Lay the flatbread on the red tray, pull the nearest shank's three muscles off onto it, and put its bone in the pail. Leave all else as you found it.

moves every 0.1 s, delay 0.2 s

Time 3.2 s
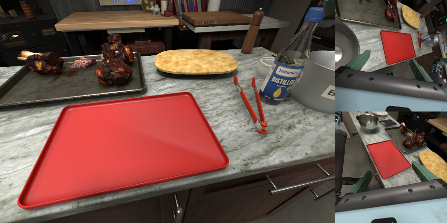C541 R545510289421551533518467593110e629548266 L412512275547566559587457477110e355541216 E499541

hold
R500498500 L500498500
R500494499e500494499 L500494499e500494500
R500488499e501488497 L500489499e500489499
R500483499e501483496 L500483499e500484498
R500479500e500479497 L500479500e500479497
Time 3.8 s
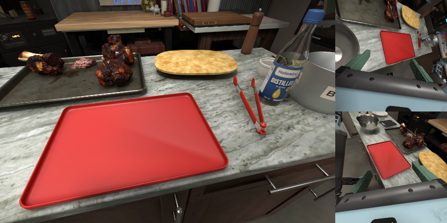C542 R545510289421551533518467593110e629548267 L412512275547566559587457477110e355541216 E499541

R500475500501500500500e499475498 L500474500501500500500e500474496
R500472500e498474500 L500472500e500471494
R500475499e498476500 L500475499e500474495
R500479499e499479498 L500479499e500478496
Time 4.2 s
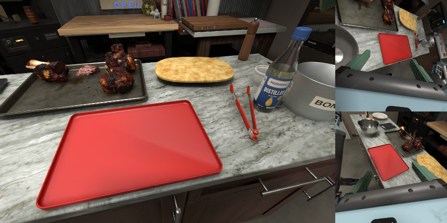C541 R545508292421551534518467593110e628546269 L412510278548565559587457477110e355539217 E499541

R500481500e500481497 L500481500e500480497
R500479500e500480497 L500480500e500479497
R500478500e500478496 L500478499e500478496
R500477499e500477496 L500476499e500475495
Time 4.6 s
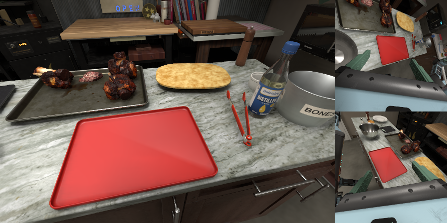C541 R545508294421551534518467593110e628548271 L412510280548565559587457477110e355540218 E499541

R500477499501500500500e500477495 L500477500e500475495
R500477499e500476494 L500476500501500500500e500475494
R500478500e501477493 L500478500e500477494
R500480500e501479493 L500481499e500478494
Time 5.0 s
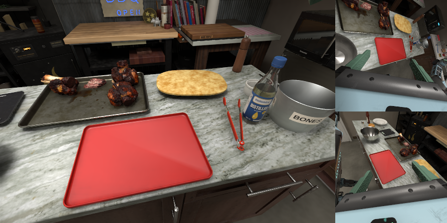C541 R545509298421550534518466592110e628548273 L412511284548565560587457476110e356540220 E499541

R500481500e500481493 L500482499e500479494
R500480500e500480492 L500480500e500477493
R500479500e500477491 L500479500e500474491
R500482501e500479490 L500482501e500474489
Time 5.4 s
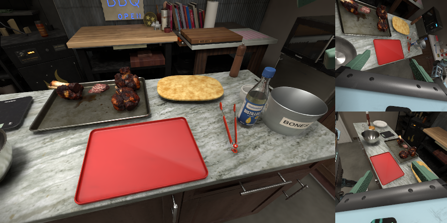C541 R545510304420550534518466592110e628550276 L412513290548564560587457476110e356541223 E499541

R500488502499500500500e500484488 L500486502499500500500e500478490
R500493502e501488488 L499491502e500483492
R500500503499500500500 L499502505498499500500
R500503504
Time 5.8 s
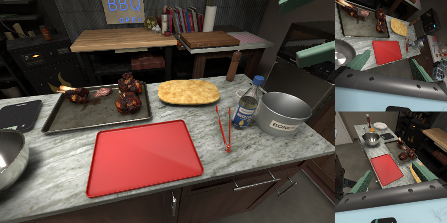C541 R545515312420550533518467593110e628552278 L412517298548565559587457477110e355540226 E499541

L500500501500500500500
hold
hold
E501500
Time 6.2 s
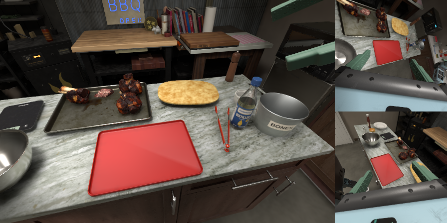C542 R545516313420551533518467593110e628552278 L412518299547566559587457478110e356539225 E499541

E514500
E542500
E575500
R500499499 L500499499 E600500
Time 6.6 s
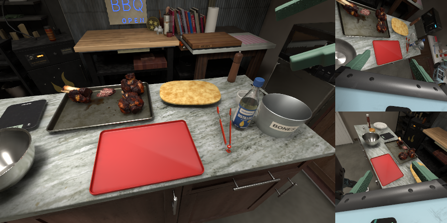C541 R550516310423551538523467592110e631552270 L416518304551566556586457472110e356539234 E503541

E607500
E594500
E563500
hold
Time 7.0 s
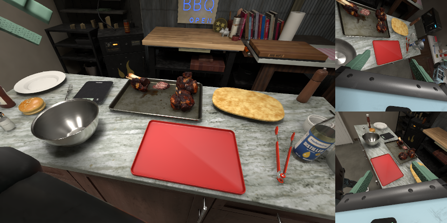C541 R581515279448551569562467571110e635552207 L459517334571566527564457436110e374539300 E530541

hold
hold
hold
hold
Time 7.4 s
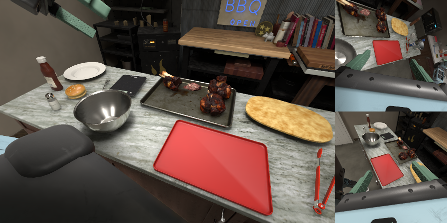C541 R585515273453551572567467566110e633552198 L467517337572566522559457432110e379539309 E534541

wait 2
B500499500
B500496500
B500493500
B500489500
B501486501
B501483501
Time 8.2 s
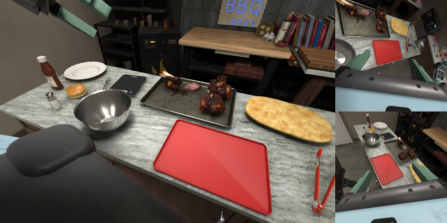C542 R585515273453551572567467566110e634552197 L467517337572565521559457432110e379539309 E534541

B501481501
B500478500
B500475501
B501473501
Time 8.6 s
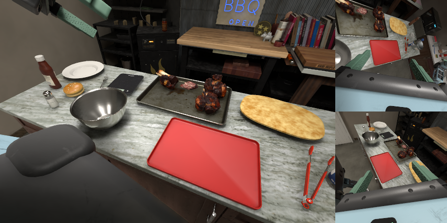C542 R585515273453551572567467566110e633552197 L467517337572565521559457432110e379539309 E534541

B501471501
B501469501
B501467501
B501465501
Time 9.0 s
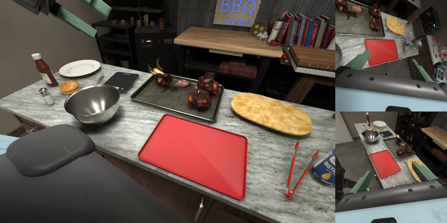C542 R585515273453551572567467566110e635552197 L467517337572565521559457432110e381539308 E534541

B501464501
B501463501
B501462501
B501461502
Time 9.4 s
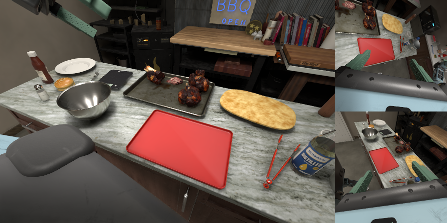C541 R585515273453551572567467566110e633552198 L467517337572565522559457432110e379539309 E534541

B502461502
B502461501
B501462501
B501462501
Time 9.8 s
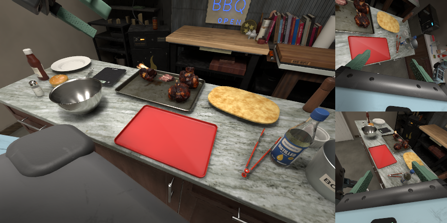C541 R585515273453551572567467566110e635552197 L467517337572565522559457432110e381539308 E534541

B501463501
B501464501
B501465501
B501467501
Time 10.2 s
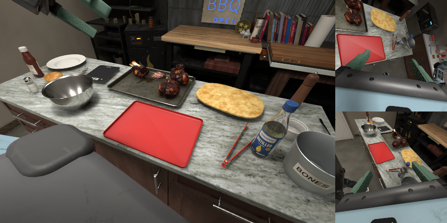C541 R585515273453551572567467566110e633552198 L467517337572565522559457432110e379539309 E534541

B501469501
B501471501
B501473501
B501475501
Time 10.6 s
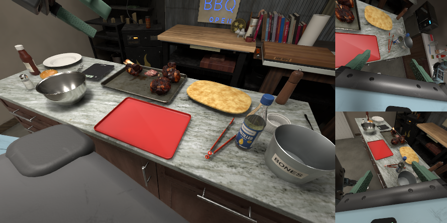C541 R585515273453551572567467566110e634552197 L467517337572565522559457432110e380539308 E534541

B501478501
B500481501
B500484501
B500487500
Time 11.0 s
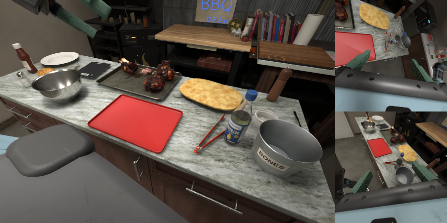C541 R585515273453551572567467566110e634552197 L467517337572566522559457432110e380539308 E534541

B500490500
B500493500
B501496500
hold
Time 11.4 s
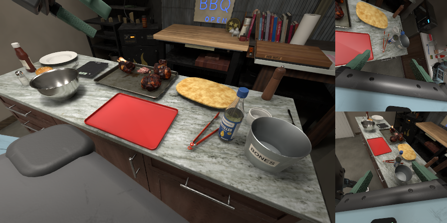C541 R585515273453551572567467566110e633552198 L467517337572566522559457432110e379539309 E534541

hold
hold
hold
hold
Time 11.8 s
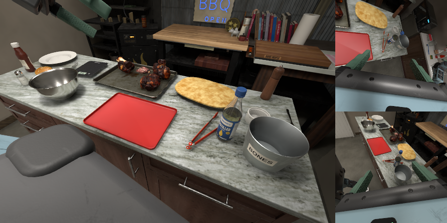C542 R585515273453551572567467566110e633552197 L467517337572565522559457432110e379539309 E534541

hold
hold
L509516514496497496490
L518531527493494492500
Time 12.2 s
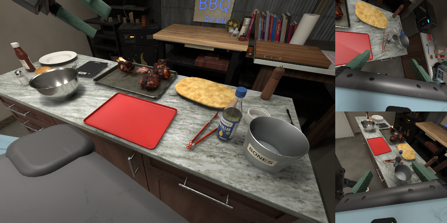C542 R585515273453551572567467566110e633552198 L467517337572566522559457432110e379539309 E534541

L522538533491493491500
L522537532491492491500
L522536531491492491500
L521536531492492490500
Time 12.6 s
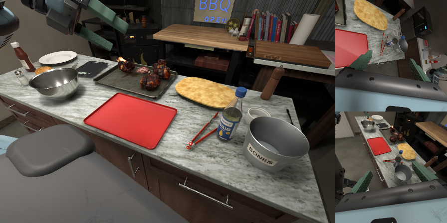C542 R585515273453551572567467566110e633552197 L476532350578559521559442444100e385556316 E534541

L521536532492492490500
L521537532491492491500
L521536532491492491500
L521536532492492491500
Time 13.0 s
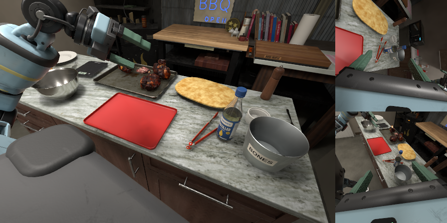C541 R585515273453551572567467566110e633552198 L484546362583551523556428458100e390570317 E534541

L520536532492493491500
L520536533492493490500
L521536533492492490500
L521536533491492491500
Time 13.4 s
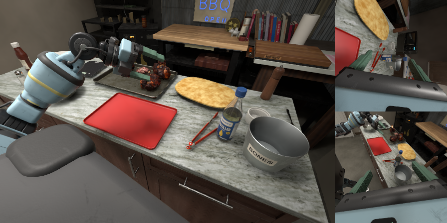C541 R585515273453551572567467566110e633552198 L494562376587542526548417474100e398582318 E534541

L520535533492492492500
L520536533492492492500
L520536533492493492500
L519536533493493492500
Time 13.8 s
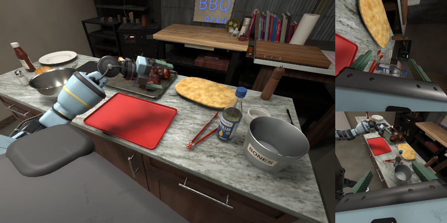C541 R585515273453551572567467566110e633552198 L504580392589533532537407492100e410592320 E534541

L519536533493493492500
L519536532493493492500
L516530528495494494500
L512524522497496497500
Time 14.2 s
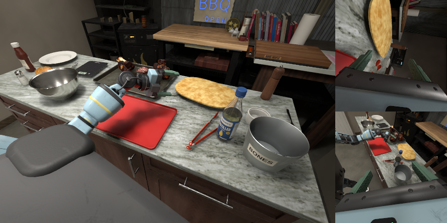C541 R585515273453551572567467566110e633552198 L514596406589526537526404506100e426600321 E534541

L506512513
L502504505
hold
hold
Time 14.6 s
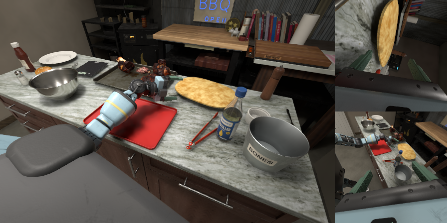C542 R585515273453551572567467566110e633552197 L517603412589524539522403510100e433600322 E534541

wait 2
L499500500
hold
L499499501
hold
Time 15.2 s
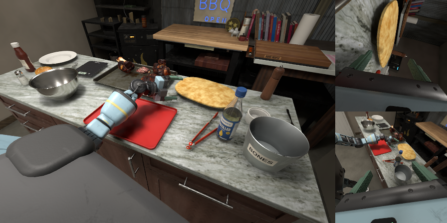C541 R585515273453551572567467566110e633552198 L517603412589525539523403510100e433600323 E534541

L500500500
hold
L507504500501500498500
L518510502502500496500
L527511505502500495500
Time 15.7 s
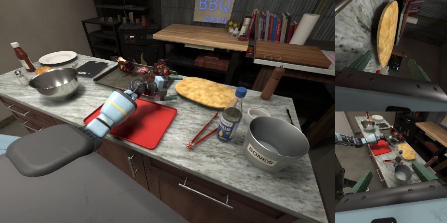C541 R585515273453551572567467566110e633552198 L517603413589524539522403509100e434601322 E534541

L530506509502500495500
L529502512502499495500
L528500514502499496500
L522500511501500497500
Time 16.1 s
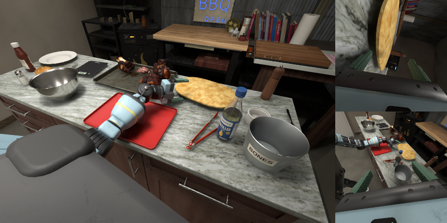C542 R585515273453551572567467566110e633552198 L530606416591515539514401506100e448600324 E534541

L511500505
hold
hold
L499500500500500500497
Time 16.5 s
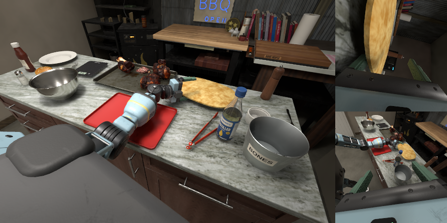C542 R585515273453551572567467566110e633552198 L536606419591512539511401505100e456597326 E534541

hold
L500500500500500500497
L500499500500500500497
L500499500500500500497
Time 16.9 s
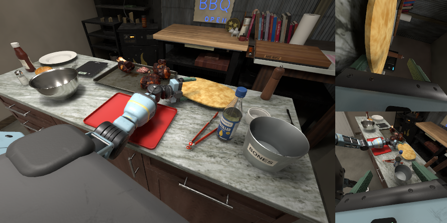C541 R585515273453551572567467566110e633552198 L536607419591512539511401505095e456597326 E534541

L500499500500500500497
L500500500500500500497
L500500500500500500497
L500500500500500500497
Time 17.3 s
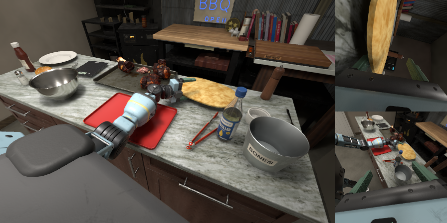C542 R585515273453551572567467566110e633552198 L536606419591512539511401505090e456597326 E534541

L500499499500500500497
L500499499500500500497
L500500500500500501497
L500500500500500500497
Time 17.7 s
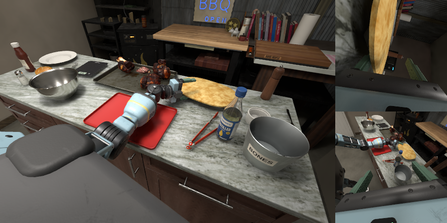C542 R585515273453551572567467566110e633552198 L536606419591512539511401505084e455597326 E534541

L500500500500500500497
L500501500500500500497
L500499500500500500497
L500499500500500500497
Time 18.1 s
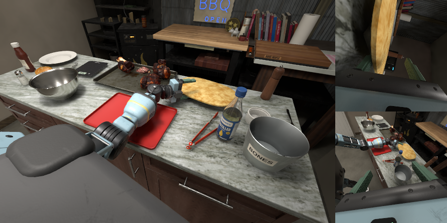C542 R585515273453551572567467566110e633552197 L536607419591512539511401505079e455597326 E534541

L500500500500500500497
L500500500500500500497
L500499500500500500497
L500500500500500500497
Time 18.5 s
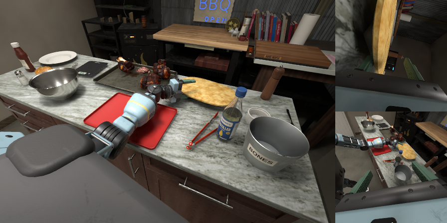C542 R585515273453551572567467566110e633552198 L536607419591512539511401505073e455597326 E534541

L500500500500500500497
L500500500500500500497
L500500500500500500497
L500500500500500500497
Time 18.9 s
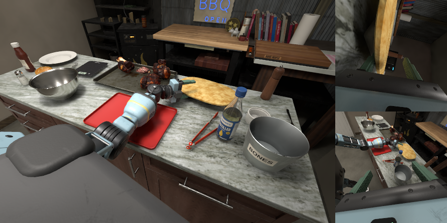C542 R585515273453551572567467566110e633552197 L536606419591512539511401505068e456597326 E534541

L500499500500500500497
L500499500500500501497
L500500500501500501497
L500500500500500500497
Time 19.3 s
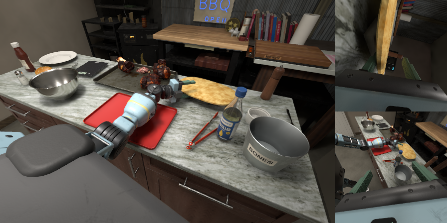C542 R585515273453551572567467566110e633552197 L536606419591512539511401505062e455597326 E534541

L500500500500500500497
L500499500500500500497
L500500500500500500497
L500500500500500500497
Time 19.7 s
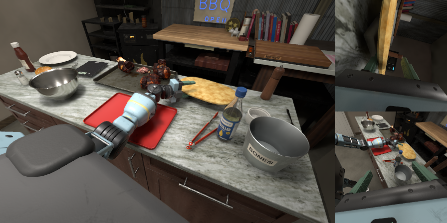C542 R585515273453551572567467566110e633552197 L536606419591512539511401505057e455597326 E534541

L500500500500500500497
L500499500500500500497
L500500499500500500497
L500500499500500500497
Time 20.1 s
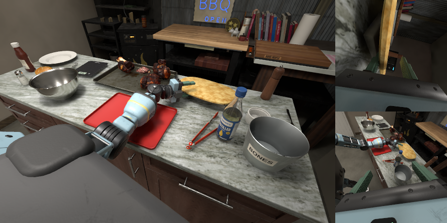C542 R585515273453551572567467566110e633552197 L536606419591512539511401505051e455597326 E534541

L500500500500500500497
L500499500500500500497
L500500500500500500497
L500500500500500500497
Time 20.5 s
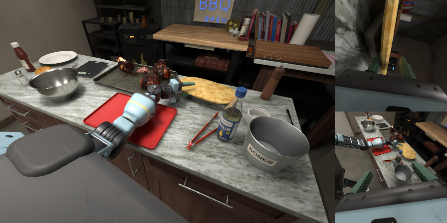C542 R585515273453551572567467566110e633552197 L536606419591512539511401505046e455597326 E534541

L500500500500500500497
L500499500500500500497
L500500500500500500497
L500499500500500500497
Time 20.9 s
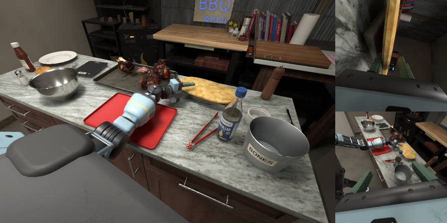C542 R585515273453551572567467566110e633552197 L536606419591512539511401505040e455597326 E534541

L500499500500500500497
L500499500500500500497
L500500500500500500497
L500500500500500500497
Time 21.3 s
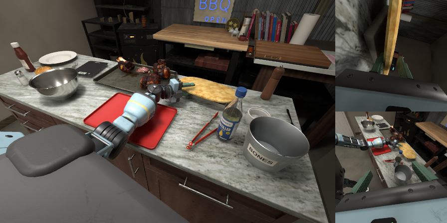C542 R585515273453551572567467566110e633552197 L536606419591512539511401505035e455597326 E534541

L500500500500500500497
L499495499501500499497
L498488498502500497497
L491483496502500495497e493509494
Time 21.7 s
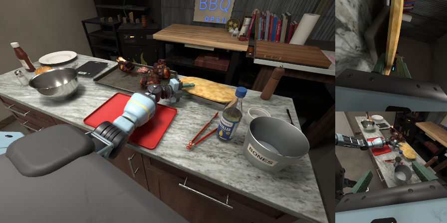C542 R585515273453551572567467566110e633552197 L536606419591512539511401505029e455597326 E534541

L482482492502500495497e485514490
L475483489502500495497
L472482488503500495497
L478487490502500496497
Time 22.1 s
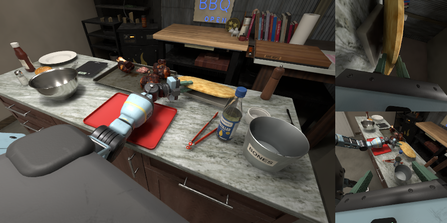C542 R585515273453551572567467566110e633552197 L531599416592505540505400502024e449602322 E534541

L489494495501500497497
L498499499500500499497
L501501500500500500497
L501500500500500500497
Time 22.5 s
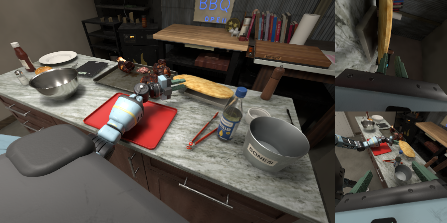C541 R585515273453551572567467566110e633552198 L523595413592500540500400500018e444605320 E534541

L500500500500500500497
L500500500500500500497
L500500500500500500497
L500500500500500500497
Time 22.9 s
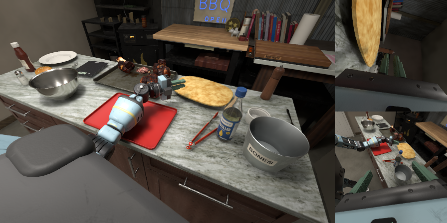C541 R585515273453551572567467566110e633552198 L523595413592500540500400500012e444605320 E534541

hold
L500501500500500500497
hold
L498500500500500501540
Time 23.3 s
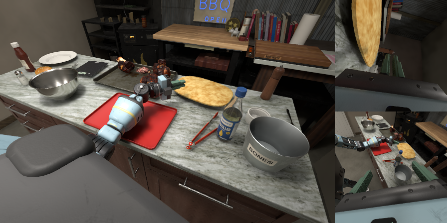C541 R585515273453551572567467566110e633552198 L523595413592500540500400500002e443605320 E534541

L489501503497500507540
L481504505494499512540
L485506503495499510540
L494511500497500507540
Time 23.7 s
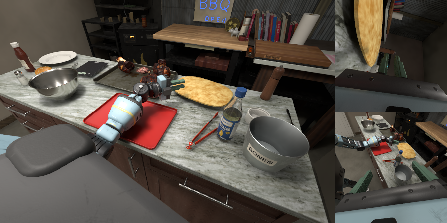C541 R585515273453551572567467566110e633552198 L520596414591508541507400503031e437602322 E534541

L500512500498500505540
L501510500498500504533
L500511500498500504500
L500511501499500504500
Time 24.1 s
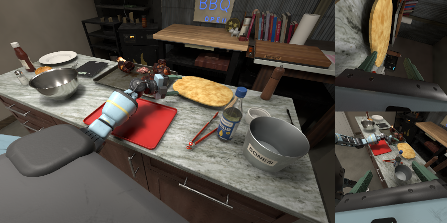C541 R585515273453551572567467566110e633552198 L517600414589519541517402508089e435601323 E534541

L505512503500500500500
L512512505502500496500
L520508509502499495500
L526502513502499496500
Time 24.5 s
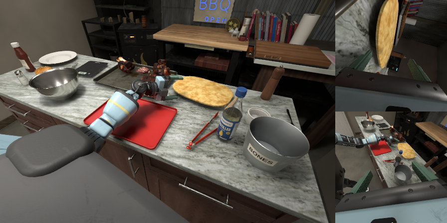C541 R585515273453551572567467566110e633552198 L519605415589521540519402509100e439601323 E534541

L528500514502500496500
L527501513502500496500
L517500508
hold
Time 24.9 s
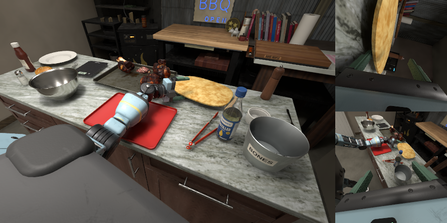C541 R585515273453551572567467566110e633552198 L530606420590513541512401506100e454596326 E534541

L499500500
L499500500500500500460
L500500500500500500460
L501499500500500500460
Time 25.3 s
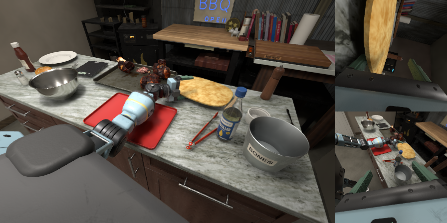C541 R585515273453551572567467566110e633552198 L533606422590512541511401505098e455595327 E534541

L500499500500500500460
L500499500500500500460
L500500500500500500473
hold
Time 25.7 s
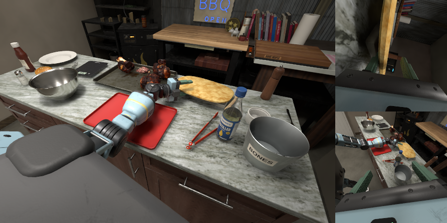C542 R585515273453551572567467566110e633552198 L533606421590512541511401505040e455595327 E534541

hold
hold
hold
L500499500500500500497
L500499500500500500497
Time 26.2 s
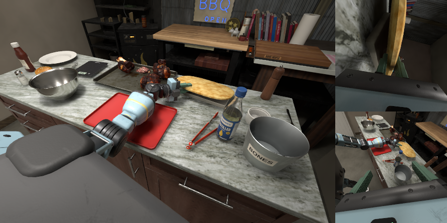C542 R585515273453551572567467566110e633552198 L533606421590512541511401505021e455595327 E534541

L500499500500500500497
hold
L500499500501500499497
hold
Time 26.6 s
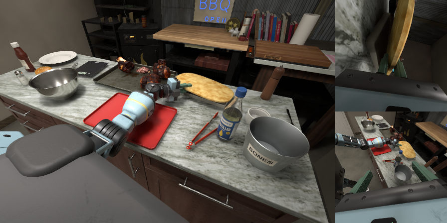C542 R585515273453551572567467566110e633552197 L533606422590513541512401506017e455595327 E534541

L500497499500500499497
L499493499501500498497
L499489500502500496497
L500485500503500494497
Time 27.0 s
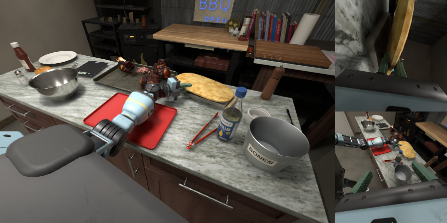C542 R584515273453551572567467566110e633552197 L533605421590511541510401505016e455595327 E534541

L501486500503500494497
L501493499501500496497
L500498499501500498497
L499499500501500499497
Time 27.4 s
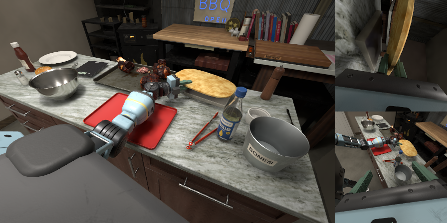C542 R585515273453551572567467566110e633552197 L533601422591505541504400502016e456596326 E534541

L500499500500500499497
L500499500500500499497
L496496497501500499497
L488491491501500499497
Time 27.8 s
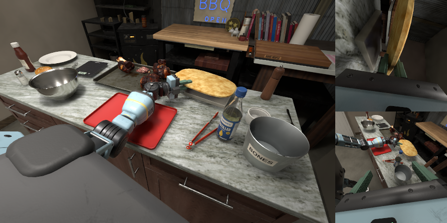C542 R585515273453551572567467566110e633552197 L533601422591505541504400502016e456596326 E534541

L483488487501500498497
L481487487501500498497e478514490
L482486487501500498497e478511490
L482486487e478509491
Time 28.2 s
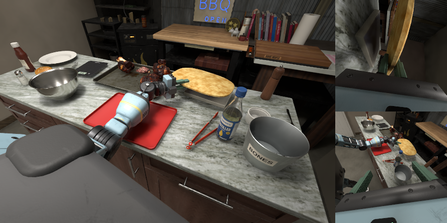C542 R585515273453551572567467566110e633552197 L527597417591504541504400502016e447601323 E534541

L477490482e472511487
L466496475500498499497e461516478
L458500469500497499497e454517471
L456500467501497498497e454514468
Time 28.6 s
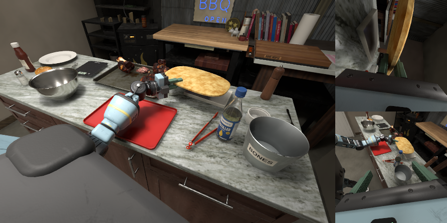C542 R585515273453551572567467566110e633552197 L515594409590504543504400502016e433606317 E534541

L457500467501498498497e457510466
L457500468501498499497e460508464
L456500469501497499497e464506463
L455501470500497499497e468505460
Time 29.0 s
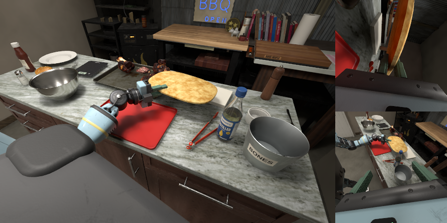C542 R585515273453551572567467566110e633552197 L496594395588504547503400502016e413610302 E534541

L454501472501496499497e472503459
L453502474501496499497e477503459
L452502476501496499497e483503459
L450502479500496499497e487503460
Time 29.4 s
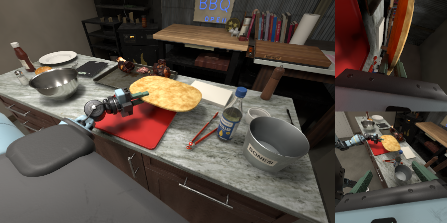C542 R585515273453551572567467566110e633552197 L474595381585504552503400502016e399611285 E534541

L449502481500496499497e491502462
L450504483500495499497e494502465
L457507486500496501500e495500471
L468514489498497503497e494497479
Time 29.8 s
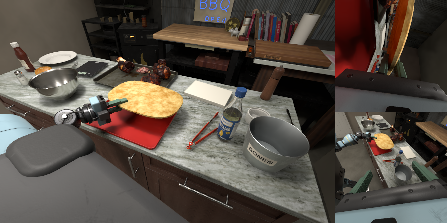C541 R585515273453551572567467566110e633552197 L455596373582504557503400503016e393611268 E534541

L480519493496498505497e492494487
L491525497494499508497e490491495
L497521499495499508497e491491500
L499511500497500505497e494494501
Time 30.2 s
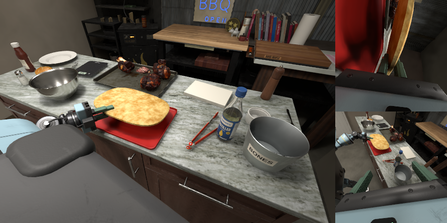C542 R585515273453551572567467566110e633552198 L445605370580516558513401510016e389608262 E534541

L500506500496500506540e491491504
L501504500493500510540
L501505499490500512539
L500505499489500513500
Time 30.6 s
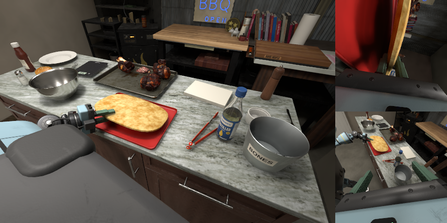C541 R585515273453551572567467566110e633552198 L445609370577530557525405518035e383602265 E534541

L499506499490500514500
L499505499490500515500
L495505496490501514500
L488505491491501512500
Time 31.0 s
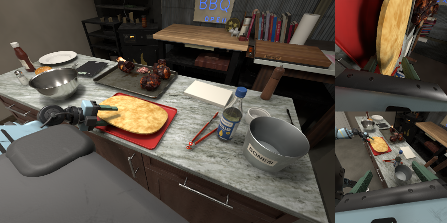C542 R585515273453551572567467566110e633552198 L445611369566557549546418534060e375588272 E534541

L483499487493500509500
L480487485495500506500
L483477485
L492472486499500501500
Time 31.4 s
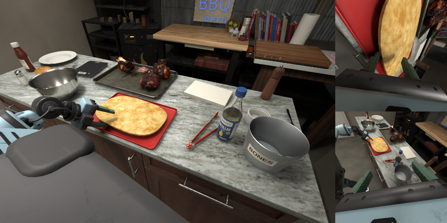C541 R584515273453551572567467566110e633552198 L437608364558569543555428541060e371582272 E534541

L506468490
L523466494
L534466497500501500500
L538466498
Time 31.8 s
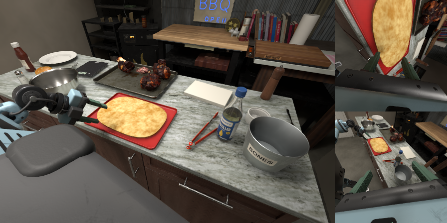C541 R585515273453551572567467566110e633552198 L440596360558569543556428541060e370579273 E534541

L539465498
L539465498
L539466498
L539466498
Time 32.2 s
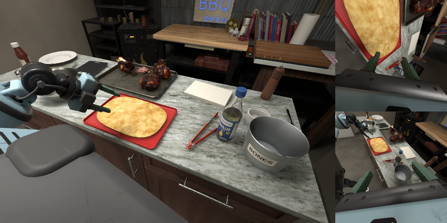C541 R584515273453551572567467566110e633552198 L459579359558570543556428541060e371570288 E534541

L530474498
L514488499
hold
L499500500
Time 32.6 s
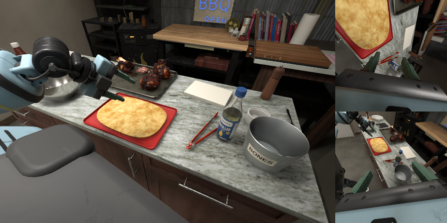C542 R584515273453551572567467566110e633552198 L469570359558570543556428541060e374560300 E534541

hold
B500501500
B500503501
B500506501
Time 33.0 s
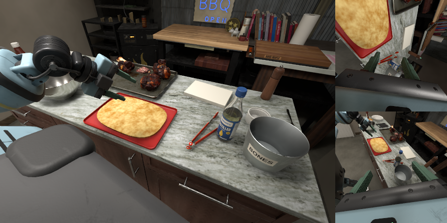C541 R584515273453551572567467566110e633552198 L469570359558569543556428541060e374560300 E534541

B501509502
B501512503
B501515504
B500519504
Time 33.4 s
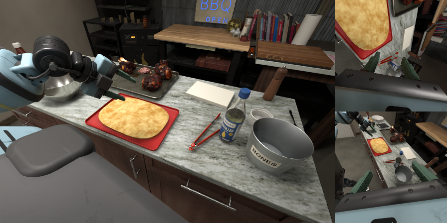C541 R584515273453551572567467566110e633552198 L469570359558569543556428541060e374560300 E534541

B501521505
B501524506
B501526507
B501528507
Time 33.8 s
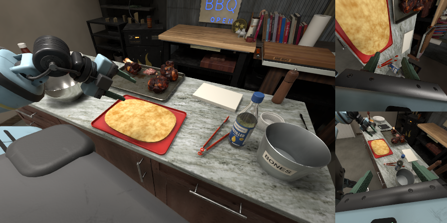C541 R585515273453551572567467566110e633552198 L469570359558569543556428541060e374560300 E534541

B501530507
B501532507
B502534508
B502536509
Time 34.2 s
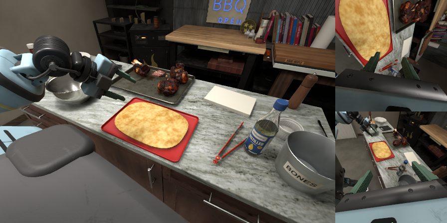C541 R584515273453551572567467566110e635552196 L469570359558569543556428541060e376560299 E534541

B501537509
B501537509
B502538509
B502539509
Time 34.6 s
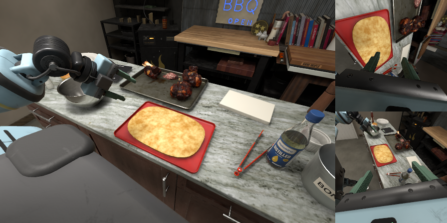C542 R584515273453551572567467566110e633552197 L469570359558569543556428541060e374560300 E534541

B501539509
B501539510
B502538510
B502538509
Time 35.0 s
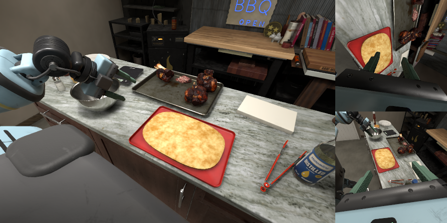C542 R584515273453551572567467566110e633552197 L469570359558569543556428541060e374560300 E534541

B501537508
B501536508
B501535509
B501533508
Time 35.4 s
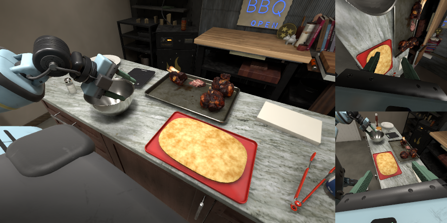C542 R584515273453551572567467566110e633552197 L469570359558569543556428541060e374560300 E534541

B502531507
B502529507
B501527507
B501525506
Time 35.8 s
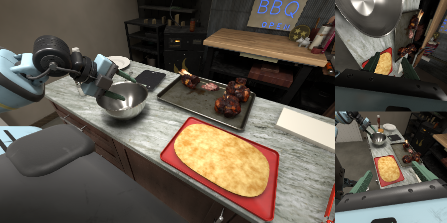C542 R584515273453551572567467566110e633552197 L469570359558569543556428541060e374560300 E534541

B501522505
B501519505
B500516504
B500514503
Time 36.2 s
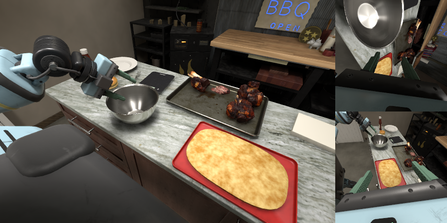C542 R585515273453551572567467566110e634552197 L469570359558569543556428541060e374560300 E534541

B501511503
B501507502
B500504501
hold
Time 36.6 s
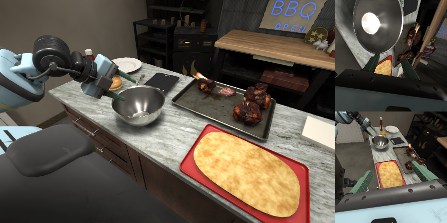C542 R585515273453551572567467566110e634552197 L469570359558569543556428541060e375560300 E534541

hold
hold
hold
hold
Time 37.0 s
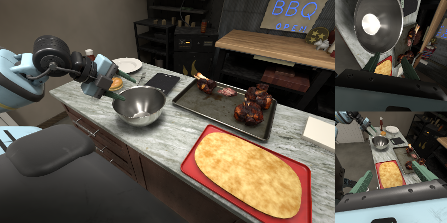C541 R584515273453551572567467566110e633552198 L469570359558569543556428541060e374560300 E534541

E488500
E462501
E429503
E400505
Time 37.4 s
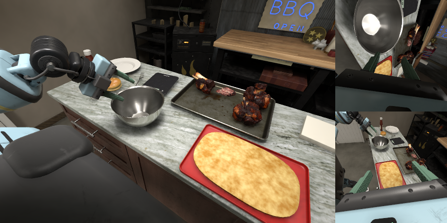C542 R582515277450551570564467570110e635552204 L462570357556569546554428544060e371560293 E531541

E386505
E389505
E410504
E444502
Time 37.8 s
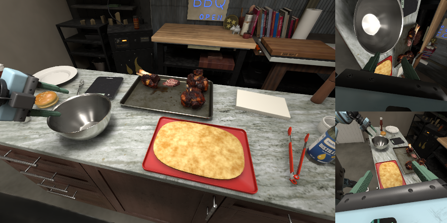C543 R553515308424551541527467590110e632551265 L410570327530569566529428563060e356560230 E505543

hold
hold
hold
hold
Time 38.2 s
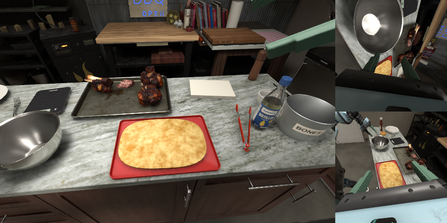C543 R537515316418551526509467594110e623551290 L393569308517569570517428567060e358559202 E494543

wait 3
Le501505503
Le501511504
Le501513504
Le502514506
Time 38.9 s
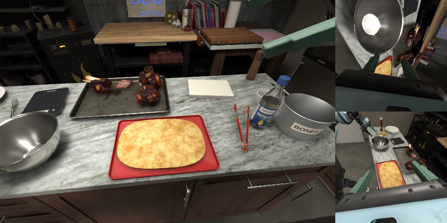C543 R537515316418551526509467594110e623551290 L393570308517569570516428567060e359562203 E494543

Le502514506
Le503516507
Le504518509
Le504518510
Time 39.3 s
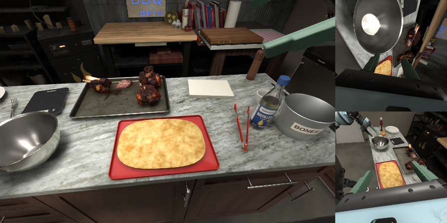C543 R537515316418551526509467594110e623551290 L393569308517569570517428567060e360568206 E494543

L499501500e505520511
Le506521512
Le507521514
L500500500e509522516
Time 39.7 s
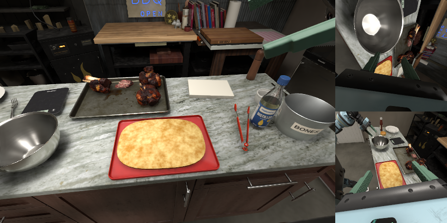C543 R537515316418551526509467594110e623551290 L393569307517569570516428567060e362577210 E494543

Le510523517
Le512522519
Le509517514
hold
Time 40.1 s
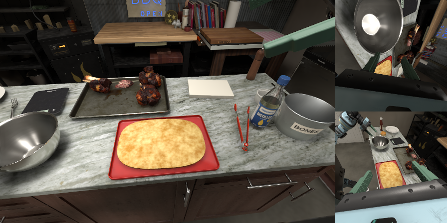C543 R537515316418551526509467594110e623551290 L393569307517569570516428567060e367587218 E494543

hold
L500499500
hold
hold
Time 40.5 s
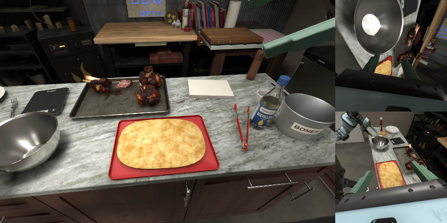C543 R537515316418551526509467594110e623551290 L393569307517569570516428567060e367588219 E494543

R491516512498505501460 L514504518501503500516
R482532524497510501460 L527508535502507499500e496490522
R478539530496511502460 L532510542501508498500e499493530
R478537530496512502463 L532510542502508498500e505498536
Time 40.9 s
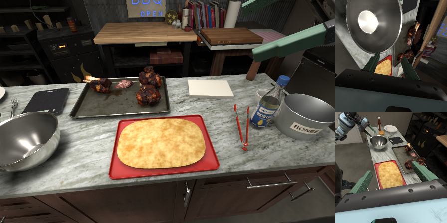C543 R533521322419551530516469594096e622554290 L399571315521568570519427566060e366586224 E494543

R479537528497512502500 L533509542502508498500e511504539
R479538527497512502500 L533510541502509498500e517509542
R480537528497512502500 L533508542502509498500
R479539529496512502500 L533510542502508498500
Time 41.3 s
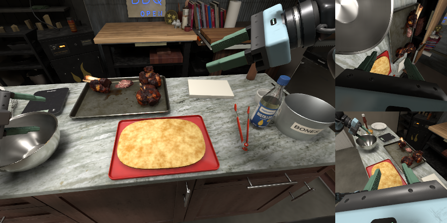C543 R524538334424550541533475591059e619562292 L413575333531566568525425561076e371587241 E494543

R479537528496512502500 L532509542503508499500
R479537527496512501500 L532510541502508499500
R480537527497512501500 L533509541502508498500
R480537528497512502500 L533509542502508498500
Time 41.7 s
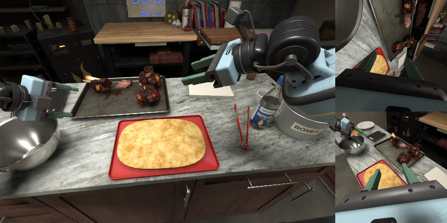C543 R514554347431551551550482585059e611570295 L427579351541564565531423556076e381590258 E494543

R480538528496512502500 L532510542502508498500
R479538528496512502500 L532510542502508498500
R479537528497512502500 L532509541502508499500
R480537527497512502500 L530508538502507499500
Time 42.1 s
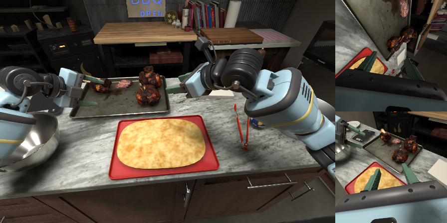C543 R505571359439553560565488576059e600579298 L441584370551561560536421550076e394589272 E494543

R480537527497512501500 L520505524502504499500
R480538528496512501500
R479537527496511502500
R479537527497512502500
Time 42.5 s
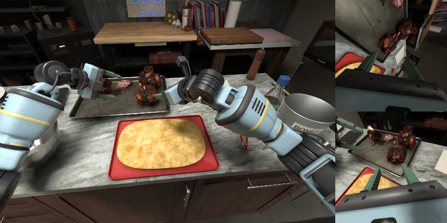C543 R495590373451555567578495562059e586587300 L450586380556560558538420546076e403587280 E494543

R480538528497512502500
R482535526497511502500
R489521515498507501500
R497507505 L500500500
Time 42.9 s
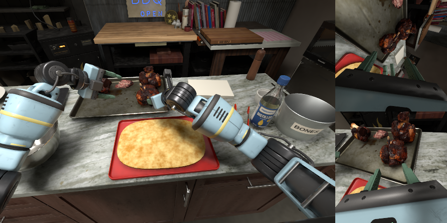C543 R487605384460557572587500549059e570592300 L450586380556560558538420546076e403587280 E494543

hold
hold
hold
hold
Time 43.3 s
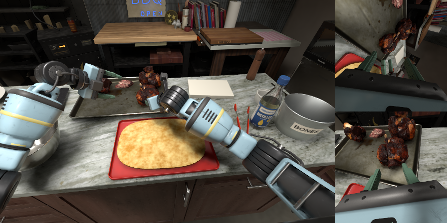C543 R487606385461557572588500548059e568592300 L450586380556560558538420546076e403587280 E494543

R498510508
R497520515500501500500
R495521516
R495516515
R495511512 L500500500
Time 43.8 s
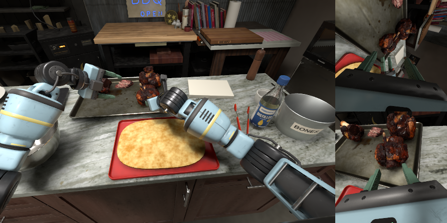C543 R486611389461557572588500547059e564592300 L450586380556560558538420546076e403587280 E494543

R496508509
R496505507
R497504505
hold
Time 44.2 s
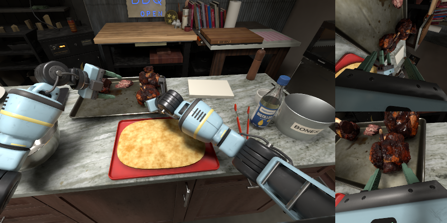C543 R484616394461557572588500547059e560590300 L450586380556560558538420546076e403587280 E494543

hold
hold
R500500500500500500497
R500500500500500500497
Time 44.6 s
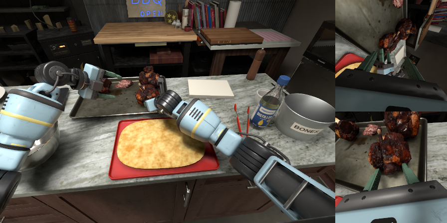C543 R483617395462557572588500547059e559590301 L450586380556560558538420546076e403587280 E494543

R500501501500500500497
hold
R499500500500500500497
hold
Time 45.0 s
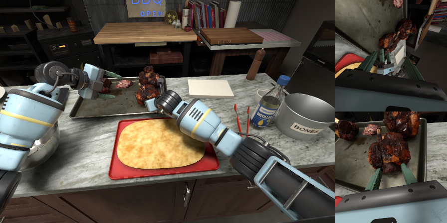C543 R483617395462557573588500547051e559590301 L450586380556560558538420546076e403587280 E494543

R499500500499500500497
hold
R500500500500499500497
hold
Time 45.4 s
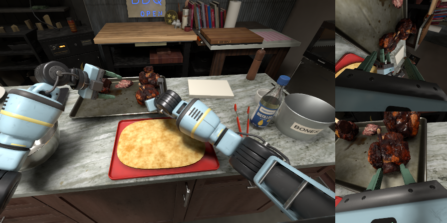C543 R483617395462558572589500546048e558590301 L450586380556560558538420546076e403587280 E494543

R500501500500500500497
hold
R500500500500500500497
hold
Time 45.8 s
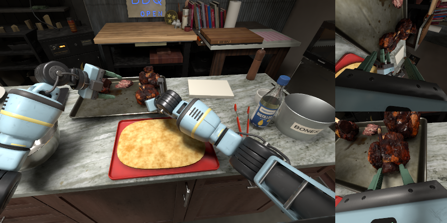C543 R483617395462557572588500547044e559590301 L450586380556560558538420546076e403587280 E494543

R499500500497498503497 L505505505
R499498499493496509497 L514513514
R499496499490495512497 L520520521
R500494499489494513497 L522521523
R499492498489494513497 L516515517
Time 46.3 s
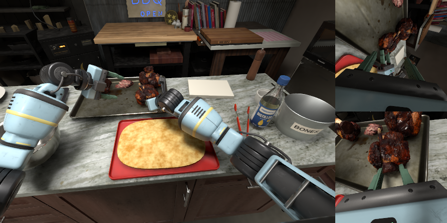C543 R483616394455559567586510550043e561589301 L454590384556560558538420546076e408587283 E494543

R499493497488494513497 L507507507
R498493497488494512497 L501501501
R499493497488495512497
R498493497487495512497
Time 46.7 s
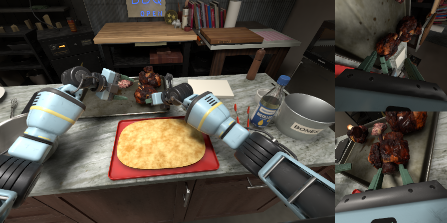C543 R483614393438559552577535553043e562586303 L459595390556560558538420546076e413586286 E494543

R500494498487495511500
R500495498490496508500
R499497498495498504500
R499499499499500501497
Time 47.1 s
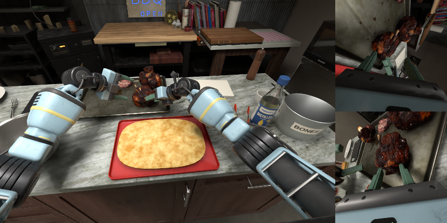C543 R483611393425556536566556550042e559583305 L460595390556560558538420546076e413586286 E494543

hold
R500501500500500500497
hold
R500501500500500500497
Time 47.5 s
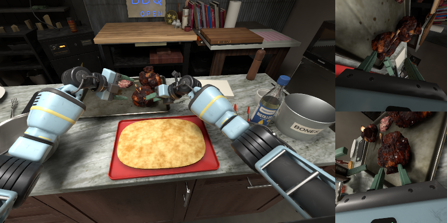C543 R482610392424555534564559549034e559583305 L460595390556560558538420546076e413586286 E494543

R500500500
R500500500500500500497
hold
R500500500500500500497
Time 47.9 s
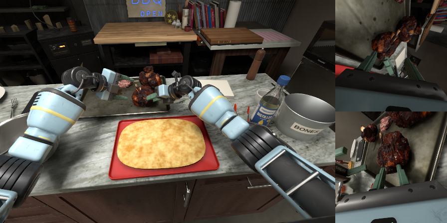C543 R482610392424555534564559549028e559583305 L460595390556560558538420546076e413586286 E494543

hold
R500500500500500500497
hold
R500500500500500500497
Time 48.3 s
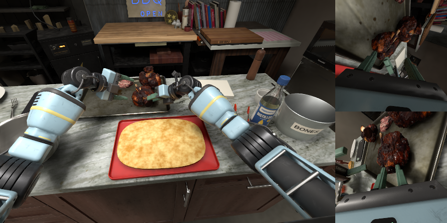C543 R482610392424555534564559549022e559583305 L460595390556560558538420546076e413586286 E494543

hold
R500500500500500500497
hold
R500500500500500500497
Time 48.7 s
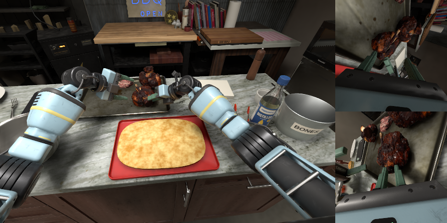C543 R482610392424555534564559549016e559583305 L460595390556560558538420546076e413586286 E494543

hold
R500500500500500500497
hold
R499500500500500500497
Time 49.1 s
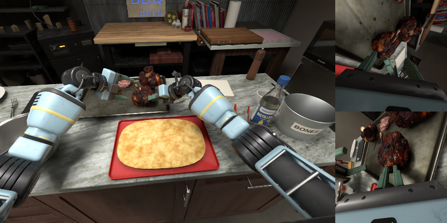C543 R482610392424555534564559549010e559583305 L460595390556560558538420546076e413586286 E494543

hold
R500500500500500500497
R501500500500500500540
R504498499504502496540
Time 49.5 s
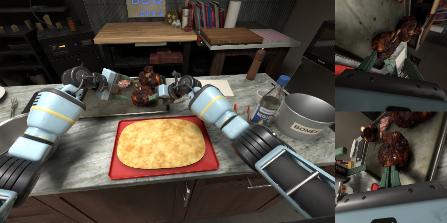C543 R482610392424555534564559549000e559583305 L460595390556560558538420546076e413586286 E494543

R507495498509504491540
R506495497512505488540
R504497496512505488531
R500501495511505489500
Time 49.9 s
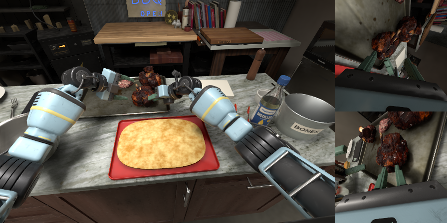C543 R484609392430558542571548551036e565585304 L460595390556560558538420546076e413586286 E494543

R497503494511505489500
R494504493512505488500
R493504493512505488500
R492505494511505489500
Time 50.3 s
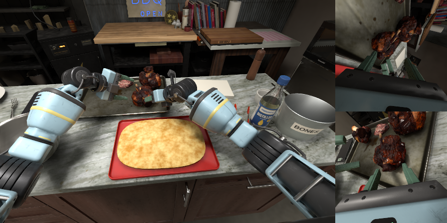C543 R484609389445560558582525552060e567588302 L460595390556560558538420546076e413586286 E494543

R493506495510504489500
R493509501508503492500
R492512508504502496500
R492514513
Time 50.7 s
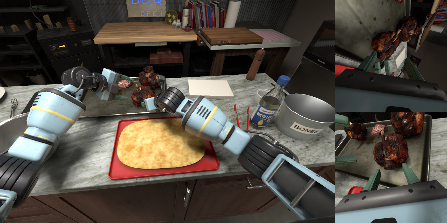C543 R481612387459558570587503548060e563590301 L460595390556560558538420546076e413586286 E494543

R492511514
R495508510
R497505506
hold
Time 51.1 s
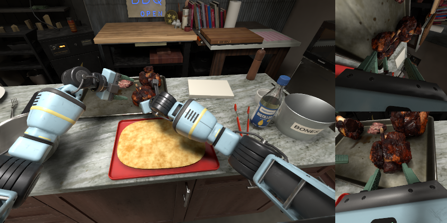C543 R478617392461558572588500547060e556588301 L460595390556560558538420546076e413586286 E494543

R499502501
R500501501500500500494
hold
R500501500500500500494
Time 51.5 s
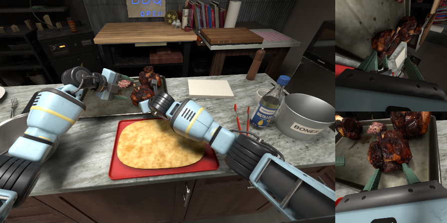C543 R477618393462558572588500547055e555588301 L460595390556560558538420546076e413586286 E494543

hold
hold
R499500500500500500494
hold
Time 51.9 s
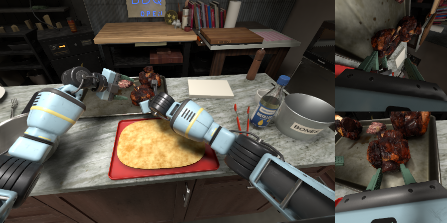C543 R477618393462558572588500547049e555588301 L460595390556560558538420546076e413586286 E494543

R499500500500499500494
hold
hold
R500500500500500500504
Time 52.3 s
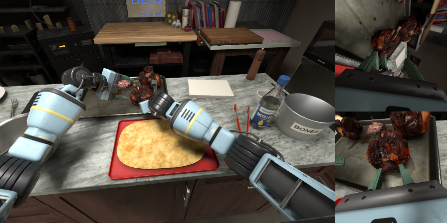C543 R477618393461557572588500547043e555588301 L460595390556560558538420546076e413586286 E494543

hold
hold
R499498499495498506500 L495501499
R499495498489495511500 L490503498
R499493498487494512500 L488504498
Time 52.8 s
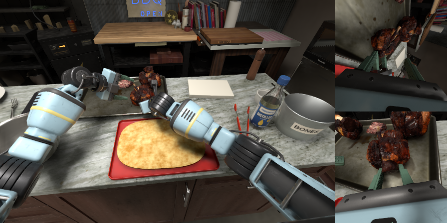C543 R477618393457559568587507549042e555588302 L458595389556560558538420546076e413586285 E494543

R498492497487495512500 L489503498
R499492497487496512500 L489503498
R499493497487496512500 L489503498
R499492497487496511500
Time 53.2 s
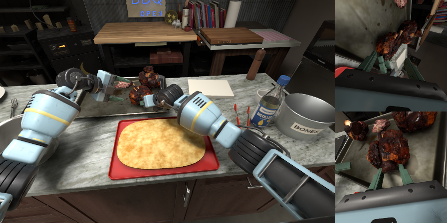C543 R476615392443562554581529551042e558585303 L454596389556560558538420546076e410587284 E494543

R499491497488496511500 L498501499
R499493497492497507500
hold
R499499499500500501500
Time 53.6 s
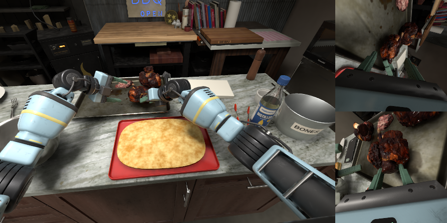C543 R476612391432561541573548549042e557582305 L452597388556560558538420546076e409587283 E494543

hold
hold
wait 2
L501500500
hold
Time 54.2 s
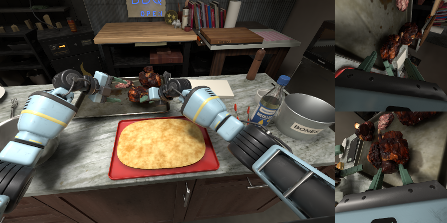C543 R476612391432561541573548549042e557582305 L452597388556560558538420546076e409587283 E494543

hold
hold
L506508506499500499500
L512517512499499497500
L516520515499499498500
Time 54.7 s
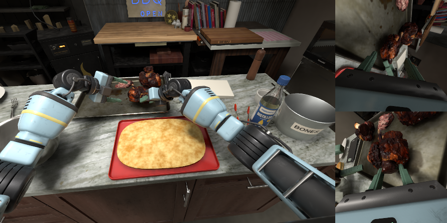C543 R476612391432561541573548549042e557582305 L453597389556560558538420546076e410587284 E494543

L515519516
L516517516500500500500
L515517515
L511512511
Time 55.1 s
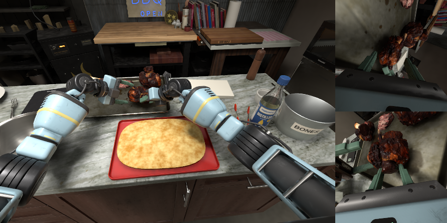C543 R476612391432561541573548549042e557583305 L460607396557559557536419547076e419584288 E494543

L506506506
L502502502
L500500501
hold
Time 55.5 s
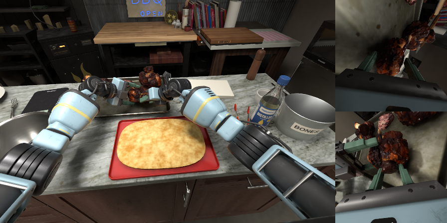C543 R476612391432561541573548549042e557583305 L464610399557559557536419547076e424582291 E494543

L500500500500500500494
hold
L500500499500500500494
hold
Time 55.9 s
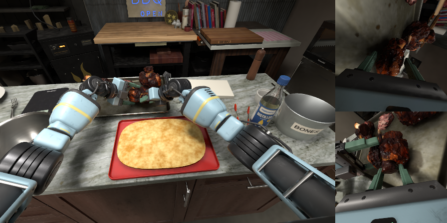C543 R476612391432561541573548549042e557583305 L464610400557559557536419547070e425582291 E494543

L500500500500500500494
hold
L501499500500500500494
hold
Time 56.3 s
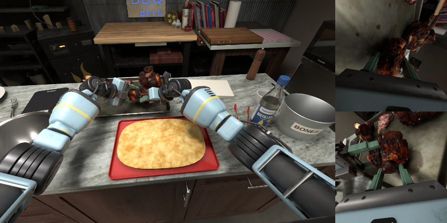C543 R476612391432561541573548549042e557583305 L464610400557559557536419547059e424582291 E494543

L500500500500500500494
hold
hold
L500500500500500500494
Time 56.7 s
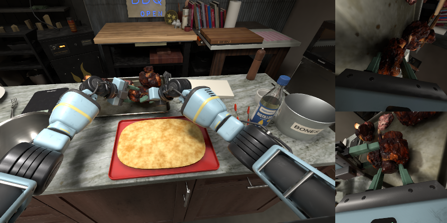C543 R476612391432561541573548549042e557583305 L464610400557559557536420547050e424582291 E494543

hold
L500499499500499500494
L495495496
L489491493500500500500
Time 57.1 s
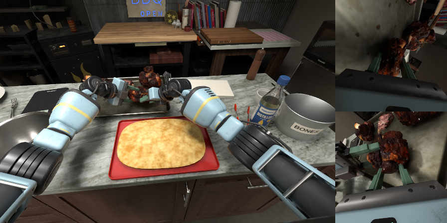C543 R476612391432561541573548549042e557583305 L464610399557559557536420547046e424582291 E494543

L485488491
L484485489500500499494
L484477481
L485472473
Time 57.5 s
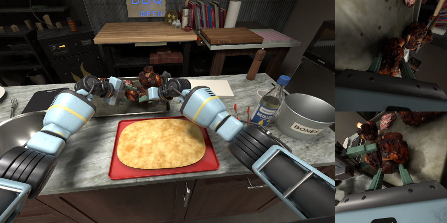C543 R475611390430560540571549551042e557583304 L460607396557559557536420548044e418585288 E494543

L492483480500501500500
L498494493500501500494
hold
hold
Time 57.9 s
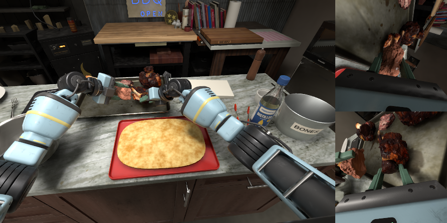C543 R476612391432560541572548549042e557583305 L455599389557559558535419547043e410588284 E494543

hold
L500500500500500500494
R501501500502498497500 L504500489499500502500
R501501501506494492500 L511499469498500505500e489516484
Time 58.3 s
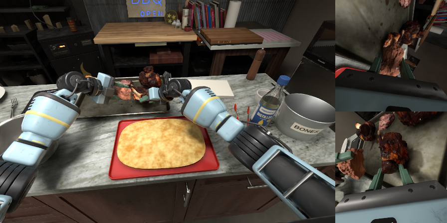C543 R476612391432560541572548550042e557583304 L455599388557559557536420548042e410587283 E494543

R501500501508491489500 L515499454498500507500
R501499500509490489500 L516498450498500508500
R501499501510490489500 L516498450497500508504
R500499502511490489500 L516500450497500508500
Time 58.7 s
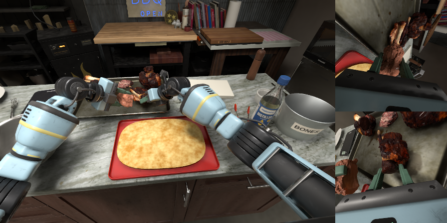C543 R477612391436566540571529564042e556580306 L461598369549567556544425550041e404594276 E494543

R500499501512490490500 L516500450497500508500
R500500500512490491500 L516499450497500508500
R501501501511489491500 L516499450497500508500
R500501501511489491500 L516499450497500508500
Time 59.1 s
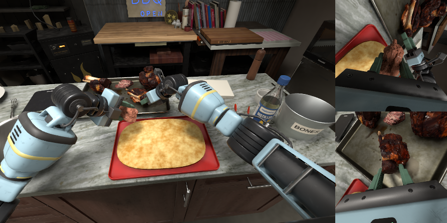C543 R477613391441569542562506578042e556578307 L468598347540574554552433553041e400597270 E494543

R500502500512489491500 L515502452497500508500
R500503500513489491500 L513505457497499507500
R500502500512490492500 L510513466498499506500
R500500501512490492500 L506524478
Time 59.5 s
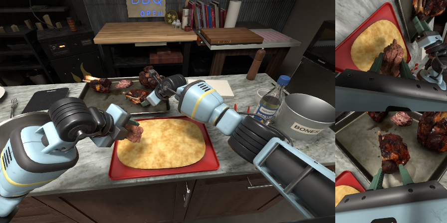C543 R477613392443569545550486585042e556577307 L473599330532579552558440556041e401599268 E494543

R500498501512489492500 L502526489
R500497501513489492500 L500518495499501500500
R500496501513489493500 L500508498500500500517
R499496501513490493500 L501503499500500500500
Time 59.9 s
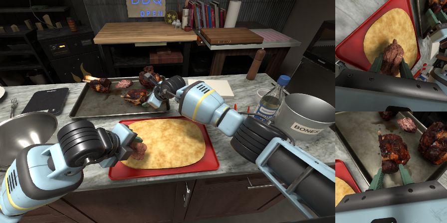C543 R477613392444567549531461587042e558577307 L475608323529581551560443556042e400604263 E494543

R499496502513490493500 L499495497501501500500
R499496502513491493500 L495486492502503501500
R499496501513491493500 L493479488503505501500
R498495501514490493500 L493477487503505501500
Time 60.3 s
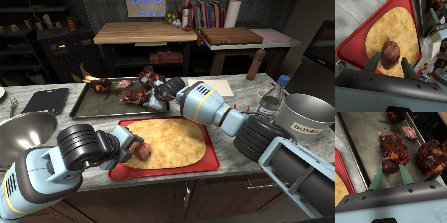C543 R476611393444564553515445582042e560577307 L474606321530580552561442554058e399603263 E494543

R498496502514490493500 L495483490502503501500
R498496502513491493500 L498492496
R500497501510493495500
R500499500505496498500 L500500500500501500500
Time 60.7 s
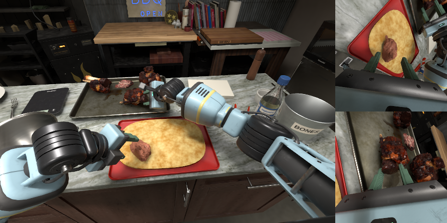C543 R475610393443559558497428570042e562576308 L471599317531579553564441549058e396600263 E494543

hold
hold
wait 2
R499498500506495497500
R499497501512491494500 L500500501501501501494
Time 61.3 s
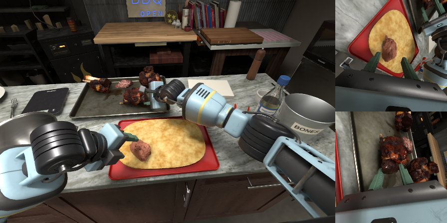C543 R476610393442557558493425566042e562576308 L471599317532579553565441549058e396600263 E494543

R498496502513490493500 L502496505504506502500
R498495502513489493500 L504492510508512503494
R497494502514489494504 L504490512510514503500
R497494502514489495500 L504490512511515503500
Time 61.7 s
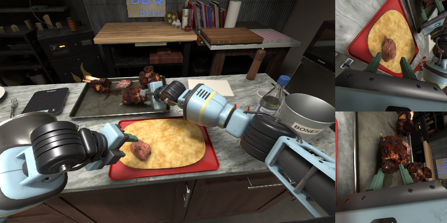C543 R475608394439551560477416549042e564575308 L472597320535576555570440539046e395599264 E494543

R497494502514489495500 L504489511511515504500
R497494502514489495500 L504490511510515504500
R497494502514489495500 L504490511510515504500
R497494502514489496500 L505490511511515503500
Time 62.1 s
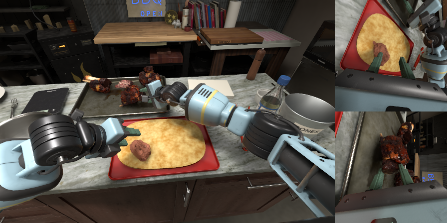C543 R473606395433544559466410528042e565574309 L474593324542571557579441515046e392595264 E494543

R495493502514488496500 L504491511511514503500
R494490501513488496500 L504491511510514503500
R496477491509489500500 L504490510510514504500
R501463480504490505500 L504490510510514504500
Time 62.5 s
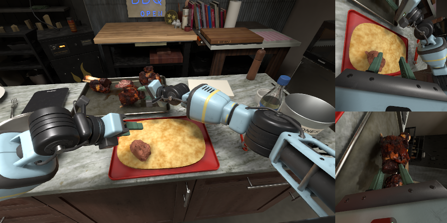C543 R471603396426538555457410503042e564573309 L476589329551564557583445488046e389592265 E494543

R512462474501490507500 L505490510510515504500
R523474472500491507500 L505491510511515503500e495489504
R534487474500492506500 L505491510511515503500e496490504
R541496475500493506500 L504491510510515504500
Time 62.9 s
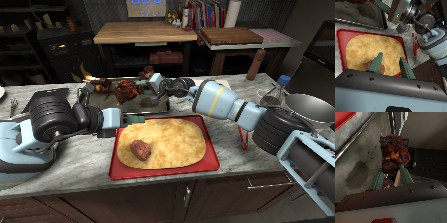C543 R476589386415530544463408491042e577573308 L478584334561558553579455458046e387588267 E494543

R544499475500494506500 L504490511510514504500
R545501474499494505500 L505491510510514504500
R546499474499493505500 L507491510511515504500
R546500474500493505500 L510493511511515504500
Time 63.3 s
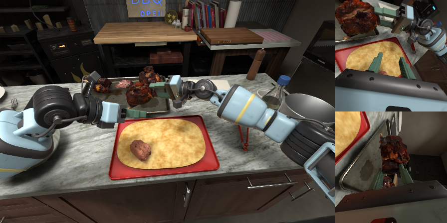C543 R494589375410525536470406488042e596580299 L480580339569555547569468436046e387584270 E494543

R545501475500494505500 L518495514511515504500
R545500475500494505500 L527496516510515504500
R546500475499494505500 L534498519510514504500
R544500476499494505500e522512471 L536499519510514503500
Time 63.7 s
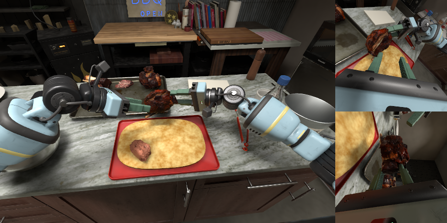C543 R512589365406520528475404485042e611586287 L486578344575552540556482419046e394582277 E494543

R529500484500496504500e511511480 L524500512507509502500
R510500493 L509500504
hold
hold
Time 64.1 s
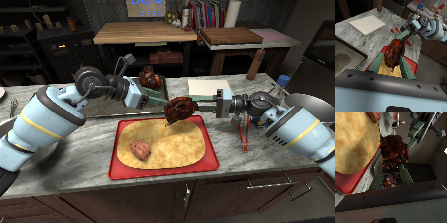C543 R526589357404515522481403484042e617589279 L498578350579552532541493409046e403581284 E494543

hold
hold
R501499500
R501499500499500501500
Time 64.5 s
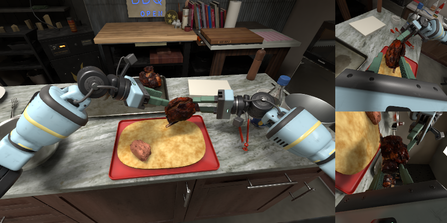C543 R526590357404516522481403484042e617589279 L499578350579552533542493409046e403581284 E494543

hold
hold
L508504505504503504500
L517509510507505507500
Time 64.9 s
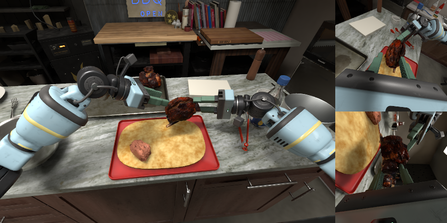C543 R527590357404516522481403484042e617589279 L499578350579552533542493409046e403581284 E494543

L521513510505504505500
L520515509503501503500
L518515508501500501500
R499498499500499502500 L517513507
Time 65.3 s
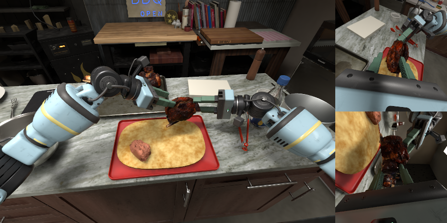C543 R527590357404516522480403485042e617589279 L506583354577555533537503407046e411580287 E494543

L513511505
L508507503
hold
hold
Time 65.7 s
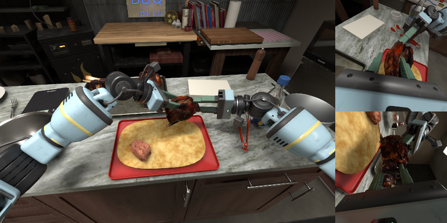C543 R527590357403515521481403484042e617589279 L512587357577555532537503407046e416582289 E494543

L500500500500500500494
hold
L500500501500500500494
hold
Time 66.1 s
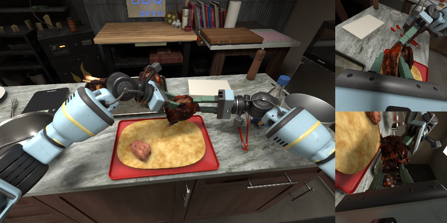C543 R527590358404515521481403484042e617589279 L512588357577555532537503407036e416582289 E494543

L500499500501499500495
hold
L499500500500500500500
hold
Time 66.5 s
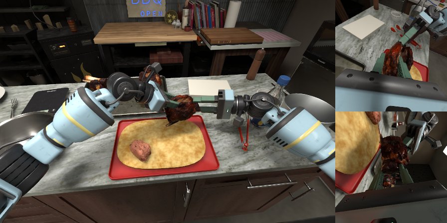C543 R527590358404515522481403484042e617589279 L512587357577555533537503407033e416582289 E494543

L500500501500500500494
hold
L500500500
hold
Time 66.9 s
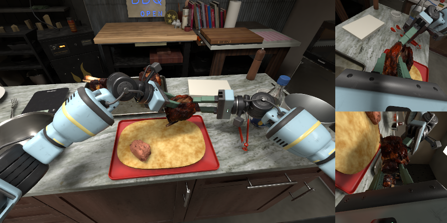C543 R527590358404515522481403484042e617589279 L512587357577555532537503407031e416582289 E494543

L499496500500500500494
L497488499
L496481498
L496477498
L488475497501500500494
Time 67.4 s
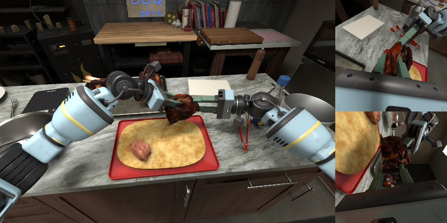C543 R526589357403514521483403484042e617590279 L512585357577555532537503407029e415580289 E494543

L474475495
L473483495500500500504
L486492497
hold
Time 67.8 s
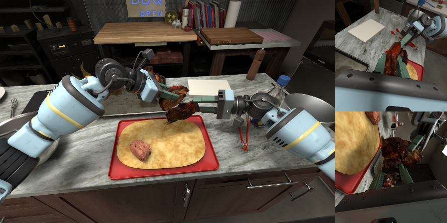C543 R527590357403515521482403484042e617590279 L504575355577555533537504407028e409576289 E494543

L501500500
hold
hold
hold
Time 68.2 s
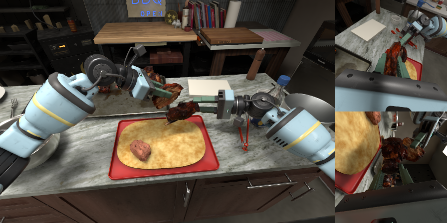C543 R527590357403515521482403484042e617590279 L502574355577555533537504407027e408576288 E494543

L495503499494495497500
L490507499489491495500
L488510499487490494500
L489509498487490495500
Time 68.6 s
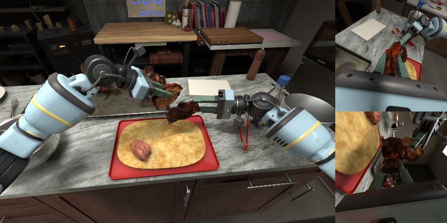C543 R527590357403515521482403484042e617590279 L500576355576555534543494410027e407577287 E494543

L489509498487489495500
L489509499487489495500
L489510499487490495500
L488509498487490495500
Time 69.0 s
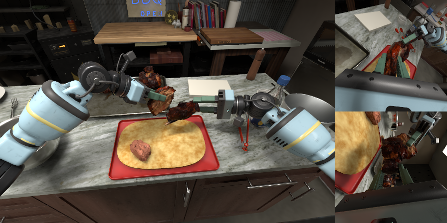C543 R527590357403515521482403484042e617590279 L496580354575556535555476420027e404580284 E494543

L488509498488490494500
L489509498488490494500
L489510498487489495500
L489509499487489495500
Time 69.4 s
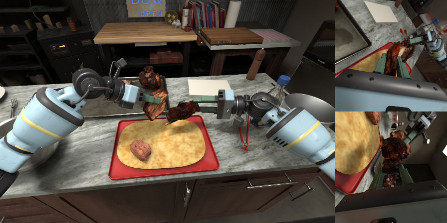C543 R527590357403515521482403484042e617590279 L491584353575556536563457436027e401583281 E494543

L489509499487490495500
L488509498487490495500
L488510498487490495500
L489510498487490494500
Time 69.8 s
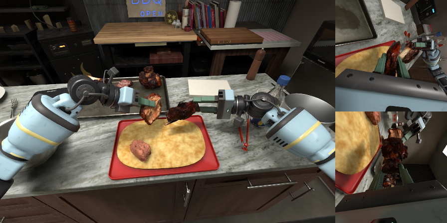C543 R527590357403515521482403484042e617590279 L486588353573558537568441457027e398585278 E494543

L489509499487489494500
L490511498488490495500
L495516499491492497500
L500522499493495498500
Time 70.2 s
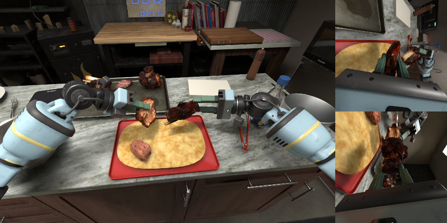C543 R527590357403515521482403484042e617590279 L481593352572559537568429481027e396588275 E494543

L506528500496497498500
L510529501
L509522500
L504512500501500500519
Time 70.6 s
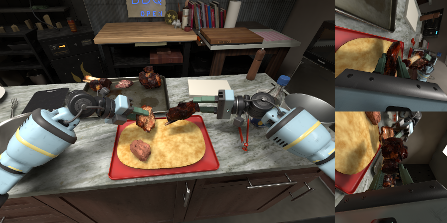C543 R527590357403515521482403484042e617590279 L482603352571560537566425492027e398593272 E494543

L502505500
hold
hold
L498498499
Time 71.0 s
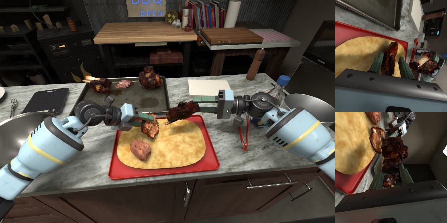C543 R527589357403515521482403484042e617590279 L483608353572559537566425492046e399594272 E494543

L489490494501501501500
L480481489502503501500
L479478488503504501500
L483479489505505502500
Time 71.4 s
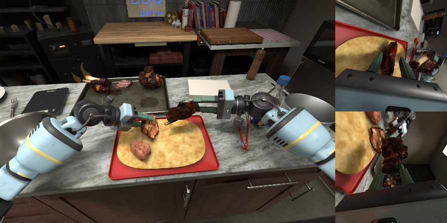C543 R527590357403515521482403484042e617590279 L479604350572559537567426489046e395593270 E494543

L492481492507507502500
L500482495508509503500
L508484497510511504500
L514485498512512504500
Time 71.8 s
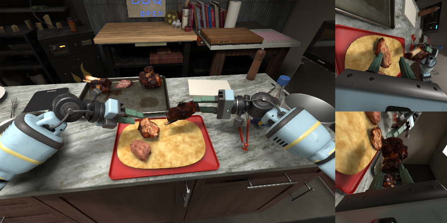C543 R527590357403515521482403484042e617590279 L475597347573558535567429478046e390589269 E494543

L516486498512513504500
L516486498512513504500
L515486499512513504500
L515487499512513504500
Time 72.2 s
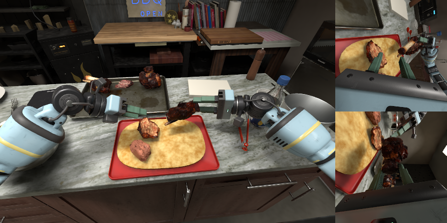C543 R527590357403515521482403484042e617590279 L480590346576557531565440454046e393587273 E494543

L516486499513513504500
L515486498513512504500
L515486498512512504500
L515487499512513504500
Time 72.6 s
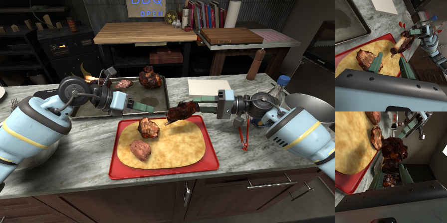C543 R527590357403515521482403484042e617590279 L487584345578556527557455431046e397584278 E494543

L516486499512513504500
L515487499512513504500
L515489499513513504500
L515493499513512504500
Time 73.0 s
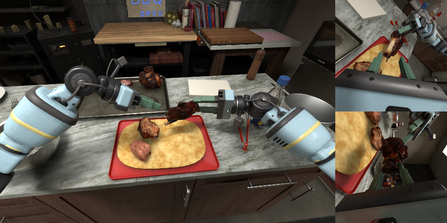C543 R527590357403515521482403484042e617590279 L494578344579557522544472414046e402580283 E494543

L516498499512512504500
L515502500511512504500
L509502500507507502500
L503501500
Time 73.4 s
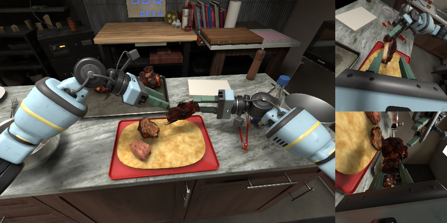C543 R527590357403515521482403484042e617590279 L501576344579558517527492404046e407578287 E494543

L499500500500500500500
hold
L502501501500500500500
L509508501
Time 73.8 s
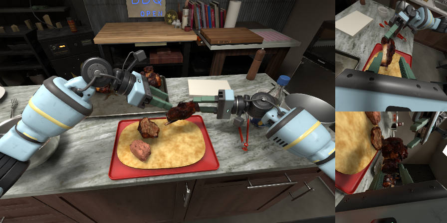C543 R527590357403515521482403484042e617590279 L502576344579559516523496403046e408578287 E494543

L517515502
L521518503500500501500
L521518504
L520517504
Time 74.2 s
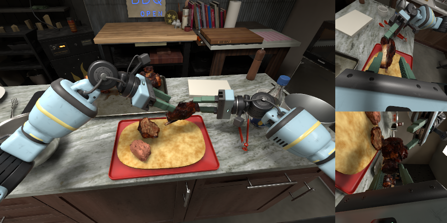C543 R527590357403515521482403484042e617590279 L507581345579559516523496403046e412580288 E494543

L518516504
L514511503
L508506501
L503503500
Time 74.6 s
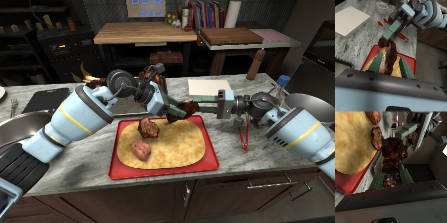C543 R527590357403515521482403484042e617590279 L516588347579559516523496403046e418582289 E494543

hold
hold
L501501500500500500494
hold
hold
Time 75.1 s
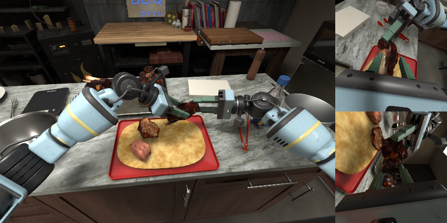C543 R527590357403515521481403484042e617589279 L517589347579559517523497403046e419582290 E494543

L501500499500500499494
hold
L500501500499500500494
hold
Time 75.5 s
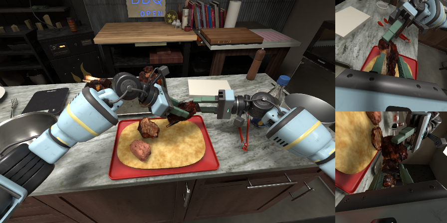C543 R527590357403515521481403484042e617589279 L517589347579559517523497403036e419583289 E494543

L501501500500500500494
hold
L500502500500501500496
L500502500
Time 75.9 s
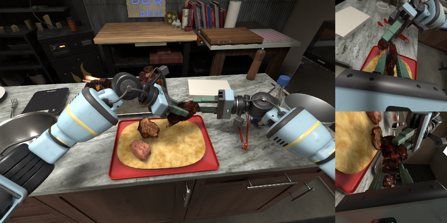C543 R527590357404515521481403484042e617589279 L517588347579559517523496403027e419582289 E494543

hold
L500501500500500500494
hold
L501500500
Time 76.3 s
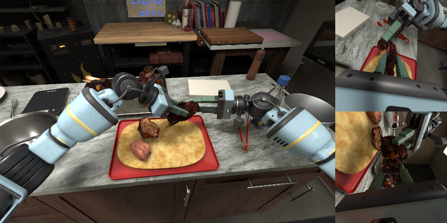C543 R527590357404516521481403484042e617589279 L517588347579559516522496403023e419582289 E494543

L504493501499499501494
L506484502
L505478502
L499475501
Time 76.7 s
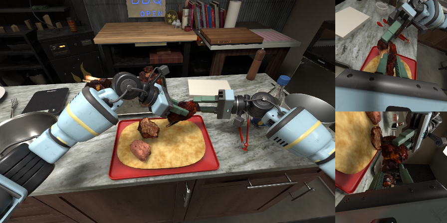C543 R527589358403514521482403484042e617589279 L518587347579560516523496403021e420580291 E494543

L482473499501501498494
L467475498
L474488498500500500504
L491496498
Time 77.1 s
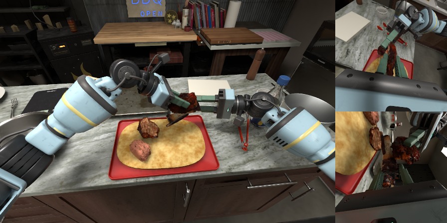C543 R527589357403514521482403484042e617590279 L513577347579559516523496403020e415576291 E494543

hold
hold
hold
R519495491500504496500 L500503498494496498500
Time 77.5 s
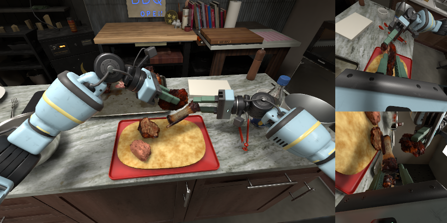C543 R527589357403515521482403484042e617590279 L509575346579559516523496403019e413576291 E494543

R538491482500507491500 L502507495488491497500
R545484480500508488500 L504508492486490497500
R542479483500509488500 L504509492486490497500
R539474486501510488500 L502509494486490497500
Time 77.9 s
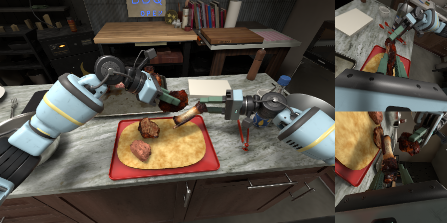C543 R539586352408526529469406486042e630580270 L510577345579559516532482407019e413578290 E494543

R538472487501510487500 L502509494486490497504
R539470487501510486500 L503509494486490497500
R540470487500510487500 L503509493486490497500
R540470487500510487500 L503508493486490498500
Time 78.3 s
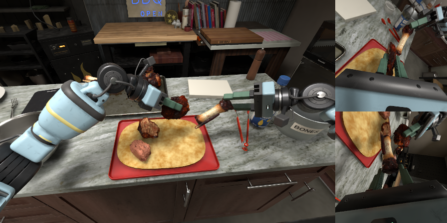C543 R555576346419541542452413491042e643560258 L511581342579559516543464418018e413581288 E494543

R540471487501510487500 L503509494486490498500
R541473488501509487500 L503509493487490497500
R542477489500509487500 L503509493486490497500
R545482492501509488500 L503509494486490497500
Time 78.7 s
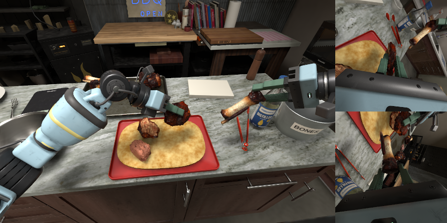C543 R575561339438557555432426500042e647544244 L512586339579559516554444437018e413584286 E494543

R547487494501509489500e500479474 L503509494487490497500
R550492496501508489500 L504511494488491497500
R552496499500508489500 L505515495489493498500
R551499503500508490500 L507521497492495498500
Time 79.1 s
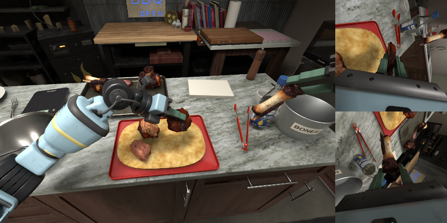C543 R592555336455565562422438508042e647534232 L514589337579559517559432456018e413588284 E494543

R550500508501507491500 L508528499495496499500
R547501515501507491500 L508532500
R544501522500507491500 L509531500
R540501529500506492500 L507523500
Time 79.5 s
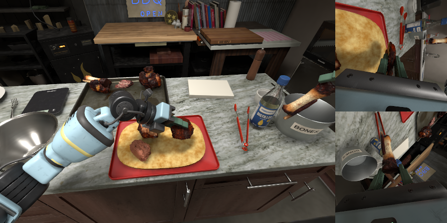C543 R615555339472570566415450517042e647531229 L517600336579559516560427468018e416594282 E494543

R537502534501506493500 L503512501500500500524
R532505533501505493500 L501505501
R527509529501504494500
R516518518501503497500
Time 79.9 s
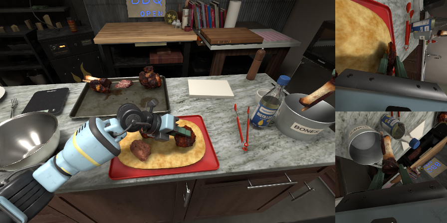C543 R632556351487572568411461525042e647541243 L519608336579559516560427468032e417596280 E494543

R506524508
R501517501500501499500
hold
R499500500
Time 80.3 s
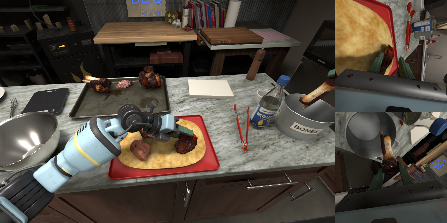C543 R639564358493572569411465528042e647545246 L519608336579559516560427468042e417596280 E494543

hold
hold
hold
R499499500
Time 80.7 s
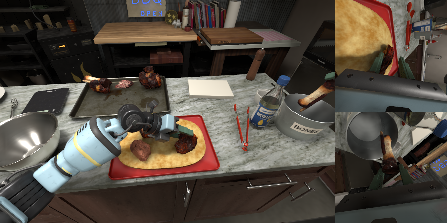C543 R638564358493572569411465528042e647545246 L519608336579559516560427468042e417596280 E494543

R498499500
hold
hold
hold
R503516499 L489491497
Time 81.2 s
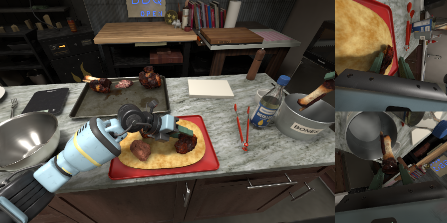C543 R638564358493572569411465528042e647545246 L519608336579559516560427468042e417596280 E494543

R505532498 L477482495
R503536497 L472478494
R502531498500500499500 L473479494500500500538e480495494
R501528499 L471479493
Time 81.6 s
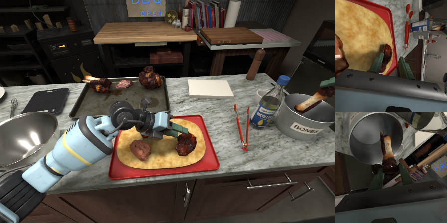C543 R639577357493572569411465528042e647542243 L510601334579559516561427468042e410594279 E494543

R501525499 L469480492
R500518499 L467479491
R500510500500500500523 L466478490
R499504500 L466479489
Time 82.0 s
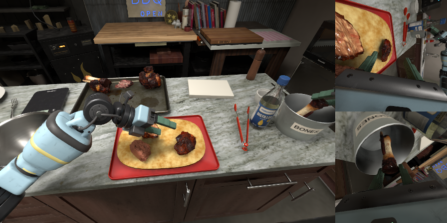C543 R640586357494572569410465528042e647542242 L498593331579559517561427468080e400591275 E494543

R500498498 L466479489
R501481488 L466479490
R502464478500500500525e500471477 L466478490
R503457470e498466469 L465478489
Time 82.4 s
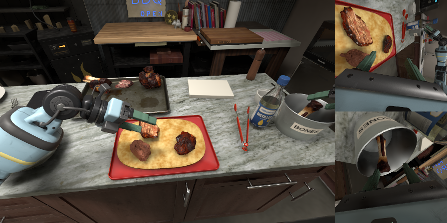C543 R640584355493572569410465528065e647539240 L482584326579559516561427469080e388586269 E494543

R504461465e495466465 L467480490
R504464463 L481489494
R504467465 L494496499
R503480478
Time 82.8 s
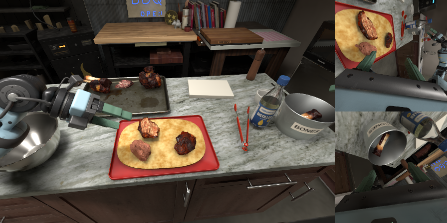C543 R641564338494572569410466528090e646524226 L470576322579559516560427468080e380582264 E494543

hold
hold
hold
R500500500
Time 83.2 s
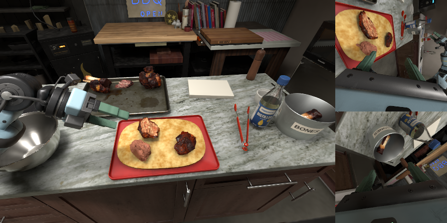C543 R642561335494572569410466528090e644521220 L470576322579559516560427468080e380582264 E494543

hold
hold
R501500500
hold
hold
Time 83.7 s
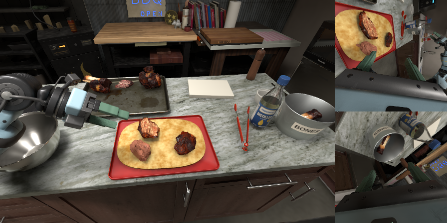C543 R642561335494572569410466528090e644521220 L470575322579559516561427468080e380582264 E494543

hold
hold
hold
hold
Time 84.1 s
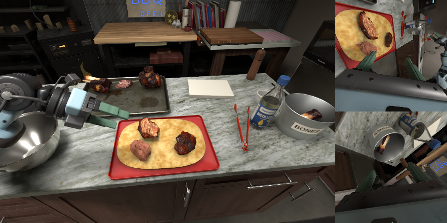C543 R642561335494572569410466528090e644521220 L470575322579559516560427468080e380582264 E494543

hold
hold
hold
hold
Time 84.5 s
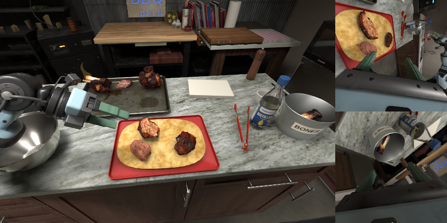C543 R642561335494572569410466528090e644521220 L470575322579559516560427468080e380582264 E494543

done
